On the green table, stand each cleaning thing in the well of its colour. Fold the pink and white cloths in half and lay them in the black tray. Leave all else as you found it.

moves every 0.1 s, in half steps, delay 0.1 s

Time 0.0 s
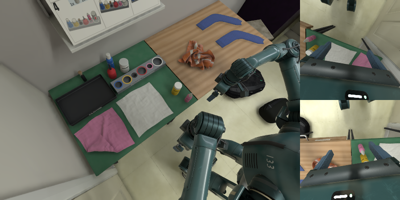C568 R591667332499600500431500428110e659624364 L541646272500600500430500428110e522603200

hold
R500500498
R500502494496504500500
R497502484490508503500
R494502472482514503500e506502502
R494502460474520502500e506502502
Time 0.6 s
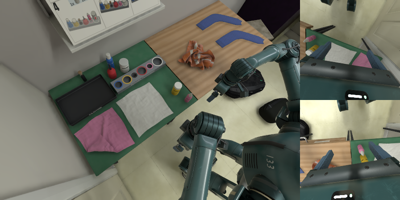C568 R591667330499600497429497430110e659625364 L541646272500600500430500428110e522603200

R491498452468526502500e506504502
R489494443460534500500e508506502
R484486435454540499500e512508503
R480476431448546495500e510512503
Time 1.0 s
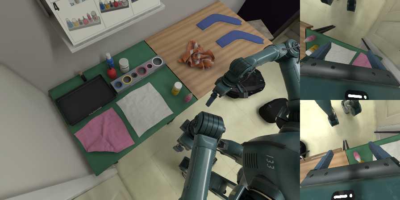C568 R589667320494596474417481448110e660626365 L541646272500600500430500428110e522603200

R476464427439554490500e512510503
R470450430431560482500e514510503
R462436436424564476500e514512503
R453422451418568469500e516514503
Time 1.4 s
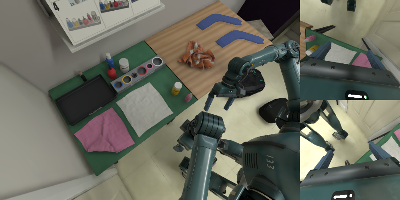C568 R584659304483577439403475495110e662628365 L541646272500600500430500428110e522603200

R444412469414572461500e518512503
R437406492407572454500e518516503
R431406518401570448500e518516503
R427414548394568440500e520516503
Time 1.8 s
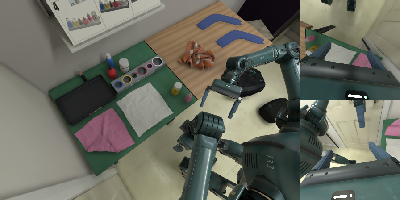C568 R572641297459536416415518549110e666630366 L541646272500600500430500428110e522603200

R424426577388568437500e522518503
R424446603384566435500e518514501
R429470626380564435500
R439498644380564437500
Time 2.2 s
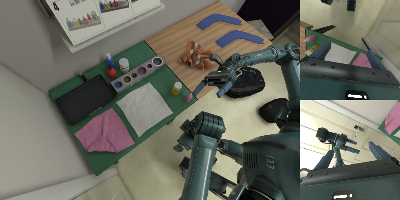C568 R554624316422494438473593525110e671634366 L541646272500600500430500428110e522604200

R453520653386564445500
R471536656399566452500
R487548651411564459500
R505554642420564465500
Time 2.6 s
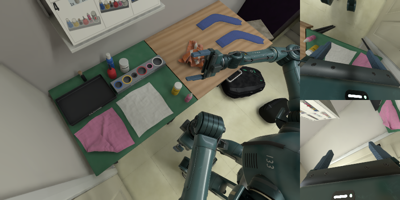C568 R545627345402496481505590457110e674634366 L541646272500600500430500428110e522604200

R522560627428562468500
R535564614432560472500e512496499
R544564596438556474500e512492499
R553562579444554475500e506490498
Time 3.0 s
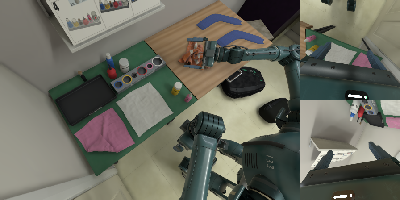C568 R549640374405521522491551414110e677634366 L541646272500600500430500428110e522603200

R556562565451552479500e506492498
R557556551455548481500
R556548539461542482500
R556544529465536484500
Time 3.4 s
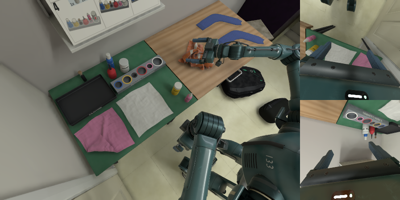C568 R561654388423548542462518409110e678632365 L541646272500600500430500428110e522604200

R549538519471532486500
R541530512477526487500
R531522508481520491500
R522514505488516493500
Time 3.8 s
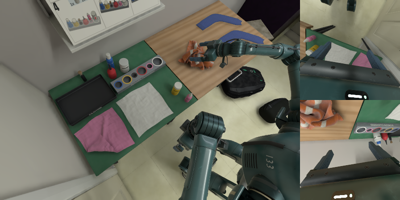C568 R572662393440566545442503418110e680632365 L541646272500600500430500428110e522604200

R514508503494510496500
hold
hold
hold
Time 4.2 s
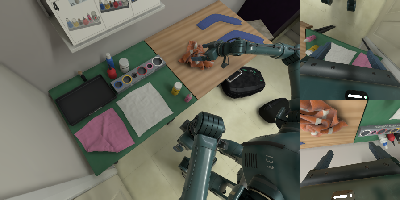C568 R575664394445570545436500423110e680632365 L541646272500600500430500428110e522604200

Le504490498
Le514472493
Le523460491
Le529456490
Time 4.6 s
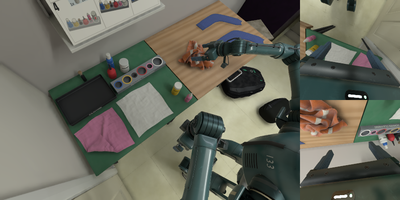C568 R575664394445570545436500423110e680632365 L541646272500600500430500428110e524601199

Le533456490
Le536454494
Le538456496
Le540456498
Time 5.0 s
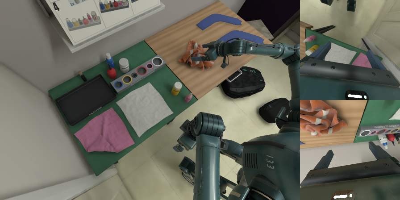C568 R575664394445570545436500423110e680632365 L541646272500600500431500428110e531591197

Le538462500
hold
hold
hold
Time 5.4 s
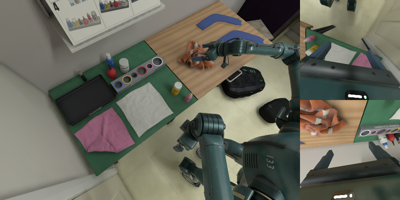C568 R575664394445570545436500423110e680632365 L541646272500600500431500428110e538584197

B502500502
B509502511
B520504524
B532507539
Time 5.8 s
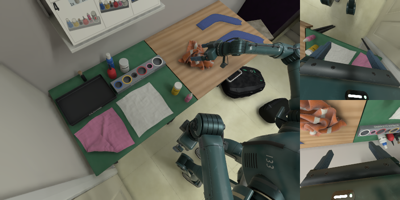C568 R572664394445570545437500422110e677632367 L540646271500600500431500427110e537584196

R496504500 B542510551
B549513561
R498500498500500498500 B554515567
B558515571
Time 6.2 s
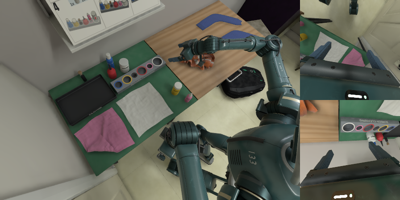C568 R535664391439570536449500414110e643632379 L520646265500600500443500418110e529584190

R498500500 B559515573
B557515571
B553514566
B546512557
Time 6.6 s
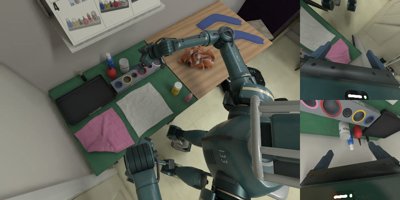C568 R480664376433571522469500405110e588632388 L494646250500600500462500407110e518584179

B537510547
L502498500 B527507534
B516504521
hold
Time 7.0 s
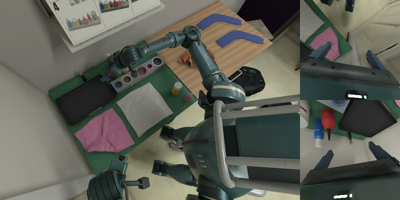C568 R446664359431571512483500401110e551632387 L478646236500600500476500403110e513584170

hold
hold
R500500500
hold
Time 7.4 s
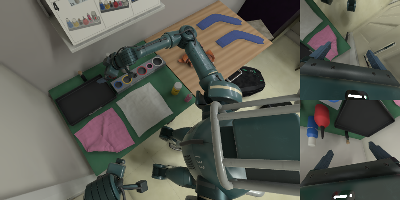C568 R444664358430571511485500401110e548632387 L477646235500600500477500403110e513584169

hold
R488504505500500500460
R473512510500500500460
R451520515500500500460
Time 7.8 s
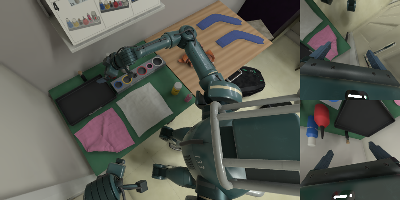C568 R443664358430571511485500401108e548632387 L477646235500600500477500403110e513584169

R435526520500500500460
R423532523500500500460
R417532525500500500468
R413534527e439514458
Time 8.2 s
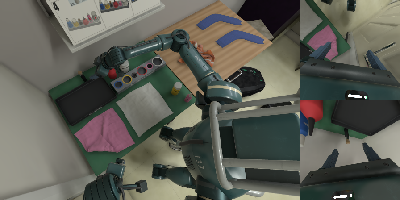C568 R429670362430571511485500401072e538635382 L477646235500600500477500403110e513584169

R413534527500498502500e439512452
R419530525
R429526522
R445520517
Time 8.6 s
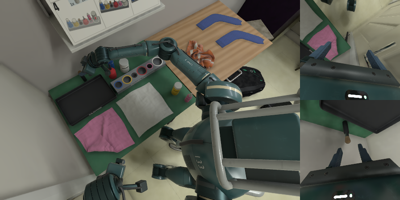C568 R411677368430571510486500401049e524638372 L477646235500600500477500403110e513584169

R463514512
R482506505
R494500502
hold
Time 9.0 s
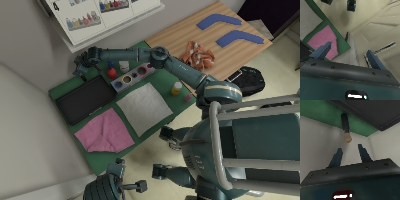C568 R403681370430571510485500401049e516641363 L477646235500600500477500403110e513584169

R500500500
hold
hold
hold
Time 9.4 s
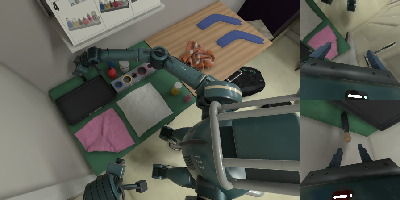C568 R403680370430571510485500401049e516641363 L477646235500600500477500403110e513584169

hold
R500512500
R500526500
R502542500
R502554500
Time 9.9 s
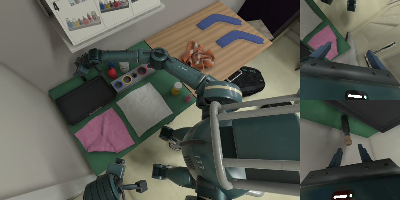C568 R403684370430571510485500401049e516643362 L477646235500600500477500403110e513584169

R502556500
R502552498500500500488
R500538498
R500528498500500500473
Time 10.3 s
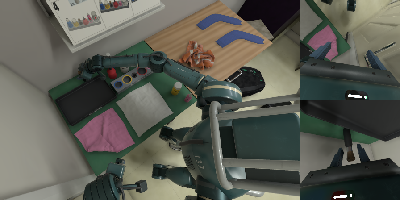C568 R403696370430571510485500401039e516648362 L477646235500600500477500403110e513584169

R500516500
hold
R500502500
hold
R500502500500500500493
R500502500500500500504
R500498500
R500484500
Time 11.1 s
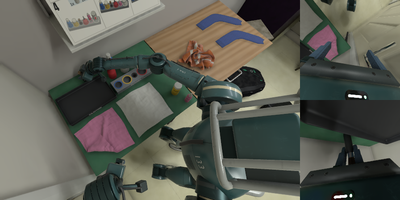C568 R403698370430570510485500401022e516650361 L477646235500600500477500403110e513584169

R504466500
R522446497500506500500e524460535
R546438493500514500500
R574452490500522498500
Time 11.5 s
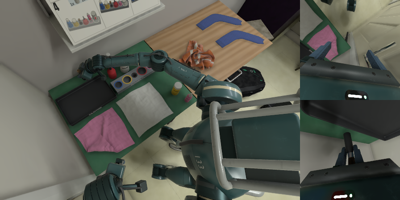C568 R405692370430570512484500401022e518646365 L477646235500600500477500403110e513584169

R593470486500528498490
R603478486500530500504
R603480488500530500500
R606486496500532500500e554486537
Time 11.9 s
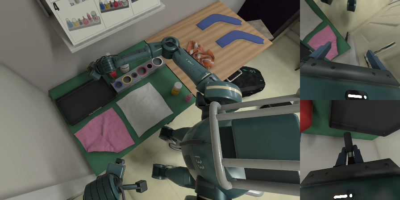C568 R424683367433570525465500406022e531639378 L477646235500600500477500403110e513584169

R610490503500532500500e554484533
R611496513500532498500
R609502521500532498500
R608508530500532498500
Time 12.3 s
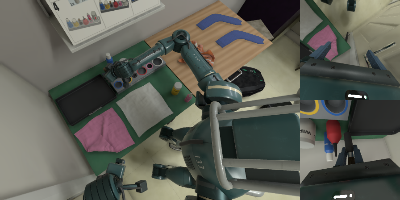C568 R447681367441570539445500417022e544636385 L477646235500600500477500403110e513584169

R606514536500530498500
R600516538500530500500
R592516537500528500500
R574512530500522498500e549498511
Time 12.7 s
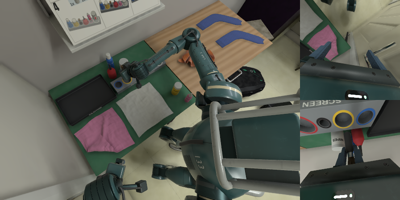C568 R470683374451570551427499431022e557638391 L477646235500600500477500403110e513584169

R551508521500514498500
R525504511502508498500
hold
hold
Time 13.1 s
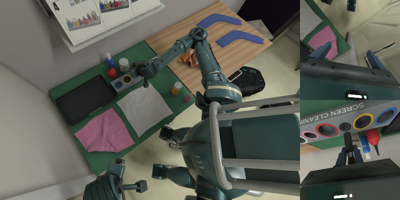C568 R481685379458571557420500440022e565638392 L477646235500600500477500403110e513584169

hold
hold
R502518498
R504534498
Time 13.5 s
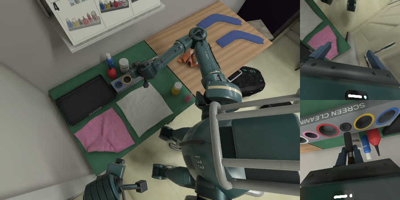C568 R481686379458571557420500441022e565638392 L477646235500600500477500403110e513584169

R504534498
R502524498
R500512500
hold
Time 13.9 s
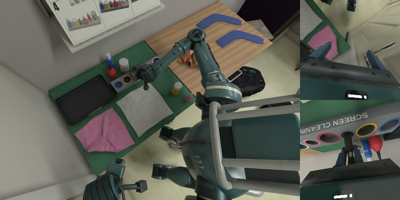C568 R482692379458571557420501440022e564640392 L477646235500600500477500403110e513584169

R500500500498500500500
hold
hold
R500512500
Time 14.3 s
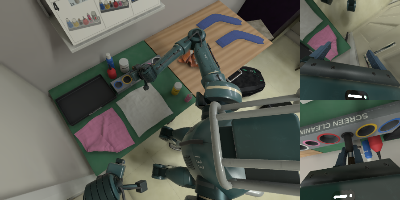C568 R482692379458571557420500440022e564640392 L477646235500600500477500403110e513584169

R500524500
R500524500
R500516500
hold
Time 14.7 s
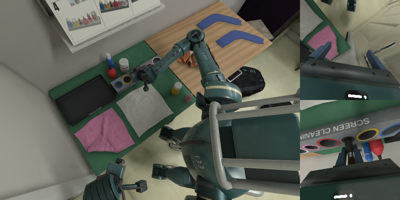C568 R482696379458571557420500440022e564642392 L477646235500600500477500403110e513584169

hold
hold
R500502500500500500510
hold
hold
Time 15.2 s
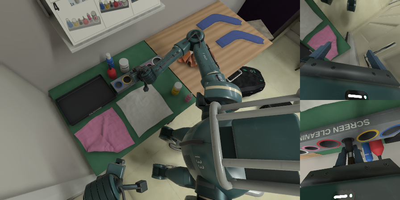C568 R482697379458571557420500440031e564642392 L477646235500600500477500403110e513584169

R500498500
hold
hold
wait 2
R500482500
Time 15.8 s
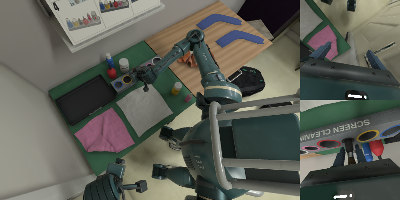C568 R482697379458571557420500440032e564642392 L477646235500600500477500403110e513584169

R500462500
R500436500
R494416498500500500540
R477418479500496498540e478470495
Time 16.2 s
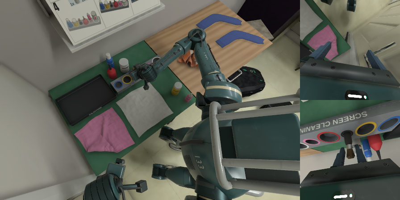C568 R482689379458571557420500440032e565640392 L477646235500600500477500403110e513584169

R453438457498492496540
R432462438496490496534
R424484428496490496500
R419494425496488494500
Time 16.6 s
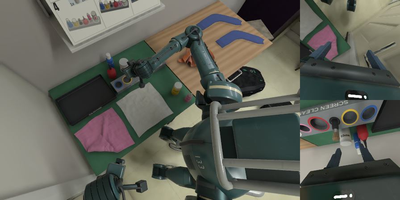C568 R473675370456573553423500436061e555635390 L477646235500600500477500403110e513584169

R419494423496488494500e411484453
R419490425496488496500e419480449
R419486425496488496500
R421486425496488496500
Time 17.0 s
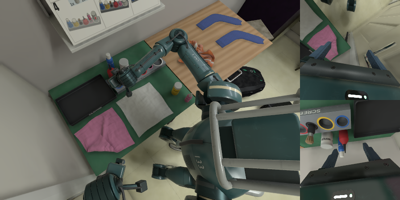C568 R455673354455576547429501430077e535631380 L477646235500600500477500403110e513584169

R421486425496488496500
R421484425496488496500
R421482425494488496500
R424480428494488498500e449486425
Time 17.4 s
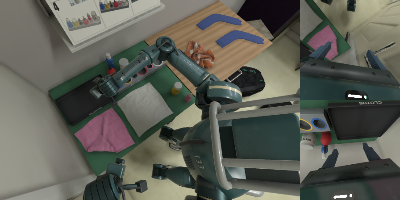C568 R438670337454579540435501424077e519630365 L477646235500600500477500403110e513584169

R430482434496488498500
R447486451498490498500
R464492468498494498500
R481494485
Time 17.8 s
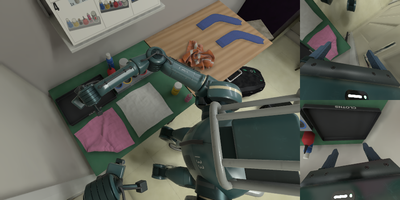C568 R424666323454582534441500419077e509628349 L477646235500600500477500403110e513584169

hold
hold
hold
hold
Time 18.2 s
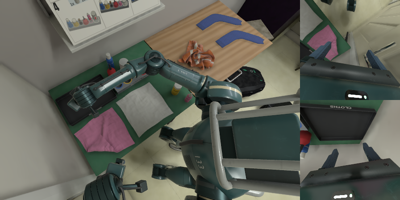C568 R421665321453582533442500418077e508628346 L477646235500600500477500403110e513584169

B499500499
B498497490
B495493474
B492488457
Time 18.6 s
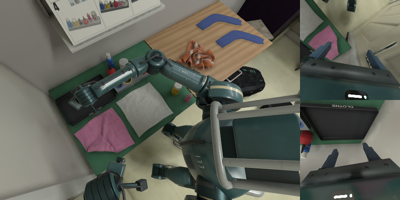C568 R423665324454582534441500420077e509628347 L477646238500600501475501403110e512584170

B490484445
B488482438
B488483437
B489484442
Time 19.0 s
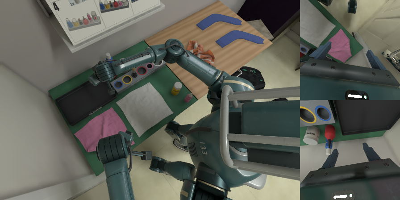C568 R443665356460582541428500431077e530628362 L482646261500600500459500409110e505584187

B491487453
B494491468
B497497486
hold
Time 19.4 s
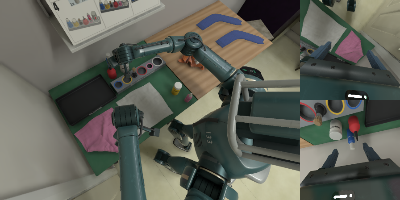C568 R462665376466582546420500441077e552628373 L488646277500600500448500415110e501584203

hold
hold
hold
hold
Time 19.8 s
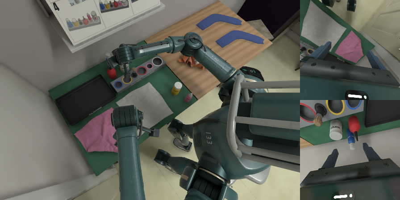C568 R461665375466582546420500440077e551628372 L487646277500600500448500414110e501584203

hold
R488508505
R473518512
R455530519
R443532523
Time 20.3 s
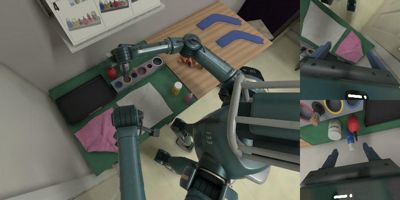C568 R458667377466582546420500440077e549629370 L487646277500600500448500414110e501584203

R451528521
R465520514
R482512507
hold
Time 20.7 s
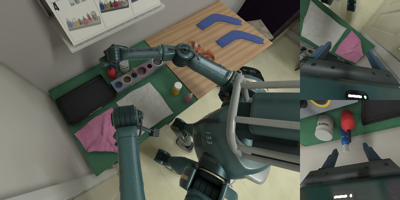C568 R448673381466582546420500441077e542634360 L487646277500600500448500414110e501584203

hold
R500498500500502500500
hold
hold
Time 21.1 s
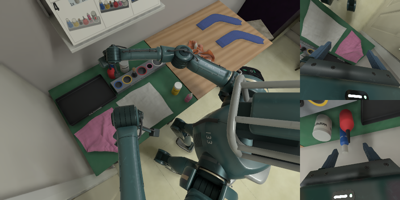C568 R448674381466582546419500441077e541634359 L487646277500600500448500414110e501584203

hold
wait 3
R498500500
hold
hold
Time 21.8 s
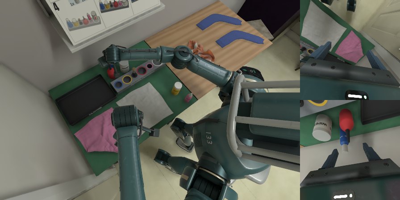C568 R447674381467582546419500441077e541634359 L487646277500600500448500414110e501584203

hold
R500516500
R500536498
R500560498
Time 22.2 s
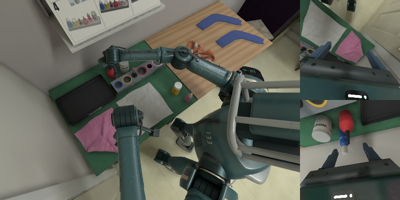C568 R447676381467582546419500441077e541635359 L487646277500600500448500414110e501584203

R498576498
R498582498
R498574496500498500488e498532494
R500556498
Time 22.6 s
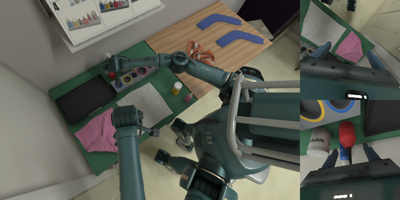C568 R447692381467582546419500441077e540643358 L487646277500600500448500414110e501584203

R500538500500500502467
R500522500
hold
R500500500
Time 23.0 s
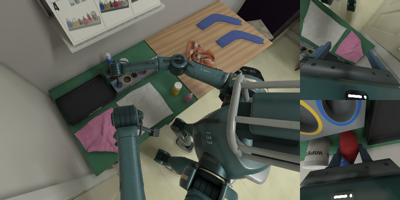C568 R447700380466582546419500441050e540647358 L487646277500600500448500414110e501584203

hold
hold
hold
R500486500
R500474500
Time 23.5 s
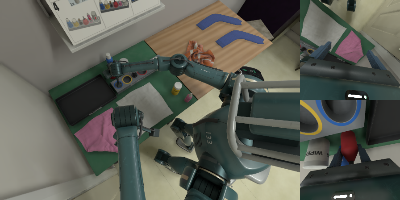C568 R447700380466582546419500441045e540647358 L487646277500600500448500414110e501584203

R500468500
R502470498
R505472488500498498500
R508472473500494500500
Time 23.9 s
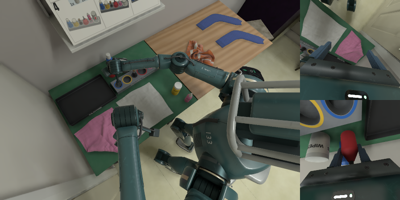C568 R447694380466582546419500441045e541644359 L487646277500600500448500414110e501584203

R515464451500488500500
R520452437500484500500e518464529
R524442424500482500500
R527440420500480498500
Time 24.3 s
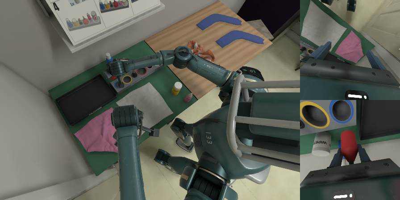C568 R450685370462582543425500434045e544639364 L487646277500600500448500414110e501584203

R535440422500478498500
R546442427500478500500
R565452444500478500500
R584464463498476500500e553474555
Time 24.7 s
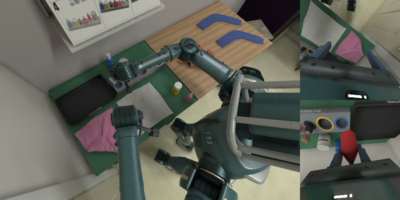C568 R458672354456582537436500423045e548631369 L487646277500600500448500414110e501584203

R595480486498476498500
R601492506500478498500
R598508526500478498500
R587518545498476498500
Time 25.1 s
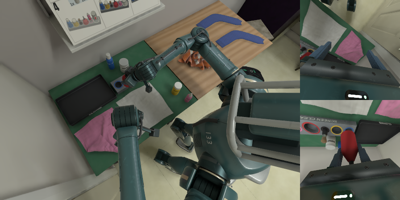C568 R477667349450582529450500413045e562628383 L487646277500600500448500414110e501584203

R566532562498476498500
R543544576498476498500e599528546
R523552585500478498500
R507552588500480500500
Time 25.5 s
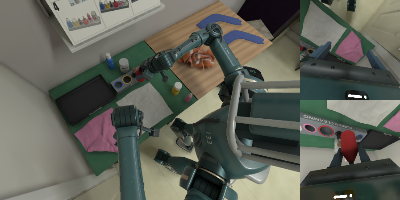C568 R492673362446582519467500406045e583634395 L487646277500600500448500414110e501584203

R499550584500482500500
R499546578500484500500
R499534558500488500500
R500522538500490500500
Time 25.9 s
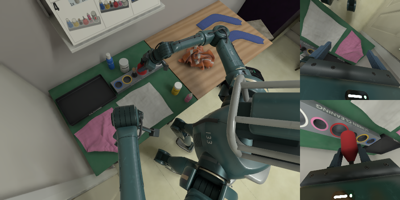C568 R493684381444582511480500402045e595640398 L487646277500600500448500414110e501584203

R501510518
R500502506
hold
R500500500
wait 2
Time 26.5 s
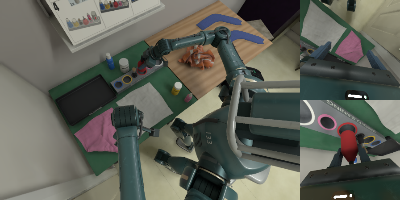C568 R493687386443582509485500401045e597641399 L487646277500600500448500414110e501584203

R500514498
R500526498
R500530500
R500524500
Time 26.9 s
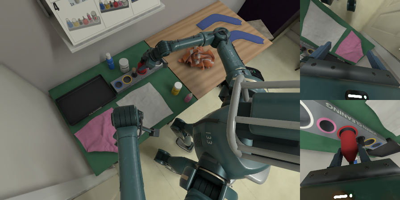C568 R493691386443582509485500401045e597643399 L487646277500600500448500414110e501584203

R500524500
R500526500
R500522500e500502500
R500516500
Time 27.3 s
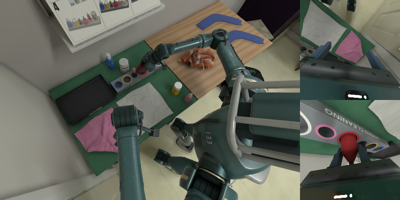C568 R493696386443582509485500401045e597645398 L487646277500600500448500414110e501584203

R500508500
hold
hold
R500502500500500498515
R500500500
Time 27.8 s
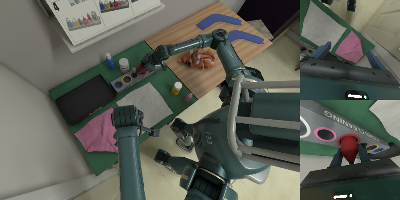C568 R493697386443582509485500401045e597645398 L487646277500600500448500414110e501584203

hold
hold
hold
hold
hold
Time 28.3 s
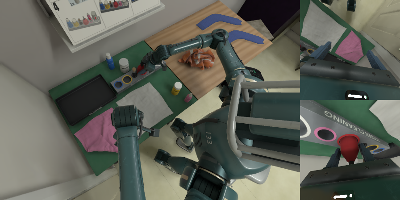C568 R493697386444582509485500401060e597645398 L487646277500600500448500414110e501584203

R500482500
R500460500
R500434500
R500414498
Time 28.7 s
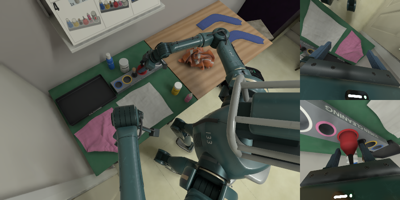C568 R493691386444582509485500401060e597643398 L487646277500600500448500414110e501584203

R491404489500498502500e494460498
R482412471500496502505
R466448440500496504500
R453482417500494506500
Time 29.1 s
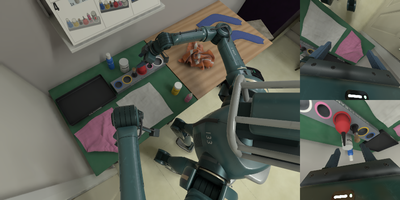C568 R490672381442581508486500401065e595636398 L487646277500600500448500414110e501584203

R440504407500490506500
R433506416500488508500
R419504457499486510500e434500474
R408502504499486510500e444504475
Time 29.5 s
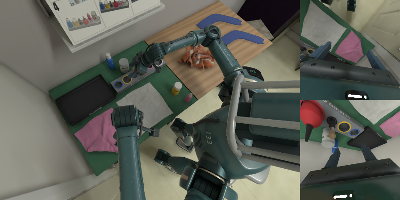C568 R477672363438578504494500400065e581636394 L487646277500600500448500414110e501584203

R413502547500488508500
R424502575500490508500
R431500588500490508500
R433498590500490508500
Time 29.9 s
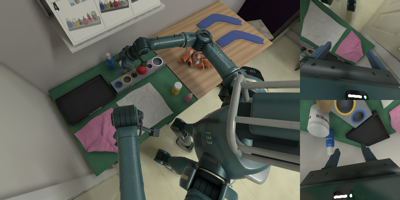C568 R459672374433575498503500400065e570638389 L487646277500600500448500414110e501584203

R437496584500492506500
R443498578500492506500
R454498563500494506500
R469500546500496504500
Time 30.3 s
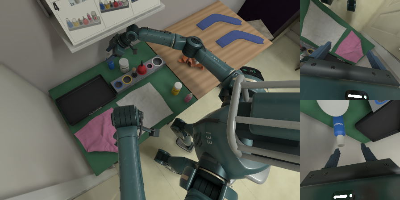C568 R446672390431572493510500400065e559641381 L487646277500600500448500414110e501584203

R484500527
hold
hold
hold
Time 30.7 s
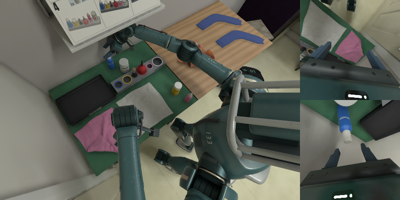C568 R442672395430571492511500401065e551641374 L487646277500600500448500414110e501584203

R500500502
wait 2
R498512500
R498528500
R500550500
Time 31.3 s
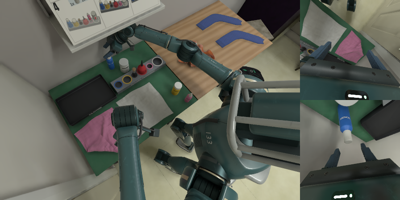C568 R442673395430571492511500401065e551641374 L487646277500600500448500414110e501584203

R500562500
R500566500
R498560498500500502488
R498546498
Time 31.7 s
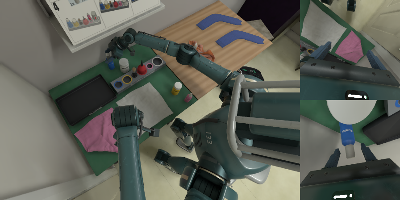C568 R442685395430571492511500401065e551648373 L487646277500600500448500414110e501584203

R500532500500500500474
R500516500
R500506500
hold
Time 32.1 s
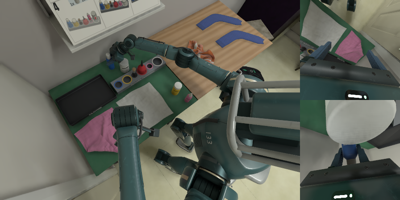C568 R442693395430571492511500401039e551652372 L487646277500600500448500414110e501584203

hold
R500486500
R502470496e509480513
R509450479e524474533
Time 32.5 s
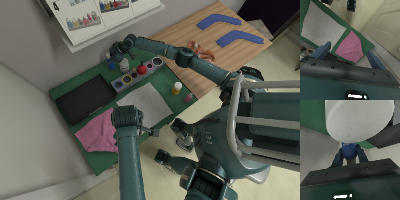C568 R442691395430571492511500401038e551652372 L487646277500600500448500414110e501584203

R518440461e539472544
R526442440e543474546
R531454424e542474540
R537472414e536480532
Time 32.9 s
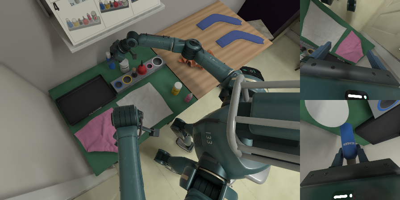C568 R446679385430571493510500401038e559646381 L487646277500600500448500414110e501584203

R539488410e530484524
R535506414e523488517
R531516422e513496509
R523516443
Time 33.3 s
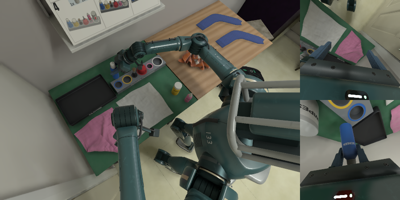C568 R454678366429570493511500401038e566642386 L487646277500600500448500414110e501584203

R516512463
R509508481
hold
R500500498
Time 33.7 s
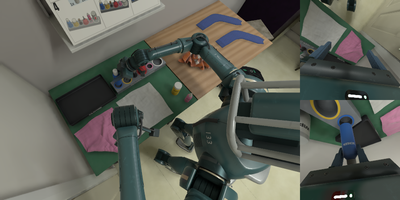C568 R457680359430571492511500401038e567642387 L487646277500600500448500414110e501584203

hold
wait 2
R498512498
R498526494
R498528496
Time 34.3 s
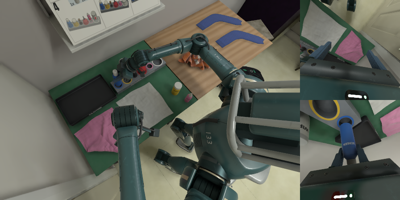C568 R457682359430571492511500401038e567643387 L487646277500600500448500414110e501584203

R498522498
R500524500
R502528500
R500522502
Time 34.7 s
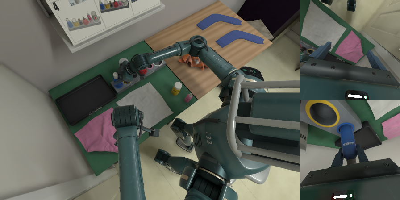C568 R456688358430571492511500401038e566646387 L487646277500600500448500414110e501584203

R500516500
hold
hold
hold
R500500502500500500510
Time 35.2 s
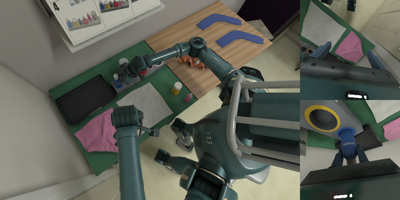C568 R456691358430570492511500401038e566648386 L487646277500600500448500414110e501584203

hold
R500498500
hold
hold
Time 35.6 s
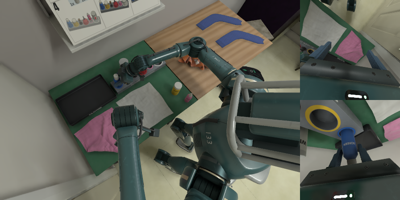C568 R456691358430571492511500401048e567648386 L487646277500600500448500414110e501584203

hold
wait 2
R500482500
R500460500
R500432502
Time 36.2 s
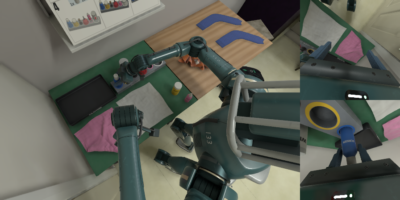C568 R456688358429570492511500401048e566647386 L487646277500600500448500414110e501584203

R506414500500498498523e502456504
R530418496502488498500e521454513
R558438493502476498500
R578466491502468496500
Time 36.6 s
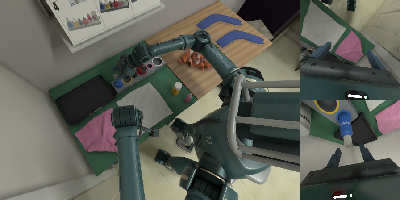C568 R461671358431571488517501401062e568639388 L487646276500600500448500414110e501584203

R587484489504464496500
R591492486504460496500
R593494488502460496500
R593498488502462496500
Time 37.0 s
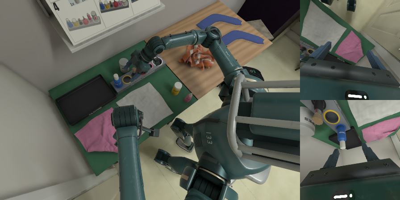C568 R480667356438574473543503410071e582638395 L487646277500600500448500414110e501584203

R595500488504462494500
R593504488504460494500e559504514
R594510490502460496500e561504510
R594516490502460496500
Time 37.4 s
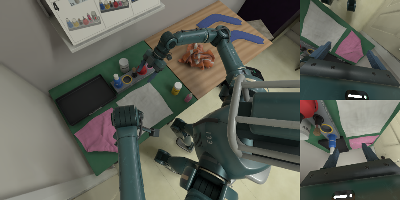C568 R500667353450576459567503426071e596640398 L487646277500600500448500414110e501584203

R594520490504460496500
R594526490504462494500
R592530492502462494500
R592532492502460494500
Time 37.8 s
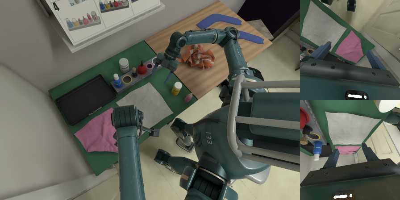C568 R520672351466579449585503448071e609642399 L487646277500600500448500414110e501584203

R590532493504462496500
R588530493504464496500
R582526495502466496500
R564520496502472496500
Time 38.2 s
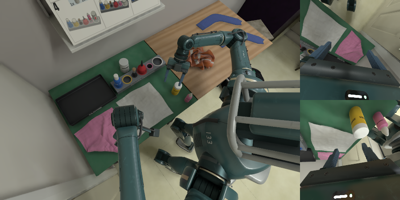C568 R540679350483581444596501473071e620644399 L487646277500600500448500414110e501584203

R542514497502482498500
R520508499
R506502500500498498500
hold
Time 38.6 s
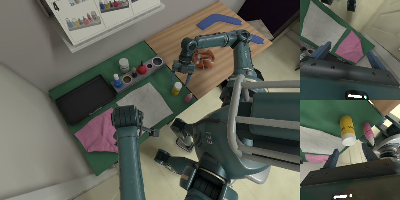C568 R548681349491582443599501484071e626644398 L487646277500600500448500414110e501584203

hold
hold
R500510500
R500522498
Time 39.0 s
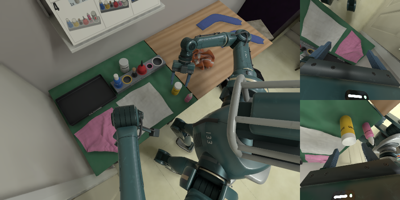C568 R547682349491582443599500485071e625644398 L487646277500600500448500414110e501584203

R502534496
R500538496500500500488
R500534498e498500500
R500526500500500500474
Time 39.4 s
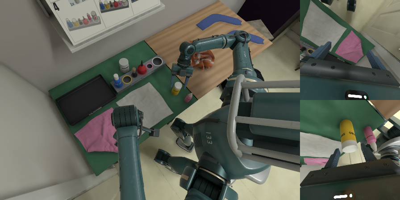C568 R547690349492582443599500485059e625645398 L487646277500600500448500414110e501584203

R500514500
R500506500
hold
hold
R500490500500500500494
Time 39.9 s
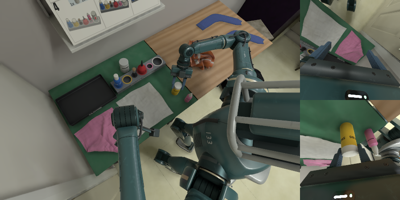C568 R548691349491582443599500485045e626645397 L487646277500600500448500414110e501584203

R500476500
R500468500
R498470498
R489476489
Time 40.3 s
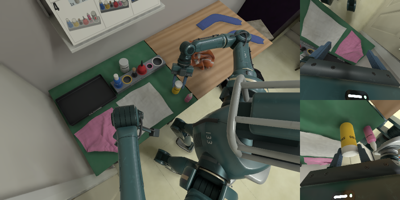C568 R548686349491582443599500484044e626644398 L487646277500600500448500414110e501584203

R478482473500502500500
R463480450500504500500
R448474435500506502500
R437468426500508502500e410490505
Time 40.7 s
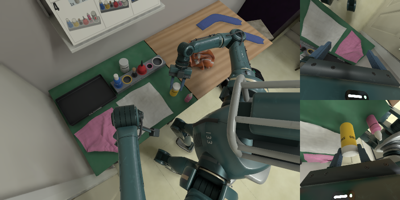C568 R540681339490582444598500482044e614645399 L487646277500600500448500414110e501584203

R430468428500508500500
R415472449500510500500
R402476472500510500500
R400486508500510502500
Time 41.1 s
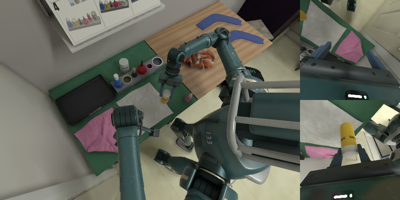C568 R525675328487582444597500476044e597643399 L487646277500600500448500414110e501584203

R404498538500510502500
R412506561500510500500e457498487
R414510571500508500500
R418510575500508502500
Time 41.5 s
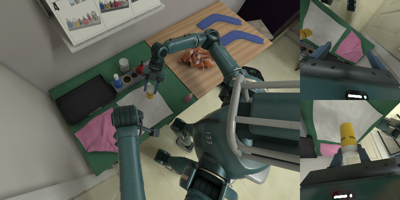C568 R504674336483582445595499470044e583642395 L487646277500600500448500414110e501584203

R418510577500508502500
R420510577502508502500e451500477
R420512577502508500500e446494471
R424512573500508500500e442494465
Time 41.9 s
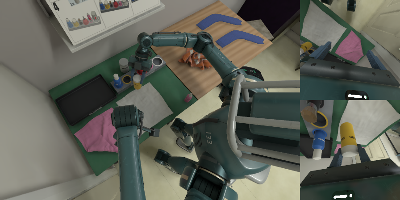C568 R486676352480582446593500465044e573643391 L487646277500600500448500414110e501584203

R428510568500506502500e435496458
R445506553502506502500e446490463
R464506536e464490470
R481502521e479496481
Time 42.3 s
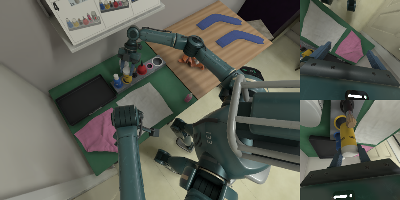C568 R473678365477582447592500460044e560642382 L487646277500600500448500414110e501584203

Re496498494
hold
hold
hold
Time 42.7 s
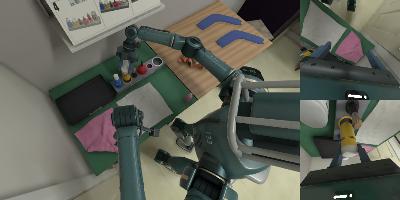C568 R471678366477582448592500460044e557641380 L487646277500600500448500414110e501584203

hold
R502514498
R502530496
R502532496
R500522498
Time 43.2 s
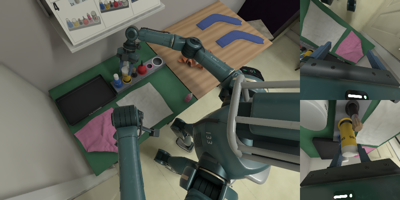C568 R472683366477582447592500460044e558644380 L487646277500600500448500414110e501584203

R500514500
R500508500
hold
R500500500
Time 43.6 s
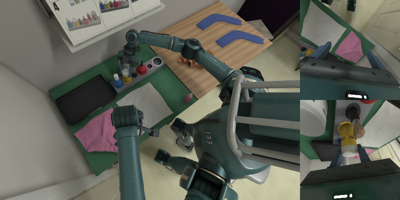C568 R472685366477582447592500460044e558645380 L487646277500600500448500414110e501584203

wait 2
R500510500
R500520500
R500520500
R500514500
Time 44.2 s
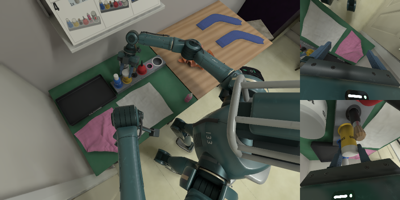C568 R472687366477582447592500460044e558646380 L487646277500600500448500414110e501584203

R500508500
hold
hold
R500504500500500500510
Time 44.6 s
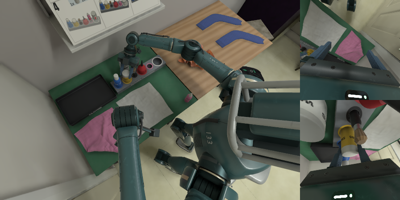C568 R472689366477582447592500460044e558647380 L487646277500600500448500414110e501584203

hold
hold
hold
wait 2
R500490500
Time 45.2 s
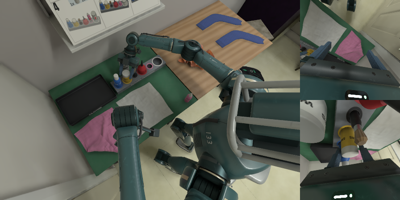C568 R471689366477582447592500460054e558647380 L487646277500600500448500414110e501584203

R500478500
R500466500
R500462500
R500466502
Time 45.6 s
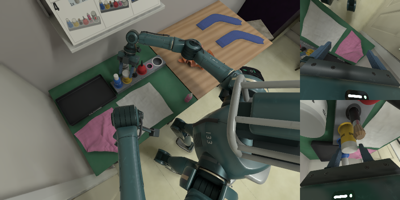C568 R471685366477582447592501460054e558645380 L487646277500600500448500414110e501584203

R502476500500500498503
R516488493500496498500
R533496488498492500500
R561500482496486500500
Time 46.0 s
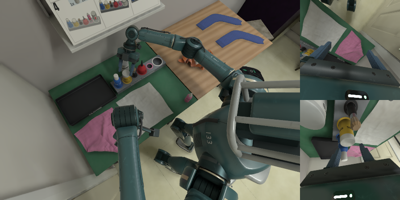C568 R474679365478582447592500462057e561643383 L487646277500600500448500414110e501584203

R583502473494482500500e565512546
R594502468494478500500e571510544
R600502466494476500500e570510538
R604502466494474498500e572510532
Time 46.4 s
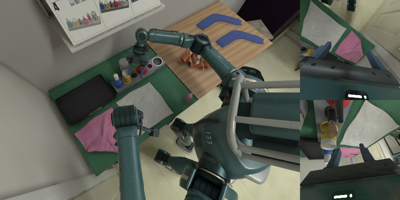C568 R489680360484580442596500473057e572645390 L487646277500600500448500414110e501584203

R604502466494474498500e570512526
R604500466492474498500e569510522
R604500466492474498500e567506518
R606500468494474498500e565506514
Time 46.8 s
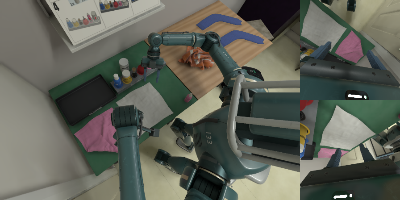C568 R511680352495578437600499491057e588647396 L487646277500600500448500414110e501584203

R604500468494476498500e563504510
R602500468492476500500e567500508
R604498468492474500500
R604498468494474498500
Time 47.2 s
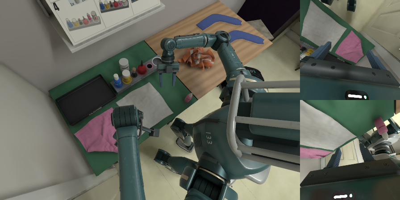C568 R537680345508575434599499512057e606648399 L487646277500600500448500414110e501584203

R604498468494474498500
R598498470492476498500
R591498473494478498500
R569498478496482500500
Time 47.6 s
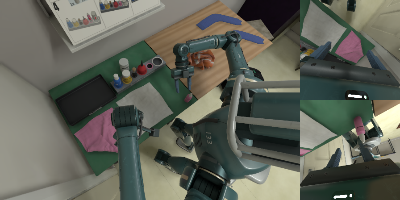C568 R556680339519572434596500527057e617648399 L487646277500600500448500414110e501584203

R545498485496488500500
R522498495
R506500500
hold
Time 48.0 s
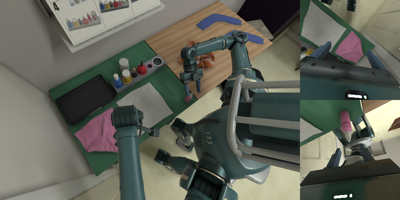C568 R567680335525571434593501536057e623647398 L487646277500600500448500414110e501584203

hold
R500500500
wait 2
R500512500
R500526500
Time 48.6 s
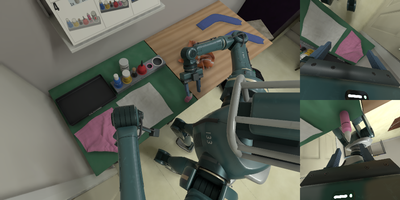C568 R567680335525571434593500536057e623647398 L487646277500600500448500414110e501584203

R502544498
R502558498e500508498
R502560498
R500554498500500500487
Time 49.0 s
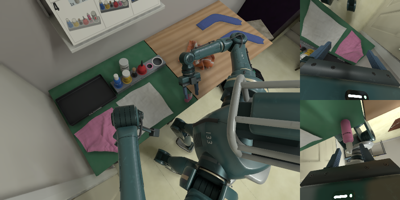C568 R567691335525571434593500536057e624649398 L487646277500600500448500414110e501584203

R500542498
R500528500500500500472
R500516500
R500506500
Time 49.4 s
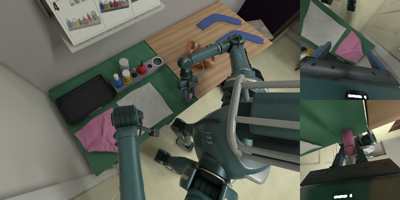C568 R567699335526570434593500536032e623651397 L487646277500600500448500414110e501584203

hold
hold
R498488502502500500494
R494472506502502500500
R477460519500510500500
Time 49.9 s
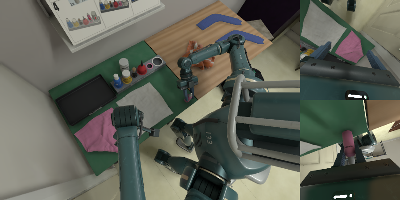C568 R567698335526571434593500536029e623651397 L487646277500600500448500414110e501584203

R458458537500520500500
R441468552500528500500
R431476560500534500500
R428482562500534500500
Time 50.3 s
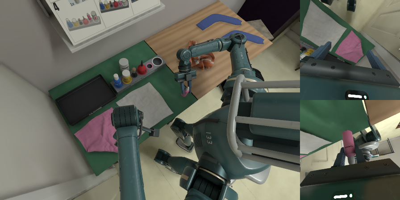C568 R559690342516571431597500523029e623649398 L487646277500600500448500414110e501584203

R428484562500534500500e482494503
R428484564500536500500e480494503
R428484566502536502500e478496503
R428484566502536502500e476498503
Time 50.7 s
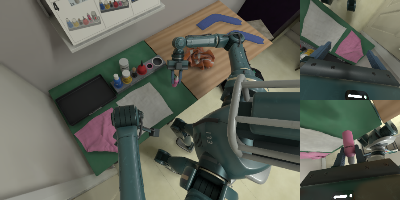C568 R543686356498570429600500497029e619648398 L487646277500600500448500414110e501584203

R428484564502534500500e472494504
R428486564500534500500
R428488568500536500500
R430498568502536500500
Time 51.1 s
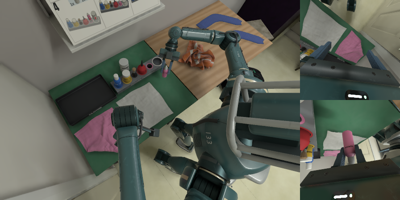C568 R527682371480571432596500471029e613648399 L487646277500600500448500414110e501585203

R430506566502534500500
R433514560502532502500
R441520556502530502500
R456520543500524500500
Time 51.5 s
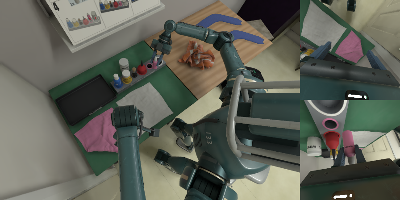C568 R512683385463571440585500448029e605649399 L487646277500600500448500414110e501585203

R472516528500516500500
R485508513
hold
hold
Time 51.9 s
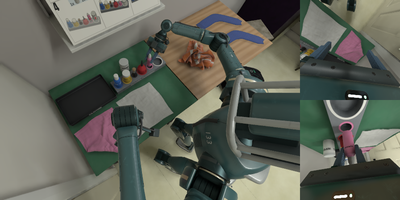C568 R505686392456571445578500438029e601651398 L487646277500600500448500414110e501585203

hold
hold
R504512502e506498500
R506524504e506500500
R504528502
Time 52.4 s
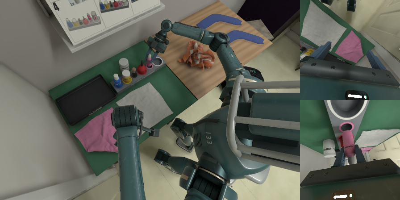C568 R505687392456571445578500438029e601650398 L487646277500600500448500414110e501584203

R502526500
R500526500500502500500
R500526500
R500522500
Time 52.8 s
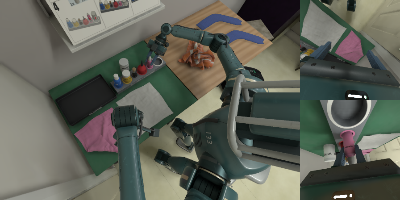C568 R506693393455571445578500437029e602652398 L487646277500600500448500414110e501584203

R500516500
hold
hold
hold
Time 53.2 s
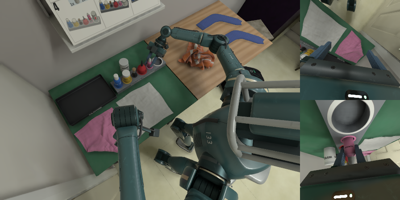C568 R506696392455571445578500437029e602653398 L487646277500600500448500414110e501584203

hold
R500500500500500500510
hold
hold
hold
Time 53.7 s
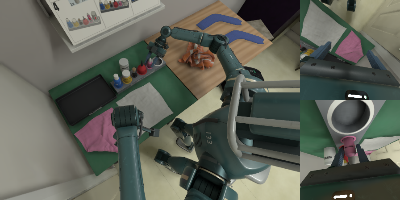C568 R506696392455571445578500437039e602653398 L487646277500600500448500414110e501584203

hold
hold
hold
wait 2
R500484500
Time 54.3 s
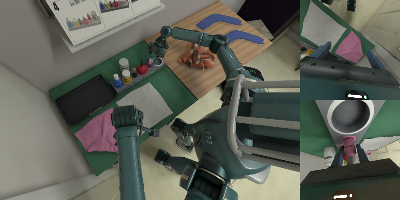C568 R506696393455571445578500437039e602653398 L487646277500600500448500414110e501584203

R500464500
R500440500
R498424502
R483422509504506496500e478464503
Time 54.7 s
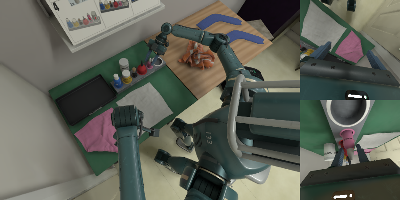C568 R506689392455570445578500437039e602651398 L487646277500600500448500414110e501584203

R461434518506512492540e458460499
R438470528507520488540
R422506533511526485540
R415524527513528485540
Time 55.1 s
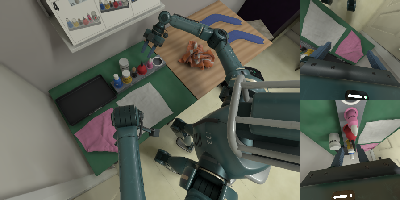C568 R498675396455575452572498430039e594644398 L487646277500600500448500414110e501584203

R415524515513528485540
R418524497513530485533
R421526481513530485500
R428524470513528485500
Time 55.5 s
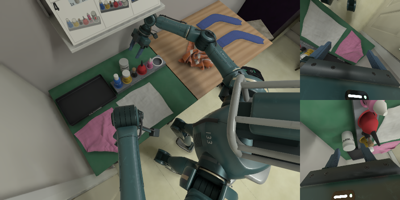C568 R480680399456584468555497417068e575642392 L487646277500600500448500414110e501584203

R436520466511526487500
R452514473510520491500e452486465 Le500500502
R469510482506512494500
R483504491504506496500
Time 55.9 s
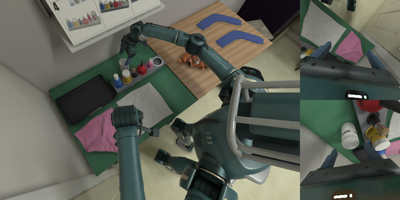C568 R467684393460590483539500408083e562639383 L487646277500600500448500414110e501584203

hold
hold
hold
hold
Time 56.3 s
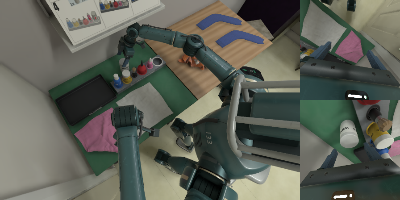C568 R464685391461591485536500407083e559639381 L487646277500600500448500414110e501584203

hold
R502512500
R504522500
R506532500
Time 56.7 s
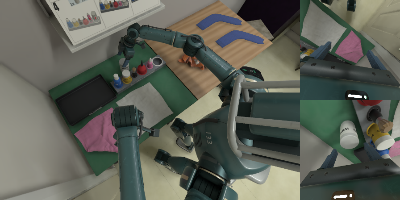C568 R465687391461591485536500407083e559639381 L487646277500600500448500414110e501584203

R506536498500502500488
R504532498
R502524500498500500471
R500514502
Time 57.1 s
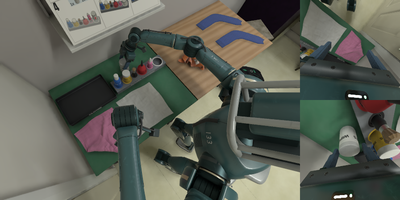C568 R466693391461591485536500407067e561643383 L487646277500600500448500414110e501584203

R498506500
hold
hold
R500486500500500500493
R502470506500500500504
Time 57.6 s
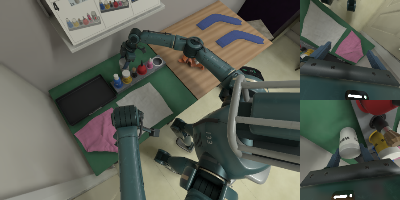C568 R466694391461591485536500407057e560644382 L487646277500600500448500414110e501584203

R514458529
R525460555
R535470578
R541482588
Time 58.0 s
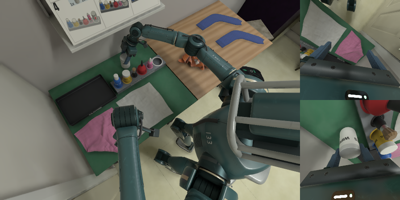C568 R469687397461591485536500407057e562641384 L487646277500600500448500414110e501584203

R547488589e513488509 Le500500502
R553488585
R566486568
R579488547
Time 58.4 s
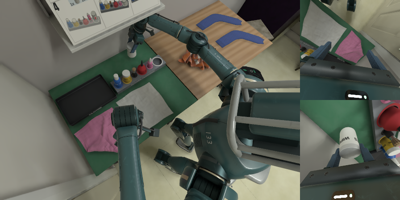C568 R479684416461591485536500407057e564639385 L487646277500600500448500414110e501584203

R585492513
R583496483
R580498459e612500535
R579500443e610494523
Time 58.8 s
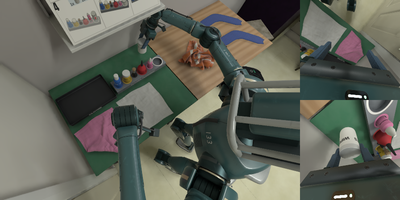C568 R496682421460591485536501407057e586639396 L487646277500600500448500414110e501584203

R578500435
R572500438
R557500448
R540502464
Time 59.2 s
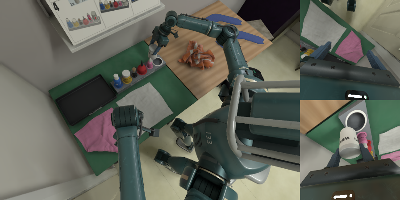C568 R513682408460591486536501407057e608639399 L487646277500600500448500414110e501584203

R523500479
R510500491
hold
hold
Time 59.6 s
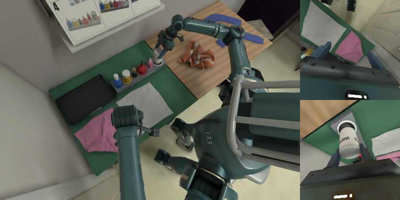C568 R519682403461591485536500407057e615639399 L487646277500600500448500414110e501584203

hold
R502514502
R504528504
R502530502
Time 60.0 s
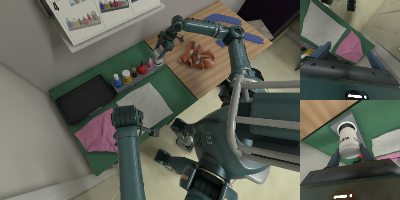C568 R519684403461591485536500407057e615640399 L487646277500600500448500414110e501584203

R500524500
R500514500
R500508500
hold
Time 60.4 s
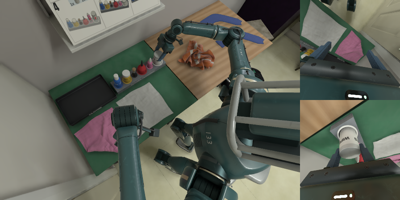C568 R519689403461591485536500407057e615641399 L487646277500600500448500414110e501584203

hold
hold
R500510500
R500518500
R502520500
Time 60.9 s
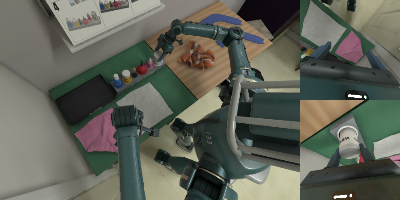C568 R519690403461591485536500407057e615642399 L487646277500600500448500414110e501584203

R500514500
R500508500
hold
hold
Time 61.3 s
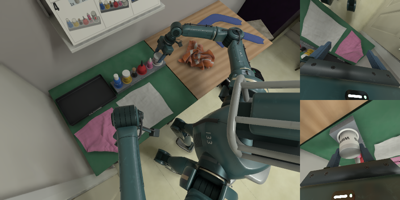C568 R519693403461591485536500407057e615642399 L487646277500600500448500414110e501584203

R500502500500500500510
R500502500500500500509
hold
hold
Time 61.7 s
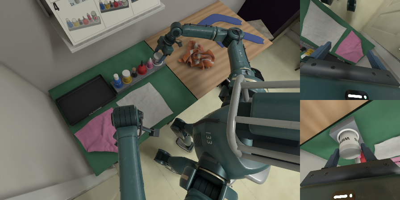C568 R519693403461591485536500407066e615642399 L487646277500600500448500414110e501584203

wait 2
R500482500 L498510506500494500460
R500464500 L497520512500488500460e485510511
R500442492 L493536520500480498460e469522518
R501428480502498496500 L492548527500472498460e459532524
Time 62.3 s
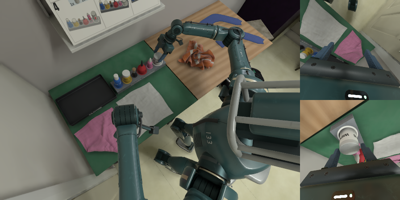C568 R519688403461591485536500407066e615642399 L487649278500600500454500411090e499585204

R501432454506492492500 L490554533500468498460e458536531
R502450426507490490468e478472501 L490558535500466498460e466528534
R501486410507490488500 L490560535500464498466
R502518408505488486500 L490560535502464498500e478520539
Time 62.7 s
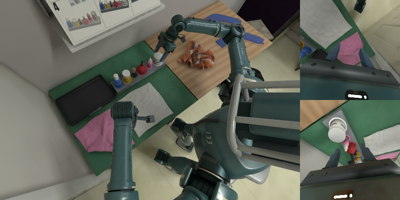C568 R520675391467593487541502409058e613636399 L485661286502600500477500403054e491592211

R502540408505488488500 L490560537502464498500e474530538
R503548412505490488500 L490558537502466498500e478526539
R503550410505490488500 L490558537500464498500e480526541
R503550412505490490500 L488558535500464500500e476536539
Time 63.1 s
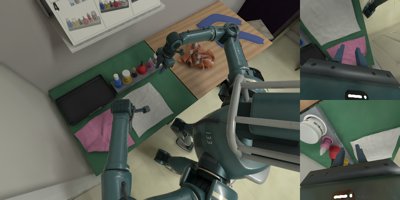C568 R520684371477597489548501412034e606636399 L483674294504600501504501400034e486597220

R503552412505490490500 L490560535500464500500
R503550414505490490500 L490560535502466498500
R503546418505490490500 L490558537502466498500
R501542424505492490500e433506482 L490558535500466498500e486536541
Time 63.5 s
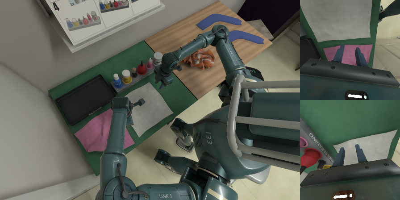C568 R521695352486599492555501416034e593638398 L480687301505600502531501405034e482604229

R501532442504494492500 L490556533500466498500e484544535
R502520462502496496500 L490552531502470500500
R501510482500498498500 L493538524502476500500
L497524516500484500500
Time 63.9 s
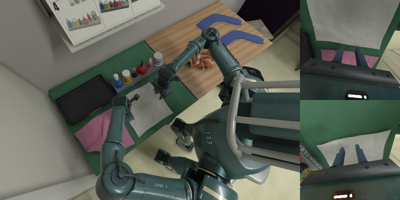C568 R521701340491599495558501418034e581640394 L478699308505600503552500415034e479612238

R500500500 L498512508
hold
hold
hold
hold
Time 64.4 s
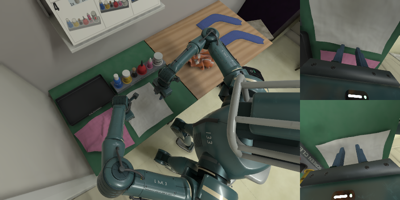C568 R521701340492599494558500419034e581640394 L478701310505600504557500418034e479614240

hold
R502512498 L504512498
R504524496502502498500 L510522497500498500500
R506532496 L512530497e494520502
R506532498502502498500 L510532497e490530499
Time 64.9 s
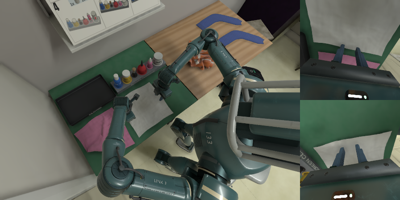C568 R521705340492600495557500418034e580641394 L479704310505600504557500418034e479614241

R504530500 L506528498e492526498
R500524500 L502522500
L500512500
R500508500
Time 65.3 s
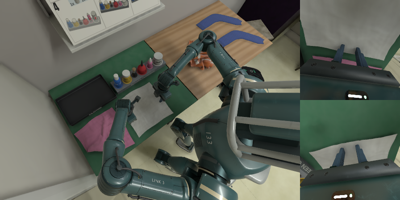C568 R522709340493600496557500418034e580644394 L480710309505600504557500418034e478620241

L500502500
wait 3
L500506500
L500508500
L500510500
hold
hold
R502508500500500500490 L498508500500500500490
R502508502500500500490 L498508498500500500490
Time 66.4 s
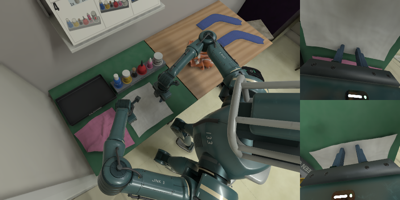C568 R522709339493600496557501418034e579644394 L480710309505600504557500418034e478620241

R502508502500500498490 L498508498500500500490
R500508504500500498490 L498508500500500500490
R500508504500500500490 L498508500500500500490
R500508502500500500492 L498508500500500500492
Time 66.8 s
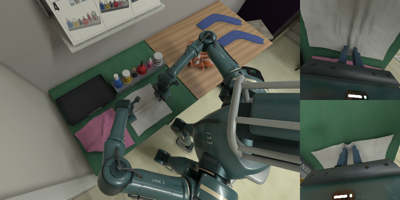C568 R522709339493600495557500418014e579644394 L480710309505600504557500418013e478620241

R502508502500500500493 L498508500500500500493
hold
L500508498498500498495
hold
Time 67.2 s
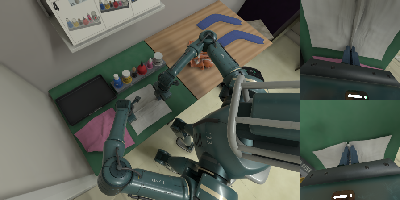C568 R522709340492600495557501418006e580644394 L480710309505600504557501418002e478620241

L500508498500500500500
hold
hold
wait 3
R494492500504500500500 L492492496500500504500
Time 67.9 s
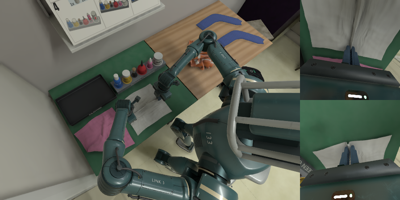C568 R522709340492600495557501418006e580644394 L480710309505600504557501418002e478620241

R486472497506500504500 L484472495502498508500
R472444494511500509495 L472442496507498516500
R463422492513498513500e475452489 L466420494509498521500
R457414493515498515500 L459410492509498523500
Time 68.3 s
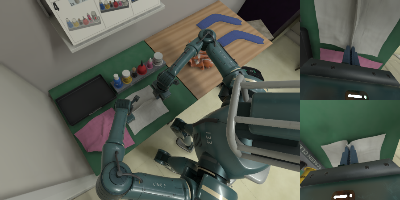C568 R518701339487599501557508418003e577641393 L476701308496600508558508419002e478615238

R455412493515498517500 L457410493509498523500
R453418491515498517500 L455416491509498523500
R447424491515498517500 L449424489509498523500
R431440488515498517500 L435440486509498523500e506490460
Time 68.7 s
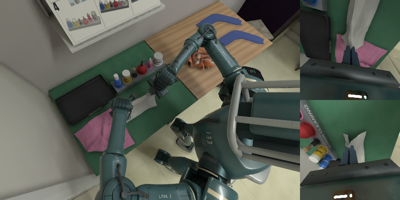C568 R508682337475596512556524421002e571630389 L466682306478597515556525421002e482604229

R417460485515498517500e449470457 L421458483509498523500e498504460
R403476484517498517500e441478449 L405476480509498523500e494512462
R393486482517498517500e438488444 L397486478510498525500e486528463
R389492479515496517500e438496440 L394492476510498525500e486534465
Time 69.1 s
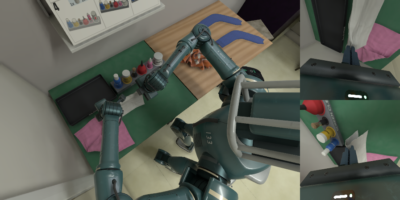C568 R489674333464590523553540426002e560624380 L448674303462590521552540424002e482604221

R387492481515496517500e444500437 L392492476512498525500e490526473
R391492487515498519500e450504437 L395492482511498523500e489532481
R396496496515498519500e456508443 L401494492509498523500e486540493
R405502516513498515500e467512454 L409500512509496521500
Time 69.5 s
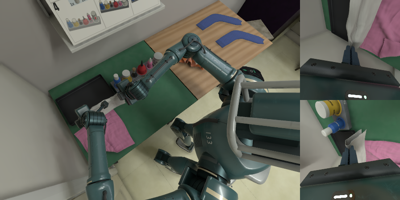C568 R463672330451581533548556433002e545624363 L422672298445578528543556429002e478613214

R414506537511498513500e478514469 L418506535507498520500
R426512561511496513500 L428510560507500520500
R432516576511496513500 L434512576507498518500
R435518584509498511500 L437514584507498516500
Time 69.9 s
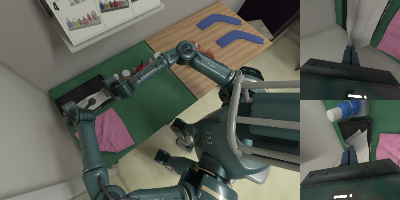C568 R447673339444574538544565438002e542626358 L407673307435570530537564433002e476617223

R437518584509498511500 L439516586507500516500
R441518582511498511500 L443514582507500516500
R446516575509498510500 L449512577507500516500
R458512561506500508500 L460510563505500512500
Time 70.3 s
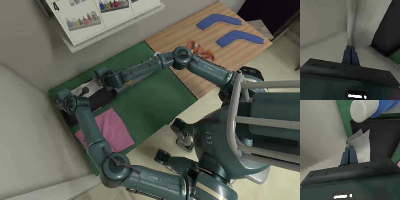C568 R434676356438567542539572443002e540633357 L394677325428561533531570436002e476628244

R469510546506500506500 L471508546504500508500
R481506525 L486502527
hold
L500498502500500502500
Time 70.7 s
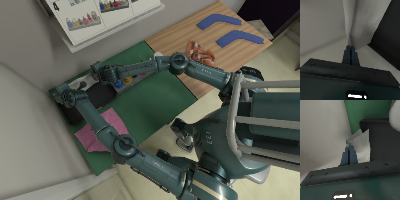C568 R428677364436563544537575445002e538638352 L388678333425557534527573438002e482639260

L500500502
hold
R500502502500500502500
hold
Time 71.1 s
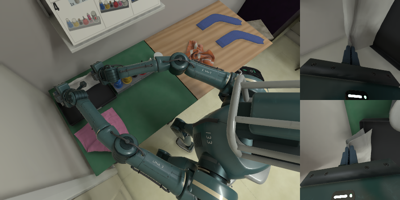C568 R428677364436563544537575445002e538638352 L388678333425556534527573438002e482639261

hold
R507510490496500498500 L506510492498498496500
R515522481492498494500e505500512 L513524481496496494500
R522536471488496493500e507500518 L520536471493494490500
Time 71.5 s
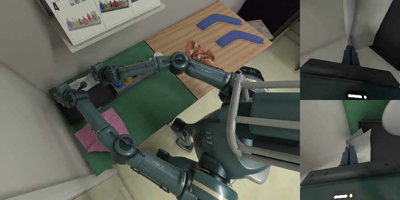C568 R429679363436564542537574444002e538638353 L389680332425558532529572437002e482639260

R526546466485496491500 L526544464491492487500
R530550462483496489500 L530550460489490485500
R532550460481496489500 L532550460489490485500
R532552458481496489500 L532550460489492485500
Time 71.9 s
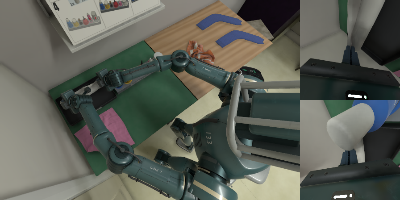C568 R435689356440573533544564437002e540639357 L395690324429567524539564434002e479636253

R530552460483498489500 L530550460489492485500
R530552460483496489500 L530552460489492485500
R528548462483496489500 L528548462489492485500
R524540468485496491500 L524540468491492487500
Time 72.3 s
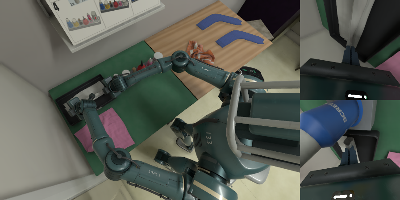C568 R441700347445581521550552431002e542644360 L402700315436576514550554432002e477637248

R517528479490498495516 L517528477493494490516
R509516489 L509516487
R504506496 L504508498
hold
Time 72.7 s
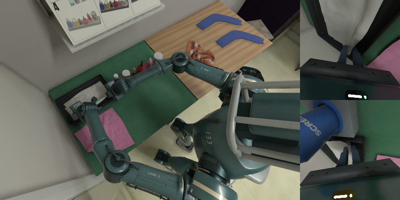C568 R445705343448584515553546429017e543648362 L405706311440580509555549432018e476638246

hold
hold
R502482498e500484502 L502482498e500482496
R504464494e500472504 L504462494e497470488
R509444487498500498500 L509444485e496456474
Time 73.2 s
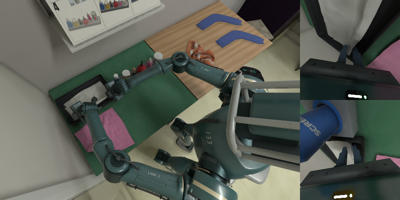C568 R445703342448584515553546429018e543645362 L405703311440580509555549432018e476634245

R521442479498500494500 L519444475496498496500
R538454466495502488500 L538458458488494493500
R555478449491502481516 L557484440481490487482
R568496436486502475500 L568506424477486483500
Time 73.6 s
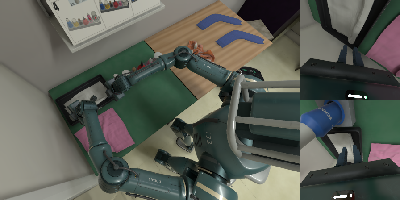C568 R450693338451586514554542427018e544639364 L410694305442581504557545431018e476627240

R576506429484504471500 L573518415475484481500
R580512429484504471500 L579522413473484482500
R580512429486502471500e496498494 L579522413473484482500e496502462
R576512431486502471500e493498490 L575522415473486482500e495508476
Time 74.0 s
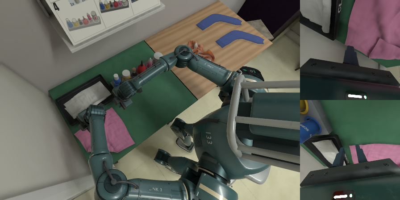C568 R466694323470595505559523423034e544639364 L425696288453587484569524431000e475622231

R570510434486504473500e493504490 L569522422475486481500e498502472
R555508451489502479500 L555514441481488485500
R536504468493502484500 L536510460487492491500
R517504483 L519506479492496494500
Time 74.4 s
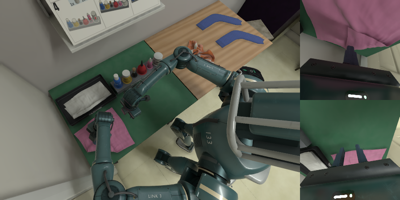C568 R480696310488599496561504421034e543640362 L440700272466587465577504436000e475622224

R504502494498500498500
hold
R500500502
hold
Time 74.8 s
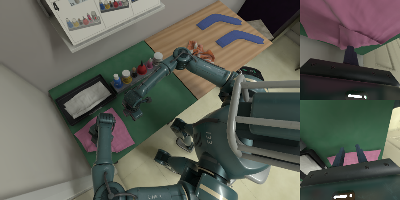C568 R483696307492599494560500420034e542640362 L442701269469587461578500437000e475622224

hold
L497510510
L493520522
L492528531
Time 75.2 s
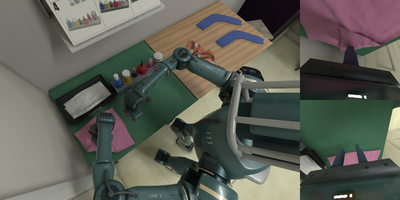C568 R483696307492599494560500420034e542640362 L441702271469587461578500437000e475623225

L492530531
L493528518
L498524506
L500514500
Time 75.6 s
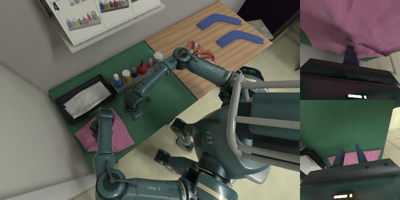C568 R483696308492599494560500420034e542640362 L440708276469587461578500437000e474627232

hold
hold
hold
L501506484
L500506468e496506466
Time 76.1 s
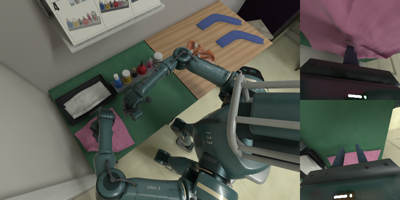C568 R483696308492599494560500420034e542640362 L440709276468587461578500437000e474628232

L499506450e495514446
L498506438
L500506432
L500504432
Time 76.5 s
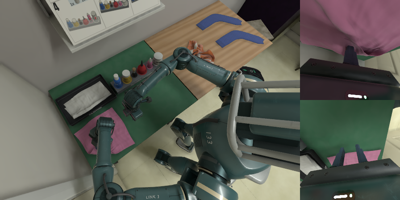C568 R483696308492599494560500420034e543640362 L440709266468587462578501437000e473629223

L500492440
L501474452e509496445
L498452468e509496451
R498500498 L493442486502502498534
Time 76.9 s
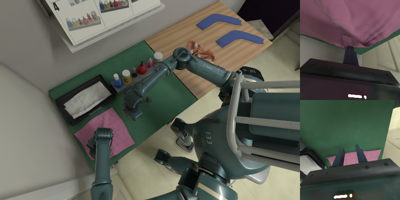C568 R483696307492599494560500420034e542640362 L440705254469587461578500437000e475628210

R492504492 L475462512508510492500
R481508485 L458488533513518485500
R464512476500498500500 L452502541515522485500
R452514467 L456506539515522487500
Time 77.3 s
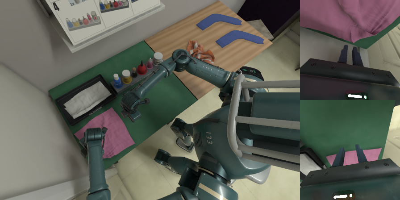C568 R480697305492599494560500420034e541641360 L433698258472591470571499430020e476627207

R448514463 L466504530511516489500
R450514463 L477504519508510492500
R460512472 L489502511
R473508482500498502500 L496500502502502500500
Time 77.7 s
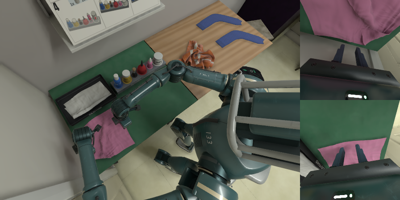C568 R469700298492600494561500421034e535643346 L427699263476595480564500423034e475629210

R487504491
hold
R500500500
hold
L500500500
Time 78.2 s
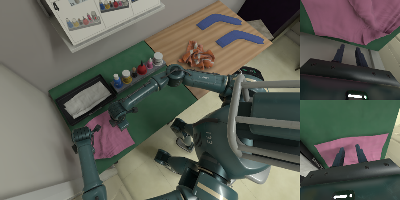C568 R466701296492599494562500421034e534644341 L427699264476595481563500422034e475629210

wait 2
Le500490506
Le503476510
Le503472514
Le503472514
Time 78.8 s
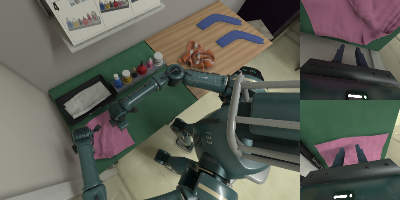C568 R466701296492599494562500421034e534644341 L427699264476595481563500422034e475627211

hold
hold
hold
hold
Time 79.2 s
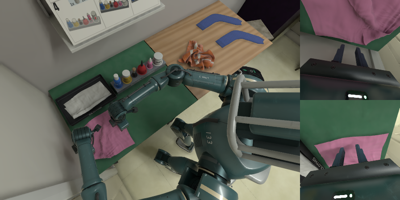C568 R466701296492599494561500421034e534644341 L427699264476595481563500422034e475623213

R502512500 L502514502498498502500
R504524500500498500500 L504530504496496504500e494522508
R504532502500496500500 L504540504496496504500e493528510
R502532502 L502540504496496504500
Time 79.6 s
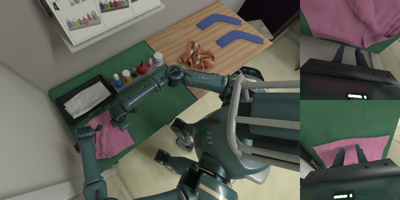C568 R467705296492599494562500422034e534646341 L427704264475594479565500424034e475625214

R502528502 L502534504
R500522500 L502528502
R500512500 L500516500
hold
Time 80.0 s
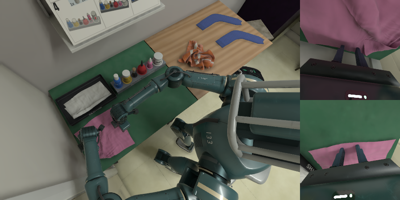C568 R467709296491599494563501422034e534649341 L427709265473593477566501425033e474629216

hold
R500508500498500500490 L500510498500500500490
R500508500498500500490 L498508498500500500490
R500506500500500500490 L498508498500500498490
R500506500500500500490
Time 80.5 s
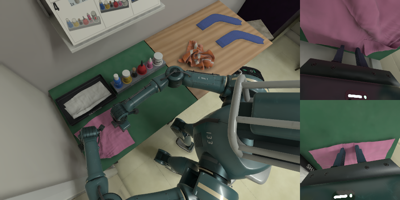C568 R467709296491599493563500422026e534649342 L427709265472593477566501425034e474629216

R500508502500500500490
R500508502500500498492
R500506502500500498492 L500508496498500500490
L500508496498500500490
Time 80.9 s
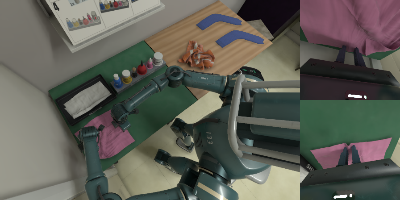C568 R467709296491599493563500422009e534649342 L427709265473594477566501425024e474629216

R500508500 L500508498500500498490
L500508498500500498492
L500508498500500498494
hold
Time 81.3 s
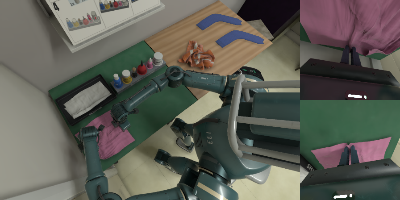C568 R467709296491599493563500422007e534649342 L427709265473593477566501425006e474629216

hold
hold
hold
hold
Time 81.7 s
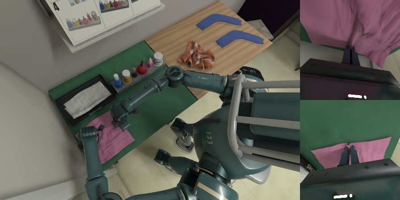C568 R467709296491599493563500422007e534649342 L427709265473593477566501425003e474629216

hold
R498490504504500502500e502484506 L500490500502502502500
R496470508506500508500e499470510 L496470506504502506500
R493438514511500511495 L495438514511502511500
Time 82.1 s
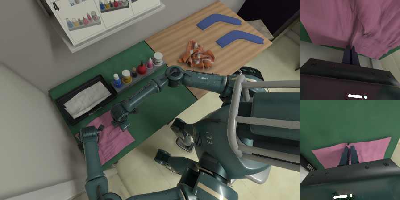C568 R467709297491599494563501422006e534648342 L427709265472593478565501424002e474628215

R493416518513498515500 L493416520513504515500
R491406521515498517500 L493408520515504517500
R489406523515500519500 L491406523515506517500
R488414529515500521500e511442517 L488412529515506519500
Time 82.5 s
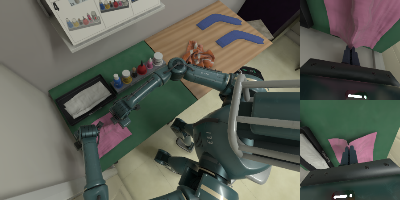C568 R466692300480598503563515424003e535637346 L426693269462592487563515423002e476621210

R486428539517500521500e513448517 L484426539517504521500
R479446553519498521500e515460523 L479446557519506523500e505482510
R472460568522498525500 L472460572522508525500
R469476578522498527500 L467476584522508527500
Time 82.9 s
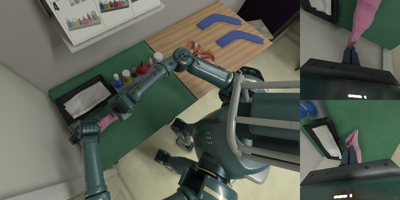C568 R463676309464592515559535427002e538626351 L423676277448585501555534424002e478616208

R465486582522498527500 L461486588522506527500
R457494585520500525500 L455496589519506523500
R451500583515500521500 L449500587515506519500
R443508584513500515500e505512512 L445508585513506515500
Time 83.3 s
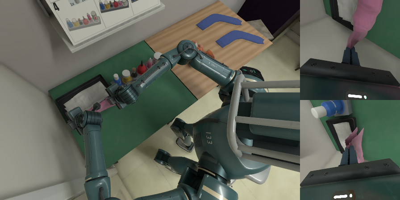C568 R455672326447580529551557435003e542625358 L414672296434573516544555429002e476618218

R439510584511498513500e498514504 L441512586511504513500
R437512584511498511500e496524500 L437514584511504511500
R439514582509500511500e492530494 L437514582509504511500
R442512574509500511500e489524487 L440514576509502511500
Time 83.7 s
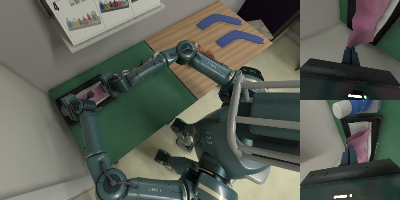C568 R442674345439571535545567441003e542628359 L402674315427565524535565433002e475625235

R448510565507498510500 L448512569507502510500
R457508555506500508500 L457510557506502508500
R466508542504500506500 L467508544504502506500
R479504523502500504500 L479506523502502504500
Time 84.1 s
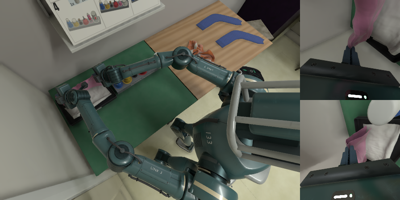C568 R431676360435565539540573444003e540634356 L391676330424558529530571436002e480636256

R492500508 L492504508
hold
hold
hold
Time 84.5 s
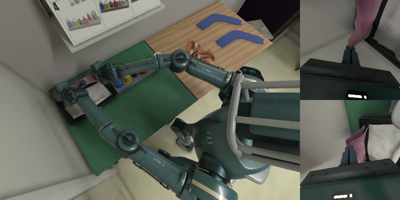C568 R428676363434564539539574445003e539636354 L388677333423557530528572437002e485641265

hold
R506512492498498498500 L506512492498498498500
R513524481494498496500 L513524481496496494500
R522536471490498495500 L520534469495494490500
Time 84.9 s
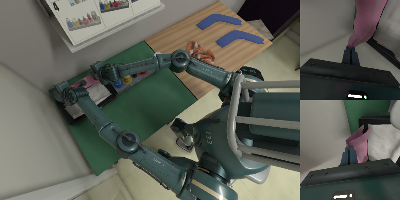C568 R429677362434564538539574445003e539636355 L389678332423557529529571436002e484641264

R528546464487498491500 L526542464493494488500
R530550462485498491500 L530550460491494487500
R530550460485498491500 L530552460491492487500
R532550460485498491500 L530550460491492487500
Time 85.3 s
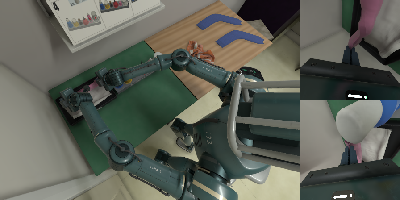C568 R434686355437571531544566439003e540639358 L394687325427565523537565434002e479638254

R532552460483496489500e505512512 L530550460491492485500
R530550460483496489500 L530550460491494485500
R530548462485498491500 L530548462491494487500
R524540468490498493500 L524538468493494488500
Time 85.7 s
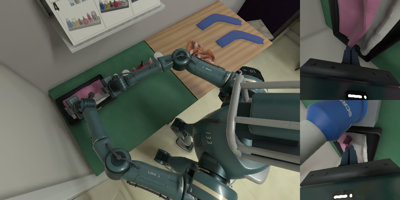C568 R441699345442579520551554433003e542643361 L401699315434574513549555432002e476639246

R517528477492498494516 L517528479496496492515e498496494
R509516487 L509516487496498496500e500496498
R504508496 L504508498
hold
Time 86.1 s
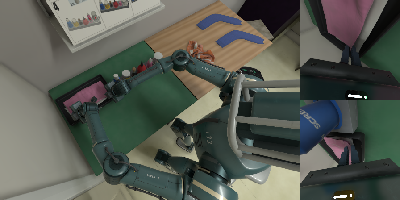C568 R444704341444582516553549431013e543644362 L404704311437577509553551432013e476639245

hold
hold
hold
R502486498 L502484498
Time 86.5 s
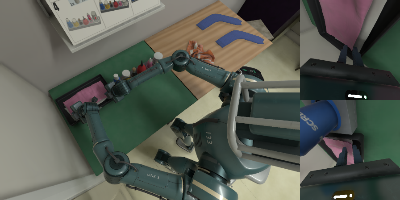C568 R444704341445582516553549431019e543645362 L404705311438578509553550432017e476639245

R504468496 L506466494
R509448489 L509446489
R515436485 L515436483
R529430478 L529428476
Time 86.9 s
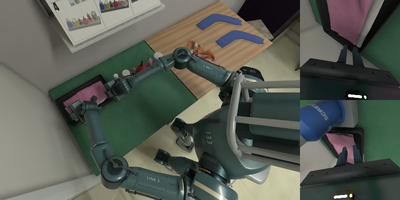C568 R446696339444582516553549431019e543641363 L406696310437577509553551432017e475635242

R544430471500500500540 L542430471500498498540
R552436469500500500540e519450521 L550436469500500498540
R552444469500500498540e519454517 L552442469500500500540
R540458474500500498539 L542456473500500500540
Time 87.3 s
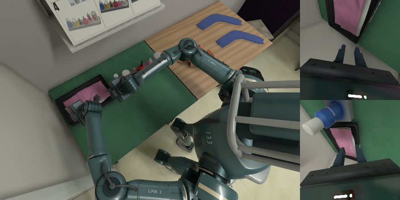C568 R455681333444582516553549431036e547632368 L415682303438578509553550432032e475624231

R527472482 L529472482500500500533
R514488493 L514488493
R504496498
hold
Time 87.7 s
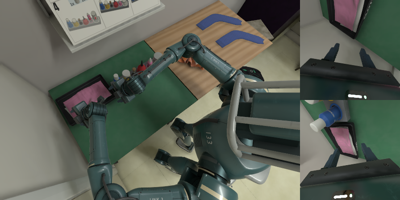C568 R461676330445582516553549431071e549627369 L420676300437577509553551432068e476619224

hold
hold
hold
hold
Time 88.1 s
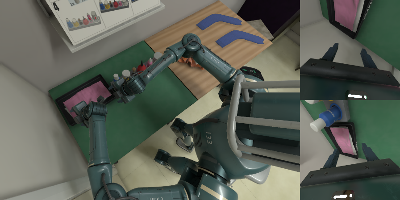C568 R461676330445582516553549431071e549627369 L420676300438578509553550432070e476619224

hold
hold
hold
hold
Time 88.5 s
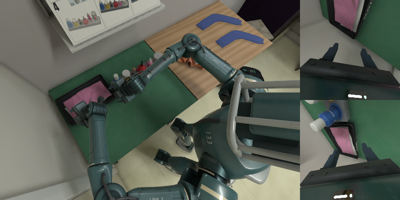C568 R461676330445582516553549431071e549627369 L420676300438578509553550432070e476619224

done
